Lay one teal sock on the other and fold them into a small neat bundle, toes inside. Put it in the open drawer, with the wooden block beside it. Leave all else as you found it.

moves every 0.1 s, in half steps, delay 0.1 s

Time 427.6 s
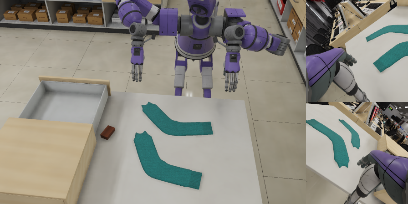C543 R481733558500600500493500400096t515488623i521606624m504606625r487607622e455662648 L585714515500600500507500600096t515512623i521394624m504394625r487393622e654694562

hold
R500496500 L500496500
R500486500e493498503 L500486500e493504496
R500472500e489492503 L499472502e489502495
R500460500e488482504 L499460502e486494496
R499454502e491478504 L502452501e485484498
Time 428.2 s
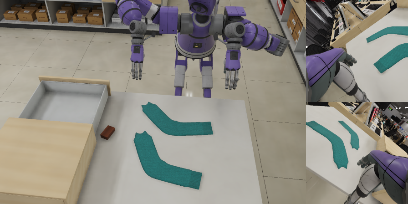C543 R481729558500600500493500400096t515488623i521606624m504606625r487607622e454662649 L585710515500600500507500600096t515512623i521394624m504394625r487393622e652694561

R500450500e492474505 L500450500e485478498
R500456500e492474502 L500456500498500499500e488476500
R500462500500500500500e493474500 L500462500e492474502
R500460500e492474502 L500460500e492474502
R500456500e493472500 L500456500e490470501
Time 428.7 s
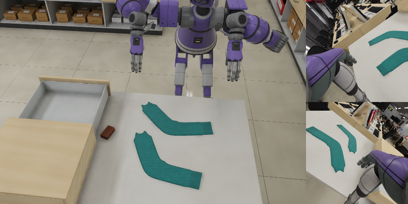C543 R481717558500600500493500400096t515488623i521606624m504606625r487607622e452655650 L585698515500600499507501600096t515512623i521394624m504394625r487393622e649688561

R500460500e493470500 L500460500e493470503
R500460500e493468500 L498458499e493468503
R500456500e495470501 L500456500e492468502
R500456500e495470501 L500456500e492468502
R500460500e493472500 L500460500e493470503
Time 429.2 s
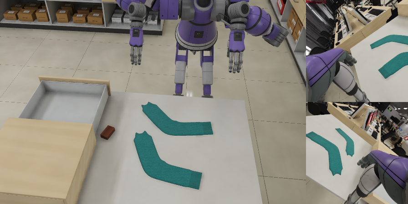C543 R481705558500600500493500400096t515488623i521606624m504606625r487607622e450647650 L585686515500600499507501600096t515512623i521394624m504394625r487393622e647680561

R501458498e493472500 L500458500e492468502
R501460498e494472499 L500460500e493470503
R500464500e493474500 L500464500e493474503
R500462500e493474500 L500464500e491474504
R500462500e491476499 L500462500e491474504
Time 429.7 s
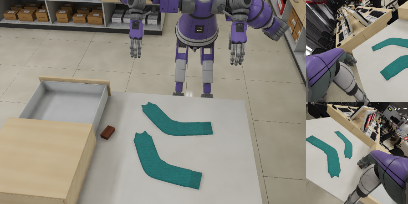C543 R481695558500600500493500400096t515488623i521606624m504606625r487607622e449640649 L585676515500600499507501600096t515512623i521394624m504394625r487393622e645672562

R500470500e490478497 L498470499e490478505
R500482500e490486494 L498484499e491488506
Re491498495 L499498497502500501500e492504502
hold
R500502500
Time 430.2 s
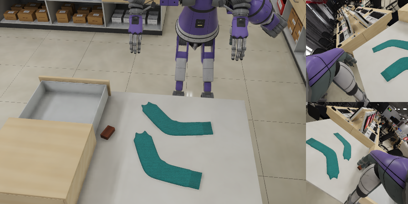C543 R481690558500600500493500400096t515488623i521606624m504606625r487607622e446636648 L585672515500600500507500600096t515512623i521394624m504394625r487393622e642668563

hold
hold
hold
B505497496
B515493490
B526487483
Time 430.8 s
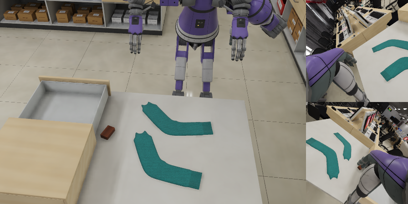C543 R481690558500600500493500400096t515488623i521606624m504606625r487607622e446637648 L584671515500600500507500600096t515512623i521394624m504394625r487393622e641668562

B536481476
B544476470
B551472465
B556470461
B559468459
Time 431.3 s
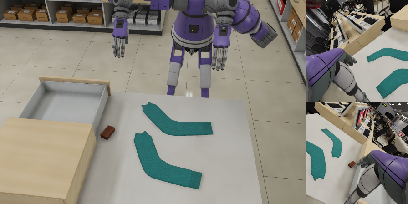C543 R460690548500600500484499401096t515488623i521606624m504606625r487607622e434637641 L560671496500600500516500599096t515512623i521394624m504394625r487393622e621668538

B561468458
B560468459
B557469461
B552472464
B546475468
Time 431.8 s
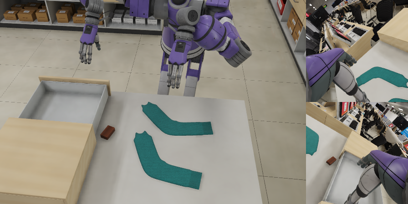C543 R425690535500600500469500405096t515488623i521606624m504606625r487607622e413637632 L515671469500600500531500595096t515512623i521394624m504394625r487393622e583668502

L503498502 B537480474
B529484480
B519490487
B508496494
hold
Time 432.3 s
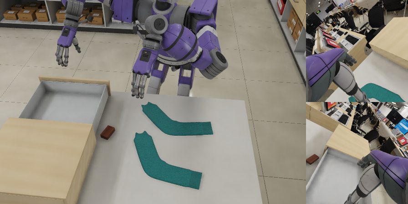C543 R403691531500600500461500408096t515488623i521606624m504606625r487607622e400637629 L487671457500600500539500592096t515512623i521394624m504394625r488393622e558668484

hold
hold
hold
hold
hold
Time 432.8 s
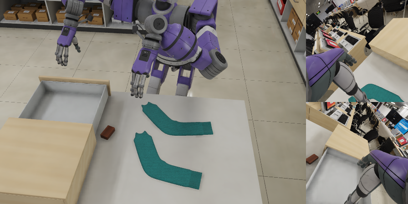C543 R403690532500600500461500408096t515488623i521606624m504606625r487607622e400636629 L488671458500600500539500592096t515512623i521394624m504394625r487393622e557668484

hold
hold
R497506501501502498500
R494516506500508496500e493522503
R492526509501514491500e487544506
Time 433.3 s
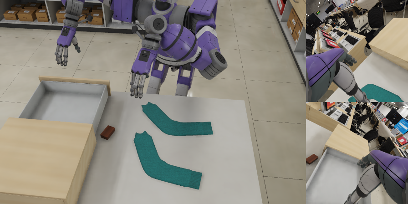C543 R403691532500600500460500408096t515488623i521606624m504606625r487607622e400637629 L488671457500600500539500592096t515512623i521394624m504394625r487393622e557668484

R495536509501518487500e482560506
R499548506502522485500e481570493
R507560500505524484500e477584484
R520566491505522484500e475594468
R534566479507520485500e476602450
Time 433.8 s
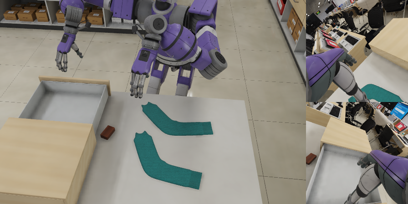C543 R403701533512599501446507416096t515488623i521606624m504606625r487607622e396652628 L488671458500600500539500592096t515512623i521394624m504394625r487393622e557668484

R547560465507518488500e480600429
R560556455507516492500e485592413
R571542445505512499500e492576394
R576528441503510507500e499556382
R577514439502508513500e504538374
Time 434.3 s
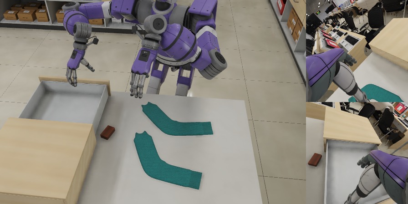C543 R416716524521598503435517426096t515488623i521606624m504606625r487607622e391676610 L487671457500600500539500592096t515512623i521394624m504394625r487393622e557668484

R575500442499504518500e512520376
R569490448495502520500e519504385
R560482455491502523500e520490398
R552478461488502523500e523484409
R539478470490502520500e523484427
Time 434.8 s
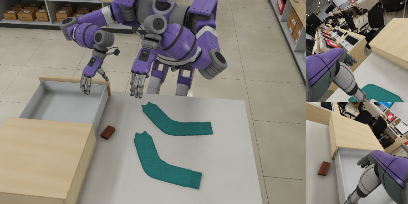C543 R435715508503600499429501429096t515488623i521606624m504606625r487607622e396679574 L488671457500600500539500592096t515512623i521394624m504394625r487393622e557668484

R530482478491502515500e519484446
R519488488494502510500e511488467
R510494495497500505500
hold
R500500500
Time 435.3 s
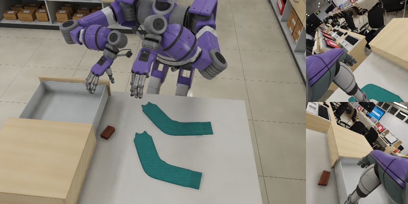C543 R441712504493599493429490431096t515488623i521606624m504606625r487607622e399677566 L488671457500600500539500592096t515512623i521394624m504394625r487393622e557668484

R500500500500500500500
hold
R505502496t500505501i500495501m500495500r500495500 L507508497t500495501i500505501m500505500r500505500
R515506490501504498500t500510501i500490501m500489500r500489500e508488479 L519522488t500490501i500510501m500511500r500511500e532502501
R528512482502508497500t500511501i500487501m500488500r500488500e518480462 L533540476500498500500t500488501i500512501m500512500r500512500e559500503
R539514475502512497500t500513500i500488500m500488500r500488500e528480447 L549556466500496500500t500487500i500512500m500512500r500512500e575504508
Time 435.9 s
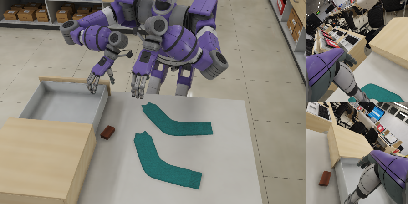C543 R443713503493600493428491432087t515496624i521597626m504598625r488598622e401675561 L490674456500600500539500592087t515504624i521403626m504402625r488402622e563669484

R546516470503514495500t500512500i500489500m500488500r500488500e537482438 L556570462t500488500i500511500m500512500r500512500e574522512
R550518467505514496500t500512500i500489500m500488500r500488500e541474436 L560576459500496500500t500488500i500511500m500512500r500512500
R550518467505514496500t500512500i500489500m500488500r500488500e546470439 L561576457t500487500i500511500m500512500r500512500
R550520467503514495500t500511500i500489500m500488500r500489500e549468443 L564576457500496500500t500489500i500511500m500512500r500512500
R550524467503514495500t500502500i500498500m500499500r500494500e549470446 L563576459t500498500i500502500m500501500r500505500e550542526
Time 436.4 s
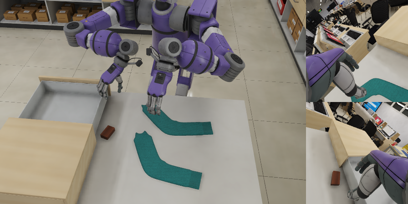C543 R455717495496600498419496441049t515515624i521578626m504579625r488579622e412669546 L505692446500600500536500593048t515485625i521421626m504421625r488421622e581676489

R550526467503514495500t501514498i500492499m500496499r500496500e556470447 L563578459500496500500t501486498i500508499m500504499r500504500
R550528467502514497500t500501500i500497500m500497500e558472451 L561576457t500499500i500503500m500503500
R551532466501514498500t500502500i500497500m500498500e564474452 L562576456498496499500t500496499i500505499m500503499
R553538467501514498500t501513497i500491498m500494499e566486456 L563578459t499503500i500499500m500501500
R550540467500514500500t500499500i500501500m500499500e565510462 L562576460499496502500
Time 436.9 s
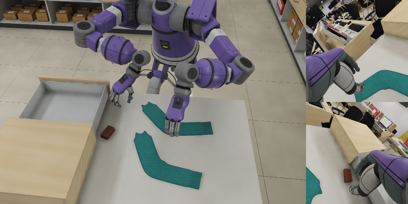C543 R468725486499600500412499452035t515522624i521571625m504574625r488573622e428662533 L521712435501600500533500594034t516477624i521429625m504427625r488427622e592684496

R550542467498514499500t499496501e568528464 L563576459499496502500t500502501
R552546468500514500500e567536471 L561576457
R550548467500514500500e568546476 L560576459500496500500
R549550469497516501500t500499500e569562483 L558576458
R541554471497516501500e564574492 L552580461498496499500
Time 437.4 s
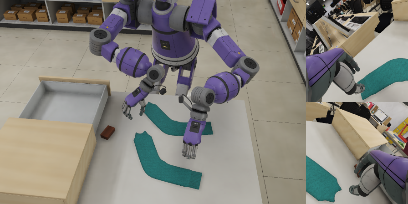C543 R481736478499600500407499464036t515521625i521573625m504572625r488573622e446673526 L537732424500600500530500595037t515479625i521427625m504427625r488427622e598688500

R530556474500512500500e554576500 L537578466497496501500
R518560478500506500500e541572509 L523574474
R507562481e531558510 L511570478
R500560484e522542511 L502564485
R496552488e514538511 L496556488
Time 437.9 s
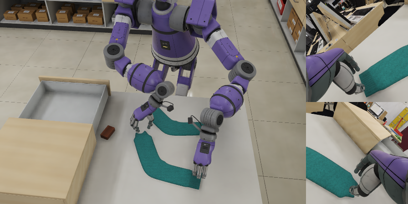C543 R487750472499600500404499471037t515521624i521573625m504572625r488573622e455687526 L544750417499600499529501596037t515479625i521427625m504427625r488427622e595693501

R494538494e510532511 L494540491
R497520498
hold
R500500500
hold
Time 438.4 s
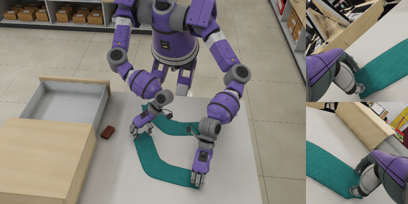C543 R486758471499600500404499471037t515521624i521573625m504572625r488573622e458693528 L543758415499600499529501596037t515479625i521427625m504427625r488427622e591697500

hold
L500502500
R500508500 L500508500
R500516500 L500516500
R500516500 L500516500
R500510500 L500512500
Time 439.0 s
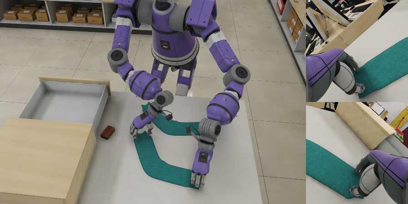C543 R486761470499600500404499471037t515521624i521573625m504572625r488573622e459694529 L543761415500600499529501596037t515479625i521427625m504427625r488427622e590698500

R500508500 L500508500
R500508500 L500508500
R500508500 L500508500
R502508501 L500508500
hold
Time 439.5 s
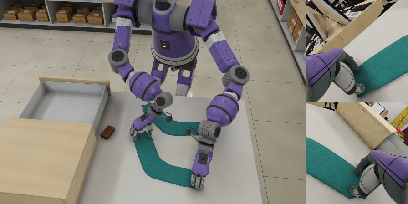C543 R486762470499600500404499471037t515521624i521573625m504572625r488573622e459695529 L543762415499600499529501596037t515479625i521427625m504427625r488427622e590698501

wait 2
L500506500
hold
R498506499i500499500 L500508500
Rt500499500
R500506500
Lt500499499
Lm500501501
L500508500
Lt500499500m500500501r500502500
Ri500499500r500499500 Lt500495500i500503500m500501500r500505500
Rt500504500i500495500m500495500r500495500 Lt501484497i500509498m500503498
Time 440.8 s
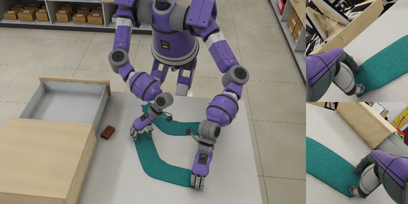C543 R486763471499600500404499471036t515521624i521572625m504572625r488573622e459695529 L543763415499600499529502596036t515479624i521428625m504428625r488427622e589699500

Rr500495500 Lt503471491i500516496m500508497r500504500
Ri500495500m500495500r500495500 L502508501t504466486i499520494m500511497r500503500
Rt500504500i500495500m500495500r500495500 L500508500t503476489i499515495m500510498r500504500
Ri500495500m500495500r500495500 Lt502484493i499514496m500507499r500505500
R500508500t500504500i500494500m500495500r500495500 Lt502483492i500515495m500506499r500505500
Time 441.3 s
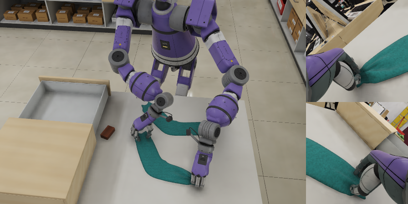C543 R486763470499600500404499471027t515525624i521566626m504566625r488566622e459695529 L543763415499600499529502596000t517454618i520440622m504439622r488434622e589699501

Rt500504500i500494500m500495500r500495500 L502508501t503482491i500517494m500507498r500505500
Rt500504500i500494500m500495500r500495500 L502510501t503480490i500518493m501507498r500504500
Rt500505500i500494500m500495500r500495500 Li499519493m501507498r500503500
Rt500505500i500494500m500495500r500494500 Lt503479489m500508498r500503500
R498506499t500505500i500494500m500495500r500494500 Li499520492m500508497
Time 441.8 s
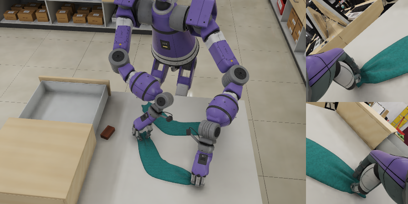C543 R487762471499600500404499471013t515529624i521557626m504558625r488558622e460695529 L543763415499600498529502596000t517454619i520440624m505441623r488441622e589699501

Rt500505500i500494499m500495500r500494500 Lt503478488i501521492m500508497r500502500
Rt500505500i500493499m500495500r500494500 Lt504477488m501508497r500502500
R500508500t500506500m500495500r500494500 L502510501
Rt501507500i500496499m500495500 Lt502475487i495520492m501509497r500502500
Rt501512497i499494498m500497498 Lt503476487m500509496r500502500
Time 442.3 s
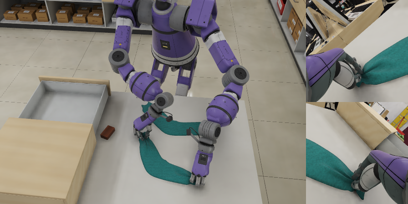C543 R487762470499600500404499471001t514534625i521550625m504551626r487548622e459695529 L543763415499600498529502596000t516453620i527445624m505443624r488445622e589699501

R497508501t503527489i498485493m501492495 Li493517492m500510496r500502500
Rt505540479i497477488m501487493 Lt503475486i493517492r500502500
R498506499t506541478i497476487m501487493
Lm501511496
Li492513494r500501500
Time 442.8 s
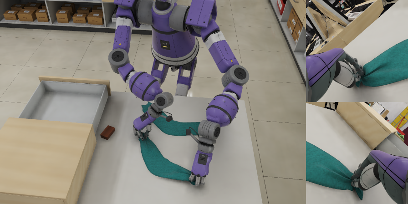C543 R486762471499600500404499471000t516537625i521549625m505549626r488546622e459695529 L543763415499600498529502596000t516452620i528449623m504443624r488448622e589699501

Rt505540478 Lt504475485
Li493515493r500501500
Li495517492m501512495
L502510501r500501500
L502504501t506476486i500518491
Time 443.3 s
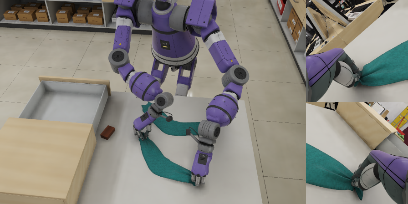C543 R487762471499600500404499471000t515537625i521549625m504549625r488546622e459695529 L543763415499600498529502596000t514451620i519448624m504443625r488449622e589699501

L502498501t506477487i501517491m501511495
Lt503490495i500507496m500504498r499493501
Lt501515503i500488501m499490500r499482501
Lt501532505i501484501m500486500r500480500
Lt502536505i500478501m500484500r501487499
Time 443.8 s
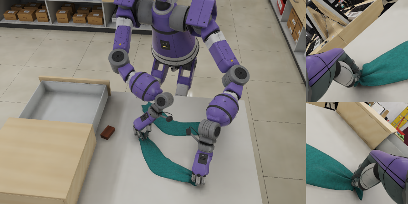C543 R487762470499600500404499471000t515537625i521549625m504549625r488546622e459695529 L543762415500600499529501596000t514451619i521445624m504440625r487441623e590699501

Lt500521502i500485500m500489500r501490499
Lt500507500i500493500m500493500
Lt500502500m500496500
Lt500501500
Lm500500501
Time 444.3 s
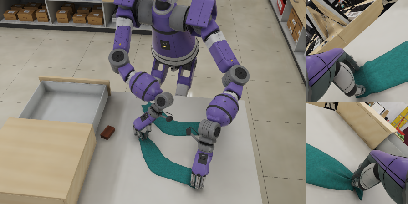C543 R487762470499600500404499471000t515537625i521549625m504549625r488546622e459695529 L543762415500600499529501596046t515484624i521424625m504422625r488424622e590699501

Lm500501500
Lt500499500
Lm500501500
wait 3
L500508500
L500512500
L500514500t500499500
hold
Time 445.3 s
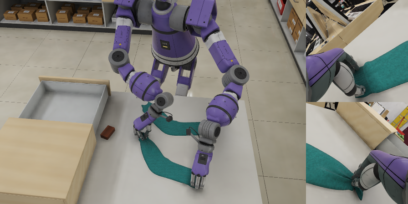C543 R487762471499600500404499471000t515537625i521549625m504549625r488546622e459695529 L543762415499600499529502596045t515484624i521424625m504424625r488424622e589699501

hold
L502512501t501498500
hold
L502510501t501496500i500503500m500503500r500503500
Lt501495500i500505500m500505500r500505500
Lr500505500
Lt500495500i500505500m500505500r500505500
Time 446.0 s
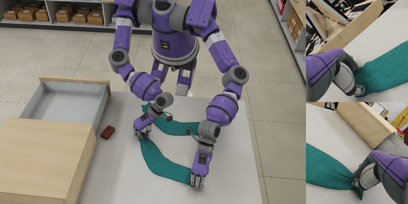C543 R487762471499600500404499471000t515537625i521549625m504549625r488546622e459695529 L543763415499600499529501596040t515482624i521427625m504428625r488427622e589699500

Li500505500m500504500r500505500
Lt500496500i500505500m500504500r500505500
Lt501495500i500505500m500504500r500505500
Li500505500m500504500r500505500
Lt501495500i500505500m500504500r500505500
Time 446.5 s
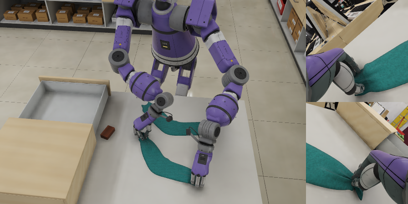C543 R487762471499600500404499471000t515537625i521549625m504549625r488546622e459695529 L543762415499600499529501596029t514479624i521435625m504434625r488435622e589699500

Lt501495500i500505500m500504500r500505500
Lt500494500i500505500m500504500r500505500
Lt500494500i500505500m500504501r500505500
Lt500494500i500505500m500504501r500505500
L503508499t501494500i500505500m500505500r500505500
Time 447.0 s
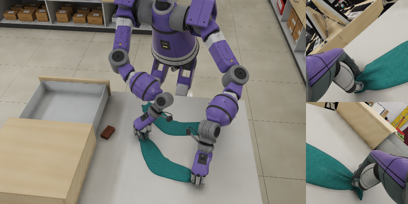C543 R487762471499600500404499471000t515537625i521549625m504549625r488546622e459695529 L543762415499600499529501596016t514473624i521443626m504441625r488443622e589699500

Lt501494500i500506500m500505500r500505500
L502510501t501494500i500506500m500505500r500505500
Lt500494500i500506499m500505500r500506500
Lt500494500i500506498m500505500
Lt500496500m500505500
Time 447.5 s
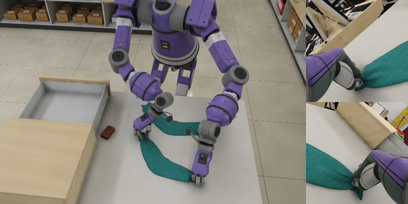C543 R487762471499600500404499471000t515537625i521549625m504549625r488546622e459695529 L543762415499600499529502596003t514467625i521450626m504448625r488452622e589699501

Lt501489497i499506498m500503499
Lt503473490i498515494m501507496
Lt505461481i497522489m501510494
Lt506459478i498525487m501511493
Lt507459478
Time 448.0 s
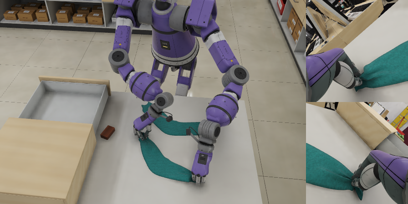C543 R487762471499600500404499471000t515537625i521549625m504549625r488546622e459695529 L543762415499600499529501596000t514464625i520450625m503451625r488453622e589699500

hold
hold
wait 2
R500480504 L504484505
R503454511 L506458513
R505432519 L510434522
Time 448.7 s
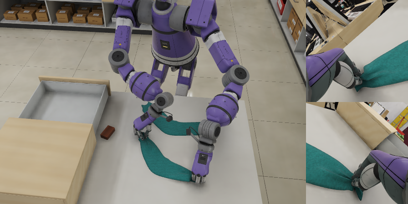C543 R487761471499600500404499471000t515537625i521549625m504549625r488546622e459695529 L543762415500600499529501596000t514463625i521450626m505450625r488453622e590698501

R506428529 L513428536
R507428542500492500500e460472497 L520428556501492498500
R506438553500486500500e453472500 L523438575503484499500
R506446560501482498500e453464500 L525444586503482499500
R504454559503484499500e462454498 L527452587503484499500
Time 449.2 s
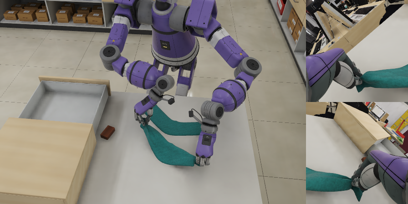C543 R488744480499600499406499466000t515537625i521549625m504548625r488546622e449689528 L547744427500600499523501597000t514463625i521450626m505450625r488453622e604691506

R502464550503488499500e472452497 L522464572503488499500
R502476539503490499500e482458496 L517476553503490499500
R502490520e490476497 L508488529
R500496507
R500500500 L500500500502500501500
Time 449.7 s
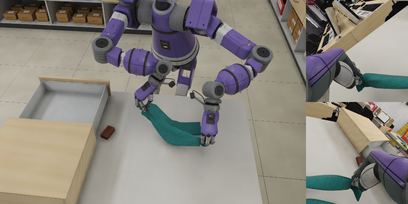C543 R489735491500600500410500456000t515537625i521549625m504548625r488546622e442679528 L552736443501600500513500599000t514463625i521450625m505450625r488453622e615682514

hold
hold
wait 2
R502502501
hold
hold
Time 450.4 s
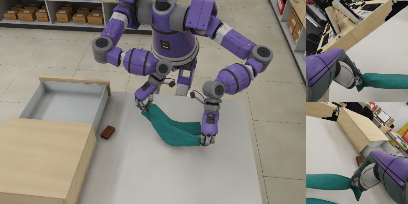C543 R489735491500600500410500456000t515537625i521549625m504548625r488546622e442679527 L552736443500600501513499599000t514463625i521450625m505450625r488453622e615682514

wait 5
R497502512500496500500e493486500 L504504524500496500500
R493504526500492500500e485474502 L510506548500492500500
R489506540500488500500e476470504 L515506572500488500500
R487510548500486500500e475472506 L518508586500486500500
R488514551500484500500e474484508 L519514591500484500500
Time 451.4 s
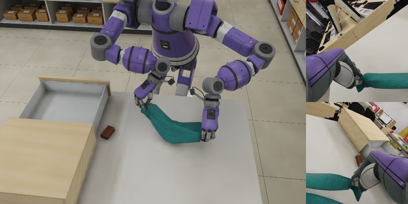C543 R488736496500600500412500452000t515537625i521549625m504548625r488546622e440675528 L554737451500600500508500600000t514463625i521450625m505450625r488453622e619678517

R489516549500484500500e478498510 L518516586500486500500
R497524543e487512506 L516522570500490500500
R504528535502496501500 L515528552
R511536532 L515536537
R512540531 L515540533
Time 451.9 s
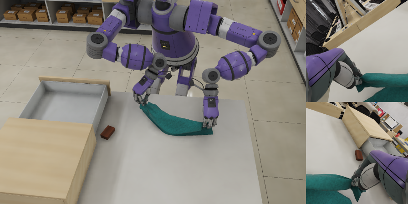C543 R486741508500600500418500443000t515537625i521549625m504548625r488546622e436675529 L558741471500600499498501600000t514463625i521450625m505450625r488453622e625670524

R513542529 L515542530
R514542527 L515544530
R514540527 L514542527
R512538526e516526500 L513538524
R513536524 L513534522
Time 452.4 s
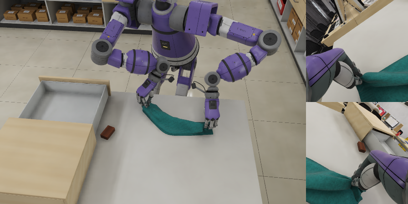C543 R490752515499600500418500443000t515537625i521549625m504548625r488546622e440684530 L562752479500600500498500600000t514463625i521450625m505450625r488453622e626670526

R513534522e512534507 L512534523
R510532522e508536510 L512532523
R509528520 L509530520
R507518511 L505518510
hold
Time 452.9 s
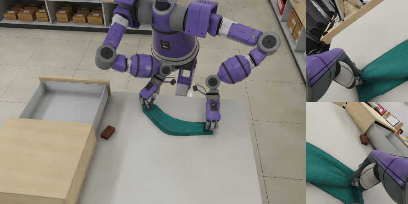C543 R493761521499600500418500443000t515537625i521549625m504548625r488546622e444692531 L565761485500600500498500600000t514463625i521450625m505450625r488453622e626672527

hold
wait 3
R500498500t505539479 L500500500t506461479
Rt504531485i498484492m500495496r499505500 L500498500t505469485i498517491m500505496r499495500
R500496500t501508496i500504500m499510500r499513501 L500496500t502492495i499497499m499490499r499482502
R500496500t500486499i500520500m500525502r500523501 L500494500t501513500i500481500m499478501r499473502
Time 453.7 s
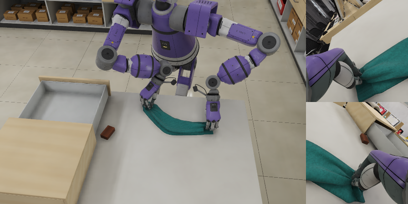C543 R493761522500600500418500443000t515537625i521550625m504549625r487548622e444692531 L565761486500600500498500600000t514463624i521450626m505450625r488452622e626672527

R500494500t500479501m500520501r500521500 L500494500t501520501i500478500m500482501r500482500
R499492497t499493502i499503500m500501500r501499499 L499492497t501506502i500495500m500500501r501504498
R499478490t500501501i500499500m500495499r501496499 L498478487t500501501i500500499m500503500r501505498
R499464478498496499500t500500499i500503500m500501499r501501499 L497464477t500501500i500499500m500499500r501499499
R505460468498484499500t500491500i500511500m500510500r500510499 L501458463t500509500i500490500m500489500r500490500
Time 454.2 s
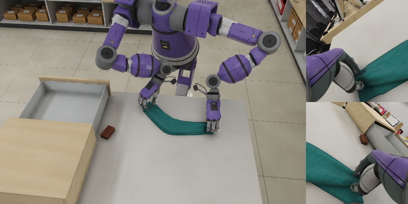C543 R493759521499600500418500443020t515528625i521563626m504564626r487563622e443691531 L565759485500600500498500600022t515472625i521435625m504436626r487436622e626670527

R512468465500470500500t500486500i500515500m500515500r500514500 L507464458t500514500i500486501m500485500r500485500
R517478468500446500500t500483500i500516500m500516500r500516500e486444489 L512474461500504500500t500516500i500484500m500483500r500484500
R516488474500426500500m500512500r500513500e475436494 L513484468500506500500t500517500i500484500m500483500r500482500
R519492476501416498500e463446503 L514488466500506500500t500517499i500483499m500483499r500483500
R523496474501414498500e448484520 L518490462500504500500t500516499i500488500m500485499r500486499
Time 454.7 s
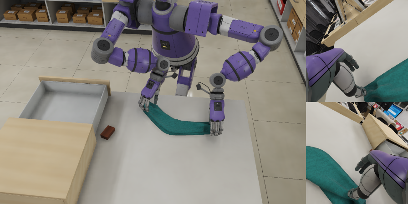C543 R496751513500600499444499417058t515510624i521583626m504584625r488583622e440679529 L567751475500600500501500600063t515492625i521414626m504414626r488414622e627664527

R526496469501416498500i500501500e437516534 L520492459500504500500i500491500r500490499
R528496466500414500500e444506531 L523492455500506500500i500495500m500496500r500495500
R528498466498416499500e464476518 L523492455500506500500r500498500
R531498465498414499500e478452505 L524492453500506500500
R527500467501414498500e491444499 L520492459500506500500
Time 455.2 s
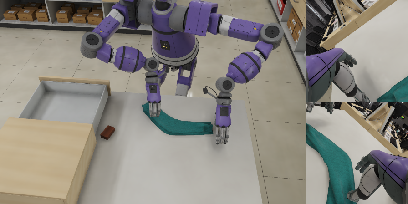C543 R503750505499600500517500402063t515508624i521585626m504586626r488586621e428675534 L572748465500600500505500600094t515508624i521399626m504399625r487398622e627663528

R524502472501416498500 L516494465
R518504478501416498500e512452491 L513494471498504499500
R518510483501422498500e525458485 L512496477500506500500
R524522472501450498500e539494479 L514496473
R529538468501480498500e534536483 L515496472
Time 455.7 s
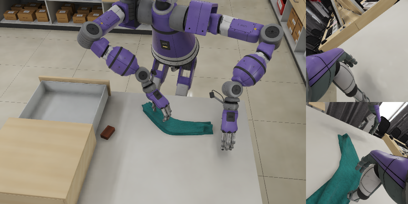C543 R509752499499600500580501441063t515508624i521585626m504586626r488586621e430662532 L576747456500600500510499599094t515508624i521399626m504399625r487398622e627663527

R526546476e519562493 L511496478
R517544487e509562501 L505498489
R508528495 L501500498
hold
hold
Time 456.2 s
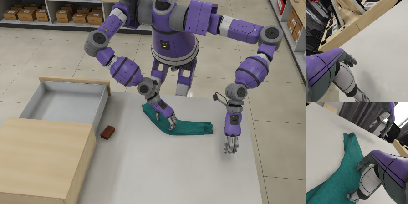C543 R514761494500600501585501448063t515508624i521585626m504586626r488586621e435672529 L579746451500600501511499599094t515508624i521399626m504399625r487398622e626665526

R500500500
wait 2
R500502500
R500508500
R500512500
R500512500
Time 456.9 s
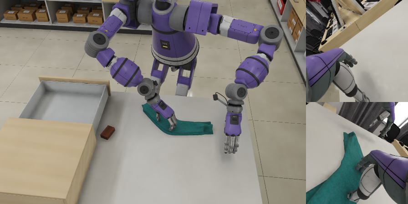C543 R514762494500600501585501448063t515508624i521585626m504586625r488586621e435673530 L579746451500600501511499599094t515508624i521399626m504399625r487398622e626665526

R500510500
hold
R497508501m501501500
R497506501i500502499
Rt500505500i500497499m500496500r500496500
Rt500506500i500495500r500495500
Rt500506500i500494500m500495500r500495500
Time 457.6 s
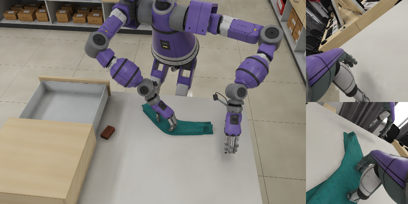C543 R514762494500600500585500448060t515509624i521584625m504584625r488584621e435674530 L579746452500600501511499599094t515508624i521399626m504399625r487398622e626665526

R497508501t500505500i500494500m500496500r500495500
Rt500505500i500495500m500496500r500495500
Ri500495500m500496500r500495500
R497506501t500505500i500495500m500496501r500495500
Rm500496501r500495500
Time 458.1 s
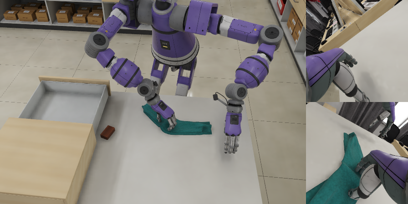C543 R514762494500600501585500448049t515514624i521578625m504578624r488577622e435674530 L579746452500600500511500599094t515508624i521399626m504399625r487398622e626665526

Rt500504500i500496500m500496500r500495500
Rt500504500i500496500m500496500r500495500
Rt500504500i500496500m500496500r500495500
R499508502t500505500i500496500m500496500r500495500
Ri500496500m500496500r500495500
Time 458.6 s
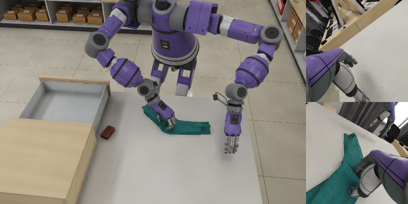C543 R514762494500600501585500448038t515519624i521572625m504571625r488568622e435674530 L579746452500600500511500599094t515508624i521399626m504399625r487398622e626665526

Rt500505500i500496500m500496500r500495500
R497506501t500505500i500496500m500496501r500495500
Rt500505500i500496500m500497501r500495500
Rt500505500i500496500m500496500r500495500
Rt500505500i500496500m500495500r500495500
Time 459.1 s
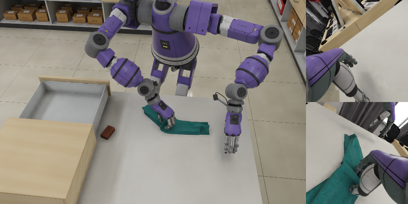C543 R514762494500600501585500448028t515523624i521567625m504566625r488561622e435673530 L579746452500600500511499599094t515508624i521399626m504399625r487398622e626665526

R497508501t500506500i500496500r500495500
Rt501506500i500496500m500496500r500495500
Rt501506500i500496500m500496500r500495500
Rt501506499i500496500m500496500r500495500
Rt500506499i500496500m500496500r500495500
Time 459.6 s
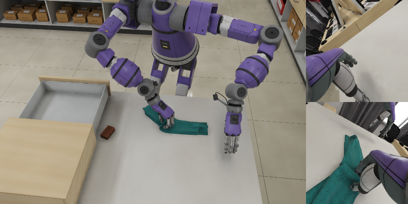C543 R514762494500600501585500448016t515530625i521561625m504559625r488553622e435673530 L579746452500600500511500599094t515508624i521399626m504399625r487398622e626665526

R498506499t500506500i500496500m500496500r500496500
Ri500496500m500496500
R497508501t500506500i500495500m500496500
Rt500504499i500495500m500495500
R497508501500500500500t500503499i500494500m500495500
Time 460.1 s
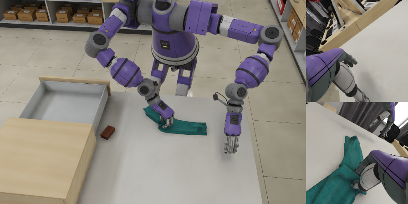C543 R514762494500600501585500448007t515534625i521556626m504554625r488548622e436673530 L579746452500600500511500599094t515508624i521399626m504399625r487398622e626665526

Ri500493499m500494500
R497508501i500492498m500499499
Rt502517496i499491497m500496498
Rt504532488i498485493m501492495
R497506501t506544478i497478488m501488493
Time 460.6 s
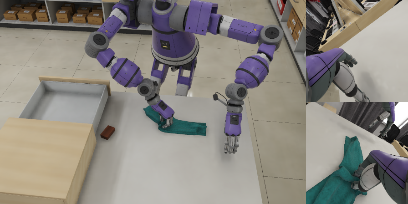C543 R514762494500600500585500448004t514532626i521551626m504552626r488547622e435674530 L579746452500600500511500599094t515508624i521399626m504399625r487398622e626665526

R497506501t506544477i497477488m501487493
hold
hold
Ri497476488
hold
R497498501499500502500
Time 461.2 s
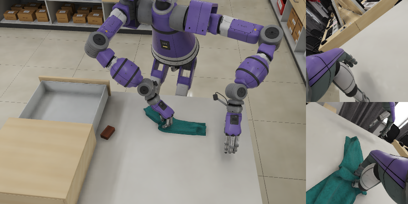C543 R514762494500600500585500448002t514535625i521551626m503552626r488548622e435674530 L579746452500600500511500599094t515508624i521399626m504399625r487398622e626665526

R496480502495500504500e482510510
R496460502491500506500e473506514
R497442505489500507500e475486510
R498432508486500508500e480470506
R499432506486500508500e486462503
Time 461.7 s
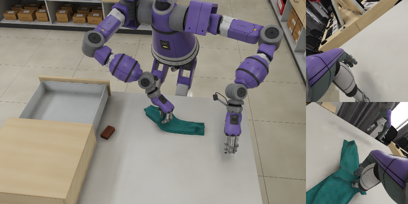C543 R513751494495600492585500448002t514535625i521551626m503552626r488548622e430672532 L579746451500600500511500599094t515508624i521399626m504399625r487398622e626665526

R499438506489500507500e489464503
R498450503491500506500e495468501
R498470503495500504500e497478501
Re500490500
R500498500
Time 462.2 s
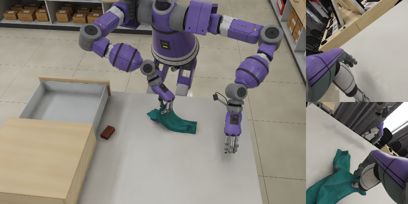C543 R513740495491599485585500448002t514535625i521551626m503552626r488548622e428665532 L579746451500600501511499599094t515508624i521399626m504399625r487398622e626665526

hold
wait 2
R497476501496500502500
R495450501492500505500
R492426502489500507500
R491416504486500508500e495436509
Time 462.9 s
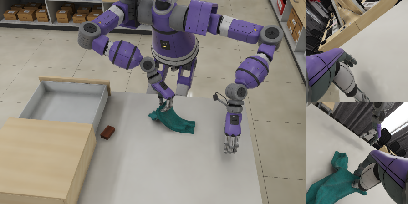C543 R512734495489598482585500448002t514535625i521551626m503552626r488548622e427659533 L579746451500600501511499599094t515508624i521399626m504399625r487398622e626665526

R489410503485500510500e495430511
R492412502486500508500e499432513
R496422500488500509500e503438511
R500438496489500507500e508448510
R513478487e518482494
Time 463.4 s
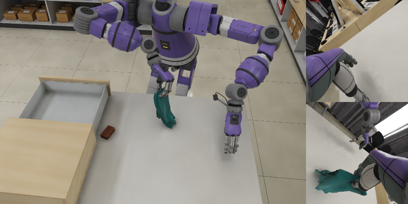C543 R509713495482594471585500448002t514535625i521551626m503552626r488548622e427645536 L579746451500600501511499599094t515508624i521399626m504399625r487398622e626665526

R524516480499500502500
R533534473
R532544475 L500504500500500500500
R534544471
R537548471
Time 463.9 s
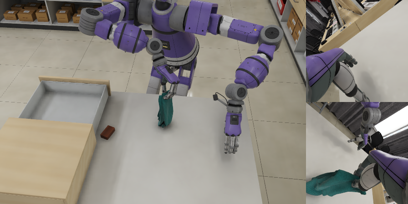C543 R515716490480593468585500448002t514535625i521551626m503552626r488548622e433647532 L579746451500600500511500599094t515508624i521399626m504399625r487398622e626665526

R538550469
R538550469
R539548467
R540546468e540560484
R541546467e537580490
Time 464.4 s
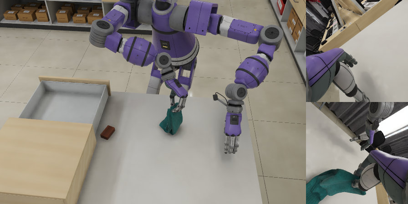C543 R525728482480593468585500448002t514535625i521551626m503552626r488548622e444658526 L579746451500600500511500599094t515508624i521399626m504399625r487398622e626665526

R538548469498500499500e530592497
R519542484498500496500e510582506
R498538503495500492500e483574516
R471530520492502490500e453568528
R457528532493504489500
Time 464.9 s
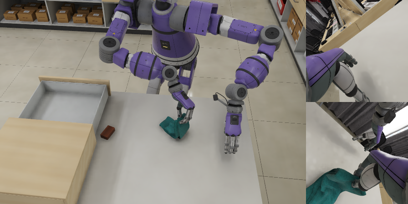C543 R532740476483593467585498448002t514535625i521551626m503552626r488548622e449678526 L579746451500600500511500599094t515508624i521399626m504399625r487398622e626665526

R455526536494504487500
R458530535495502485500m502486493
R459532533495502485500
R461534530497504486500
R467536527497504489500
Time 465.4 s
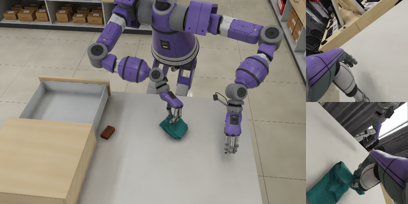C543 R521747485493592462583484446002t515535625i521551626m509552626r488548622e433692536 L579746451500600500511500599094t515508624i521399626m504399625r487398622e626665526

R471536525497502489500
R475534522497502489500
R477530519499502490500
R487518511
hold
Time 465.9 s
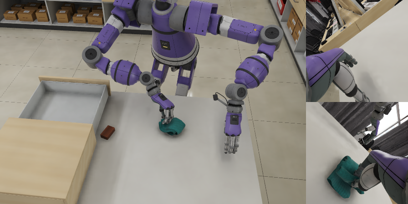C543 R514756491501592460579475444002t515535625i521551626m509552626r488548622e424702548 L579746451500600500511500599094t515508624i521399626m504399625r487398622e626665526

R498502499500500500500
hold
hold
hold
hold
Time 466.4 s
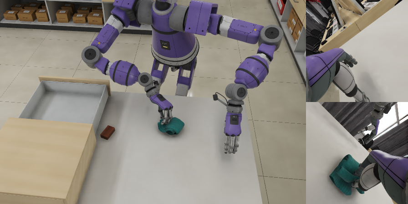C543 R513757491502592460579474444002t515535625i521551626m509552626r488548622e424703549 L579746451500600500511500599094t515508624i521399626m504399625r487398622e626665526

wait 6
R500498500t505541479i497477488m496486493
R500496500t503528488i498489495m496493495r499507501
R501494498t501504497i500510501m496509499r499516501
R500494500t501488499i500520500m497518499r499523499
R500494500t501484500i501519500m498517500r501517499
R500492500503502499500t500497501i500502499m499500500r501498499
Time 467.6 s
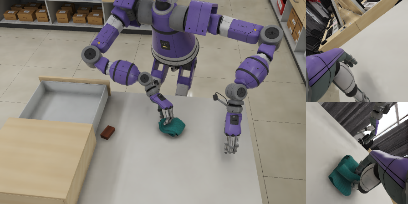C543 R513755491502592460579474444027t515526624i521568626m505568625r487569622e423702549 L579746451500600500511500599094t515508624i521399626m504399625r487398622e626665526

R499482497517510499500t500501500i500498499m499498500r501497500e504472479
R500470496534520497500t500499500i500500499m500501500r500501500e509452461
R502460489551530496500t500491500i500509500m500510500r500511500e522438448
R507458485559540496500t500486500i500514500m500514500r500512500e533442445
R510464487542558493500t500484500i500516500m500516500r500513500e543476460
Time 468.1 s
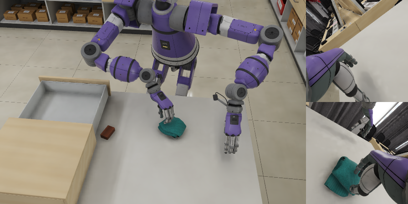C543 R513749491500599487567490427036t515521624i521572625m504572625r487573622e426694542 L579746451500600500511500599094t515508624i521399626m504399625r487398622e626665526

R513482494518574497500t500483500i500517500m500517500r500515500e548516478
R513490494503584499500t500482500i500517500m500517500r500518500e561536484
R515494490500586500500t500483500i500514501m500517500r500520500e571536483
R516496486498586499500t500485498i500514498m500515499r500517499e584532481
R517498484497586501500r500509499e593528482
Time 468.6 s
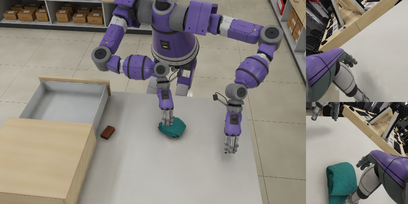C543 R517745488501600501498501400095t515492624i521601625m504602626r487603622e444697534 L579746451500600500511500599094t515508624i521399626m504399625r487398622e626665526

R518500485499586502500m500504500r500504500e600526486
R519500488499580502500r500501500e598520492
R515500490499564502500e582512496
R511500493499548502500e560500494
R505502496499526502500e531494495
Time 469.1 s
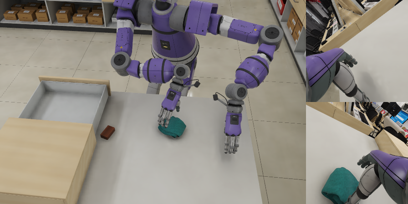C543 R520745485500600501442501418096t515488623i521606624m504607625r487607622e462701531 L579746451500600500511500599094t515508624i521399626m504399625r487398622e626665526

hold
hold
hold
hold
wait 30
R503524502
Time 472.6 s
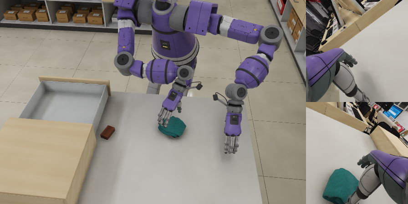C543 R521745485500600500436500423096t515488623i521606624m504606626r487607622e466700531 L579746451500600500511500599094t515508624i521399626m504399625r487398622e626665526

R505548503
R507560504
R505560503
R503558502
R500550500
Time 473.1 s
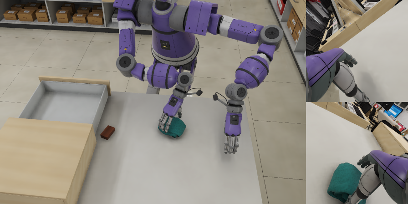C543 R522756486500600500436500423096t515488623i521606624m504606626r487607622e468705534 L579746451500600500511500599094t515508624i521399626m504399625r487398622e626665526

R500530500
hold
hold
Rt500508502i500492502m500497500r500497500
Rt500514502i500486502m500491500r500492500
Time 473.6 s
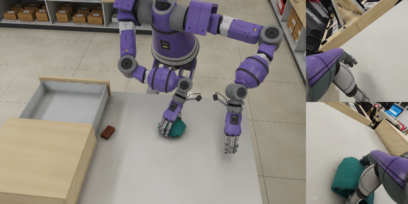C543 R522762486500600500436500423096t515489623i521604624m504606626r487606622e469708535 L579746451500600500511500599094t515508624i521399626m504399625r487398622e626665526

Rt500516501i500485501m500489500r500488500
Rt500512500i500489500m500489500r500488500
Rt500510500i500489500m500488500r500488500
Rt500505500i500495500m500488500r500488500
Rt500506500i500496500m500494500r500495500
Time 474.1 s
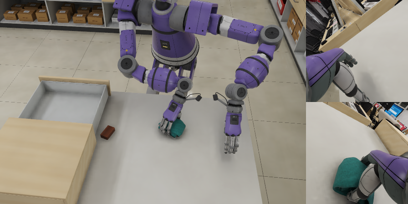C543 R522762486500600500436500423064t515508625i521584626m504589626r487588622e469708535 L579746451500600500511500599094t515508624i521399626m504399625r487398622e626665526

Ri500498500m500495500r500496500
Rt500509500i500494500r500495500
Rt501520498i500488499m500494499r500494500
Rt502526495i500484498m500492498r500494500
Rt501516497m500492499r500492500
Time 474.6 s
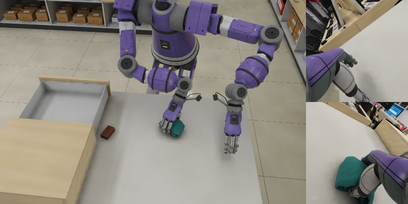C543 R522762486500600500436500423038t515524624i521574625m504579625r487579622e469708535 L579746451500600500511500599094t515508624i521399626m504399625r487398622e626665526

Rt500505499m500493500r500490500
Rt499497501i500498500r500491500
Rt499497501m500497500r500493500
Rt499497501
Rt500497501i500500501m500499501r500497500
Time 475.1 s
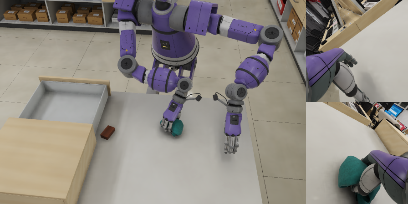C543 R522762486500600500436500423025t515529623i521567624m504570624r487567622e469708535 L579746451500600500511500599094t515508624i521399626m504399625r487398622e626665526

R500492500
R499472502r500498500
R497448501i500499500m500499500r500498500
R493432500500502500500
R487418502500498500500t500499501
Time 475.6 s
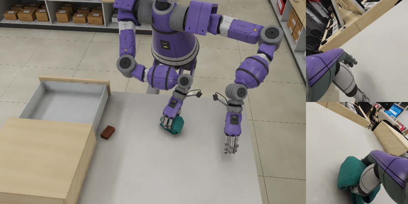C543 R522755486500600500436500423027t516526624i521568625m504570625r487564622e468706534 L579746451500600500511500599094t515508624i521399626m504399625r487398622e626665526

R478414505500492500500r500499500e460452473
R470412507500486500500e442424465
R462414509500482500500t500501500i500499500m500499500r500498500e433404464
R463424510503482499500e436404475
R469442509503484499500e450424486
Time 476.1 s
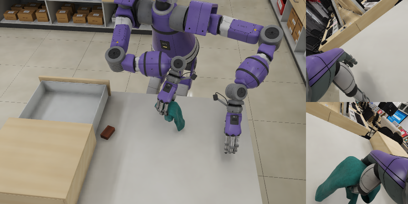C543 R515733488500600499445499417028t515525625i521567625m504569625r487563622e457691528 L579746451500600500511500599094t515508624i521399626m504399625r487398622e626665526

R478460505502490501500i500499500m500499500e467454496
R489480503
R497494501500498500500i500499500
R500502500t500501500i500499500
Rr500499500
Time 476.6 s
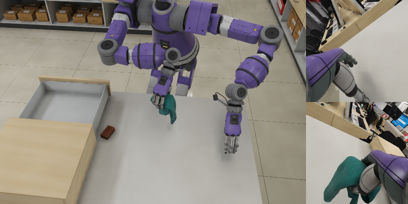C543 R511726489500600500450500413027t515526625i521566625m504568625r487562622e449680526 L579746451500600500511500599094t515508624i521399626m504399625r487398622e626665526

Ri500499500
Rt500501500m500499500
Ri500499500
Rt500502500r500499499
Ri500499500
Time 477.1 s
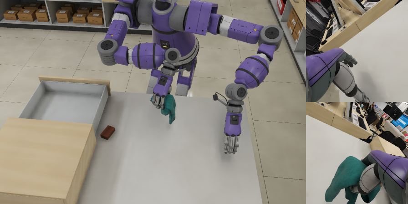C543 R511726489500600500450500413025t516526625i521566626m504567625r487562622e449680526 L579746451500600500511500599094t515508624i521399626m504399625r487398622e626665526

Rm500499500r500499500
Ri500498500r500499500
hold
Rt499502500m500499500r500499500
Rr500499500
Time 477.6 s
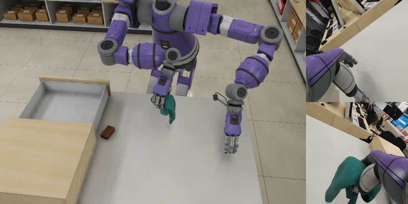C543 R511726489500600500450500413022t515528625i521564626m504566625r487560622e449681526 L579746451500600500511500599094t515508624i521399626m504399625r487398622e626665526

hold
Rt500502499i500498499m500499500r500498500
hold
hold
Ri500499500
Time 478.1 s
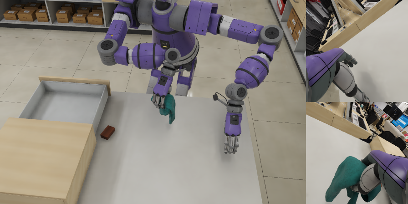C543 R511726489500600500450500413019t515529624i521563625m504565625r487558622e449681526 L579746451500600500511500599094t515508624i521399626m504399625r487398622e626665526

hold
hold
hold
hold
hold
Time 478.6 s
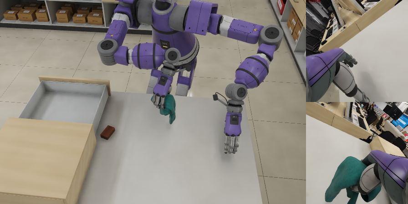C543 R511726489500600500450500413019t515529624i521563625m504564625r487558622e449681526 L579746451500600500511500599094t515508624i521399626m504399625r487398622e626665526

hold
hold
hold
hold
hold
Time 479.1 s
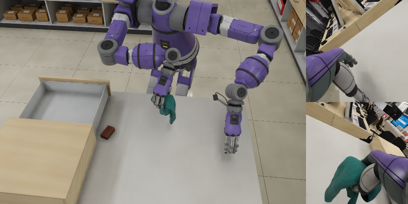C543 R511726489500600500450500413019t515529624i521563625m504564625r487558622e449681526 L579746451500600500511500599094t515508624i521399626m504399625r487398622e626665526

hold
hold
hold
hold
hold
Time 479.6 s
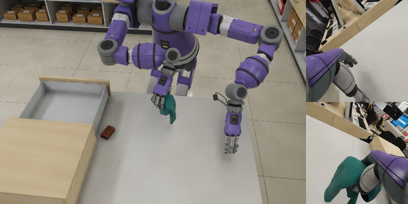C543 R511726489500600500450500413019t515529624i521563625m504564625r487558622e449681526 L579746451500600500511500599094t515508624i521399626m504399625r487398622e626665526

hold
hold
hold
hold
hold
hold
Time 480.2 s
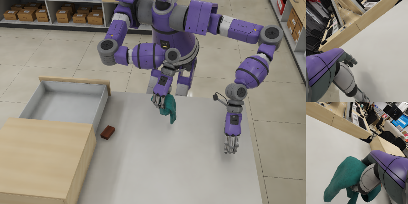C543 R511726489500600500450500413019t515529624i521563625m504564625r487558622e449681526 L579746451500600500511500599094t515508624i521399626m504399625r487398622e626665526

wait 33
R479488504500498500500e477472500 L481500505
R455476508500496500500e450440502 L458500507500502500500
R430462511500492500500e426430514 L434498512
R419456514502490501500e415446528 L422498516500504500500
R413450515502490501500e411460539 L417498517
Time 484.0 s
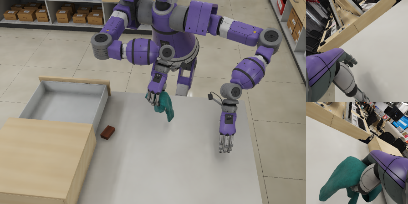C543 R503722490500600500453500412019t515529624i521563625m504564625r487558622e440671527 L571746453500600500511500599094t515508624i521399626m504399625r487398622e625669525

R412450517501490498500e409468550 L415502516500504500500
R410452518500490500500e411470558 L415502516
R410454518500490500500e416472566 L415498516498504499500
R408460517502490501500e419478572 L411500519500504500500e457554467
R405468517502490501500e426484579 L410500520499504502500
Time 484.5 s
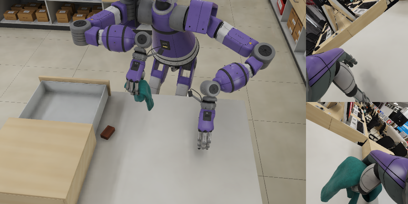C543 R480709495501600500461500408019t515529624i521563625m504564625r487558622e417662541 L549746457500600500515500599094t515508624i521399626m504399625r487398622e618684518

R398472518500490500500e421496595 L403500521501506505500
R393480519500490500500e429508602 L400500521502508508500
R390488520502492501500e438510605 L397500519502508508500
R391494518502492501500e449504607 L399502520502506508500
R388496519500490500500 L396500521503506511500
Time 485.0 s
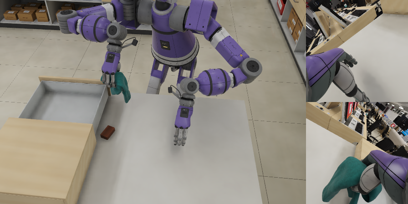C543 R453703499500600500470500405019t515529624i521563625m504564625r487558622e398662565 L524746463496600501520500598094t515508624i521399626m504399625r487398622e604697510

R388498519500490500500 L396500521503508511500
R387498520500490500500 L396500521501508510500
R390500520500492500500 L399502520502508508500
R393504519500492500500 L404502519502506508500e425524485
R393512519499492502500 L407502518502506508500e428520487
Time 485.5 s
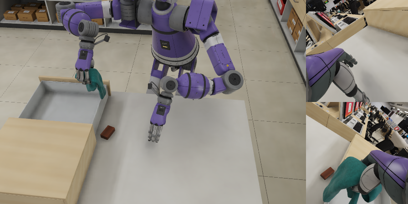C543 R425702504500600501478501403019t515530624i521563625m504564625r487558622e390663592 L497746468488599504526500597094t515508624i521399626m504399625r487398622e584709505

R400518519499492502500 L417502517e432518492
R405524517 L427504516501502503500e433516494
R405530517500496500500 L431504514e434512497
R408534517500496500500 L433508513e437510499
R411536516 L436506513
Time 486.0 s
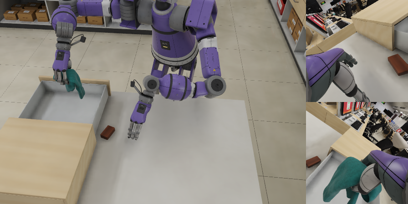C543 R398707509500600500483500401019t515530624i521563625m504564625r487558622e390664607 L476747473484599505529500596094t515508624i521399626m504399625r487398622e565713502

R412538517500498500500 L439506512
R411538516500496500500 L439506512
R411536516 L438506514
R412536517499496502500 L438506514
R418534516 L442506511
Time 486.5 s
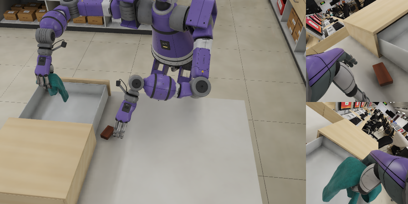C543 R375717514501600500486500401019t515530624i521563625m504564625r487558622e391666610 L459749476484599505529500596094t515508624i521399626m504399625r487398622e549714503

R429530513 L450504509e455494505
R450522509502498501500 L465502507e467492504
R474512505 L481502505e483496501
R492504502
hold
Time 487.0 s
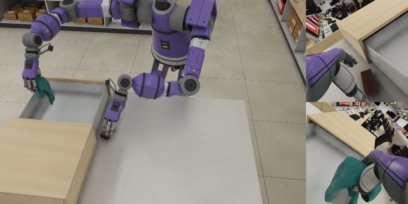C543 R359724516500600501488501401019t515530624i521563625m504564625r487558622e390668607 L448750478484599505529500596094t515508624i521399626m504399625r487398622e538714505

hold
hold
L500500500
hold
hold
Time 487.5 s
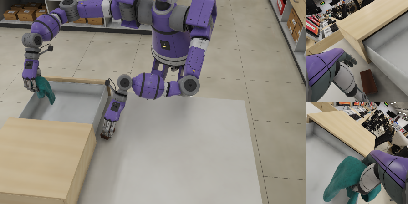C543 R359724517500600501488501401019t515530624i521563625m504564625r487558622e390668607 L448750478484599505529500596094t515508624i521399626m504399625r487398622e538713505

hold
hold
hold
R509518501498498499500 L497516498500504500500
R518534504 L493530496499508502500
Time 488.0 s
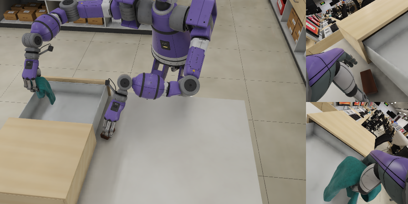C543 R359724517500600501488501401019t515530624i521563625m504564625r487558622e390668607 L448750478484599505529500596094t515508624i521399626m504399625r487398622e538713505

R531544507 L492536498
R540542508e501494514 L492528498500504500500
R542544507e502496515 L493526500
R541544509 L493526500
R539548509 L493526500
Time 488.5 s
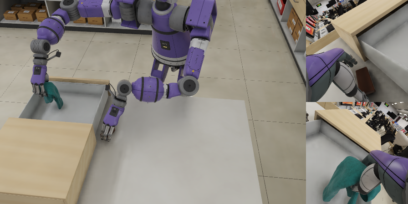C543 R367734518500600500489500401019t515530624i521563625m504564625r487558622e391669610 L446757478484598506534500594094t515508624i521399626m504399625r487398622e538715506

R537548508 L493524500
R535550507 L495514501
R535550507
R534548506 L500500500
R529546506
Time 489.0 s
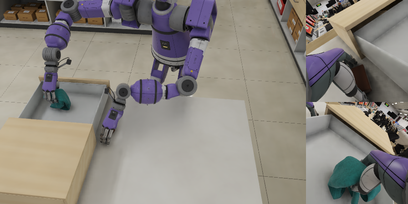C543 R377746520500600500489500401019t515530624i521563625m504564625r487558622e391671612 L445762478484598506533500594094t515508624i521399626m504399625r487398622e536716508

R526540504
R521536504
R512522503
hold
R502500501
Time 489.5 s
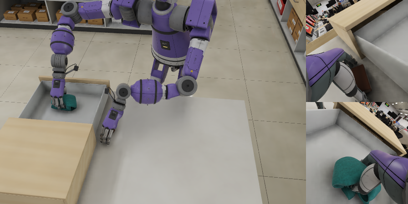C543 R383756521500600500489500401019t515530624i521563625m504564625r487558622e391674611 L445762478484598506533500594094t515508624i521399626m504399625r487398622e537716508

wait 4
R498500499
hold
hold
hold
R500498500t500498501i500503501m500503501r500503501
R500496500t500485502i500516502m500515502r500514502
Rt500471501i500530501m500526501r500529502
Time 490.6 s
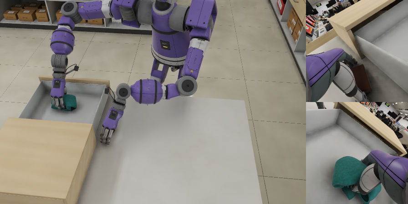C543 R383756521500600500489500401023t515528625i521565626m504567626r487560622e391674611 L445762478484598506533500594094t515508624i521399626m504399625r487398622e537716508

R500496500t500470499i500530499m500528499r501531500
R500496500m500519498
Rr500513497
R500498500
Rt500497500i500503500m500503500r500506499 Lt500495500i500503500m500503500r500503500
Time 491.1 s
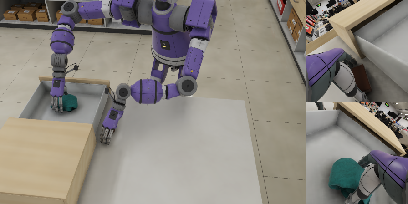C543 R383755521500600500489500401088t515495624i521598626m504598625r488596622e391673611 L445762478484598506533500594094t515508624i521399626m504399625r487398622e537716508

Rm500503500r500504500 Lt500493500i500505500m500505500r500505500
Lt500494500m500505500r500505500
Lt500494500i500504500m500505500r500505500
Lt500493500i500504500m500505500r500505500
Lt500493500i500504500m500505500r500505500
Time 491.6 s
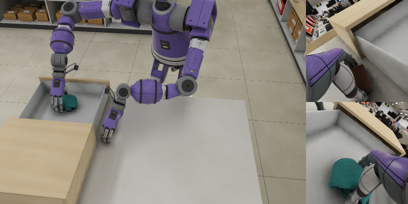C543 R383755521500600500489500401093t515493624i521601626m504601625r488601622e391673611 L445762478484598506533500594078t515499624i521405626m504406625r488405621e537716508

Lt500494500i500504500m500505500r500505500
Lt500494500i500504500m500505500r500505500
Lt500499500i500504500m500500501r500505500
Li500504500r500505500
Lt500498500i500499500r500502500
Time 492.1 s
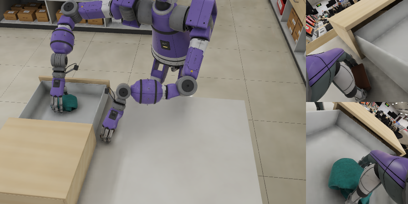C543 R383755521500600500489500401094t515493624i521601626m504601625r488601622e391673611 L445762478484598506533500594069t515494624i521411626m504409626r488413621e537716508

Lt501487500i500505500m500504499r500501500
Lt501476498i500511500m500508499
Lt502469496i500517500m500510499
Lt501471496
Lt501471495i499518499m500512499r500501500
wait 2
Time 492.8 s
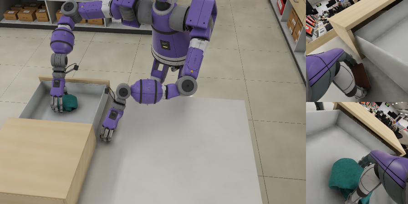C543 R383755521500600500489500401094t515493624i521601626m504601625r488601622e391673611 L445762478484598506533500594065t515490625i521411626m504409626r488415621e537716508

hold
R500480500 L503482502
R499456502 L507460504
R497436505 L508442507
R494428510499502502500t500497499i500503499m500503500r500503500 L508436510e507480481
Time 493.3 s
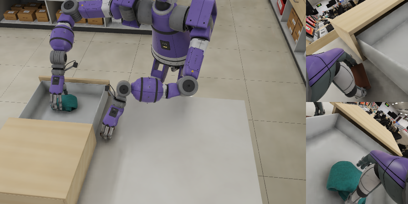C543 R382747522500600500489500401093t515493624i521601626m504601625r488601622e391671614 L446755479483598506533500594065t515490624i520411626m503409626r488416621e538715507

R486426519500504500500t500495499i500505499m500505500r500506500 L506432513500506500500
R478428529502508501500 L502432515500512500500
R467430543500512500500r500502500 L496434521500520500500
R458432554500516500500 L490436524500526500500
R453440558500516500500 L489442526500528500500
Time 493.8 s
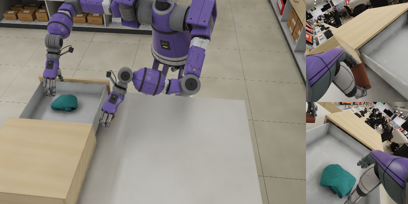C543 R377730529499600500482499402096t515488623i521604625m504606625r488607622e393665623 L446739483484598507543501590065t515490624i520411626m503409626r488416621e539711503

R456446553500514500500 L488448523500526500500
R464458544501512498500 L491460518501520498500
R473468533501508498500 L494470513500514500500e497480486
R485484517500504500500 L498484508500508500500
hold
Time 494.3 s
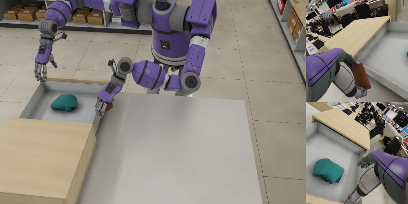C543 R368719541500600500472500404096t515488623i521604625m504606625r488607622e397661633 L444728488486598510559501581065t515490624i520411626m503409626r488416621e537706499

hold
hold
L492500505502510501500
L486498512500522500500t500472495i500518499m501512499
L479496520500534500500
L474494524500544500500
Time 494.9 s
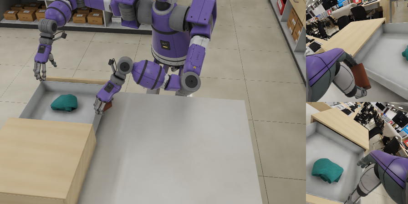C543 R367718541500600500472500404096t515488623i521604625m504606625r488607622e398661634 L443728489486598511565500576065t515490624i521411626m504409626r488416621e537704498

L470494526500548500500
L469494528500550500500
L471496529502548501500
L470494526502548501500
L470496526499548502500
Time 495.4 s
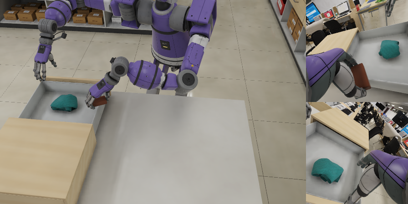C543 R367719541500600500472500404096t515488623i521604625m504606625r488607622e398661634 L435727496493598516591500543065t514490624i521411626m504409626r488416621e533701498

L470498526499550502500
L472500527500550500500
L472502527500548500500
L462508535500536500500e455478512
L453518546500524500500t502471495e452472513
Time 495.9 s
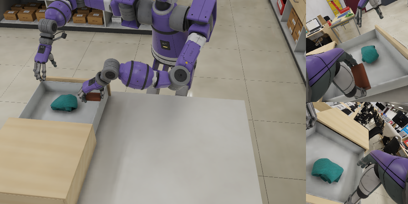C543 R367719541500600500472500404096t515488623i521604625m504606625r488607622e398661634 L428726503500598518600500500065t514490624i521411626m504409626r488416621e524697499

L447534552e455470512
L449548549e460474516
L461556537e468482514
L474556524e478490513
L488556512e488500509
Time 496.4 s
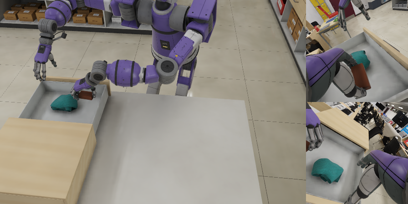C543 R367718541500600500472500404096t515488623i521604625m504606625r488607622e398661634 L416736515502598517599500489065t514490624i521411626m504409626r488416621e513690503

L494556506e493512512
L499558502e496524514
L502558501t503471495e497528517
L502554501e498526515
L502544501e496520514
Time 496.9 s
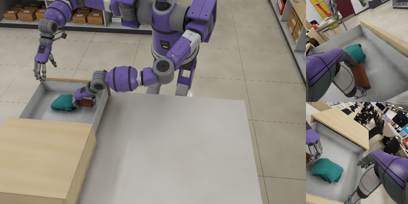C543 R367719541500600500472500404096t515488623i521604625m504606625r488607622e398661634 L414751517502598518599500490065t514490624i521411626m504409626r488416621e510693507

L502528501
L500508500t502469495i500519499r500502500
hold
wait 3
Lt501477497i499513500m500509499r500497500
Lt500496501i499502501m500501500r500491500
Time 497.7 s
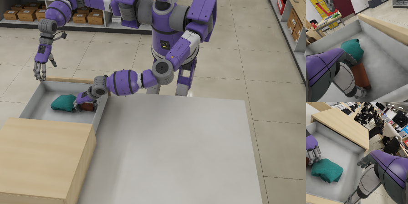C543 R367719541500600500472500404096t515488623i521604625m504606625r488607622e398661634 L414757517502598517599500490065t515490624i521411626m504409626r488418621e510696509

Lt500510500i500494500m500496500r500487500
Lt500512500i500493500m500495500r500490500
Lt500512499i500494499m500495499
Lt500505499i500498499m500498499
hold
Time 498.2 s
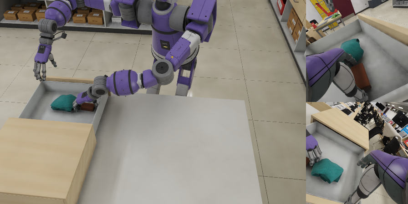C543 R367719541500600500472500404096t515488623i521604625m504606625r488607622e398661634 L415757517502598517599500490083t515502625i521404626m504404625r488404622e510696509

L500498500t500499500
L499478497
L499454497
L500430496
L503420495t500501500i500499500m500499500r500498500
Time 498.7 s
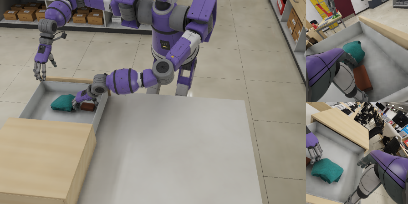C543 R367719541500600500472500404096t515488623i521604625m504606625r488607622e398661634 L414752516501598517599500490083t515502624i521404625m504404625r488404622e511694507

L511414497t500507500i500497501m500493501r500493500e514454469
Re500506500 L518414504t500510499i500491500m500490501r500490500e521440461
L534414509r500493500e534438455
L546420514i500495499r500496500e541450459
L546434514e540464468
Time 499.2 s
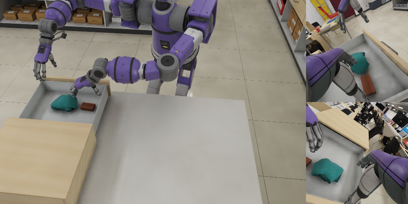C543 R367719541500600500472500404096t515488623i521604625m504606625r488607622e398662634 L418730517501599517599500490096t515511623i521396625m504395626r488394622e516681498

L537452513e531474479
L521476508
hold
hold
hold
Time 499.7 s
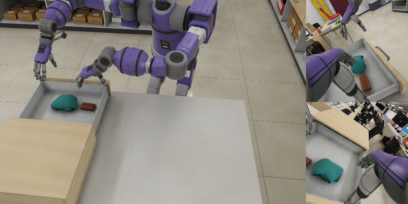C543 R367719541500600500472500404096t515488623i521604625m504606625r488607622e398661634 L426720519501599517599500490096t515512623i521394624m504394626r487393622e522675493

hold
hold
hold
hold
hold
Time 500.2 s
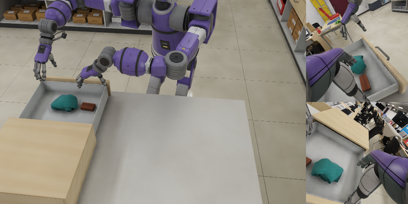C543 R367719541500600500472500404096t515488623i521604625m504606625r488607622e398661634 L426720519502598517599500490096t515512623i521394624m504394626r487393622e522675493

hold
hold
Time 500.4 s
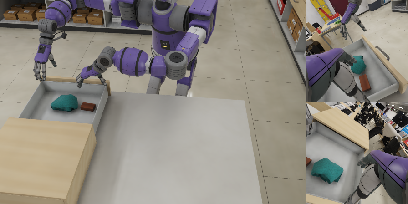C543 R367719541500600500472500404096t515488623i521604625m504606625r488607622e398661634 L426720519502598517599500490096t515512623i521394624m504394626r487393622e522675493

hold
hold
hold
hold
hold
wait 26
done
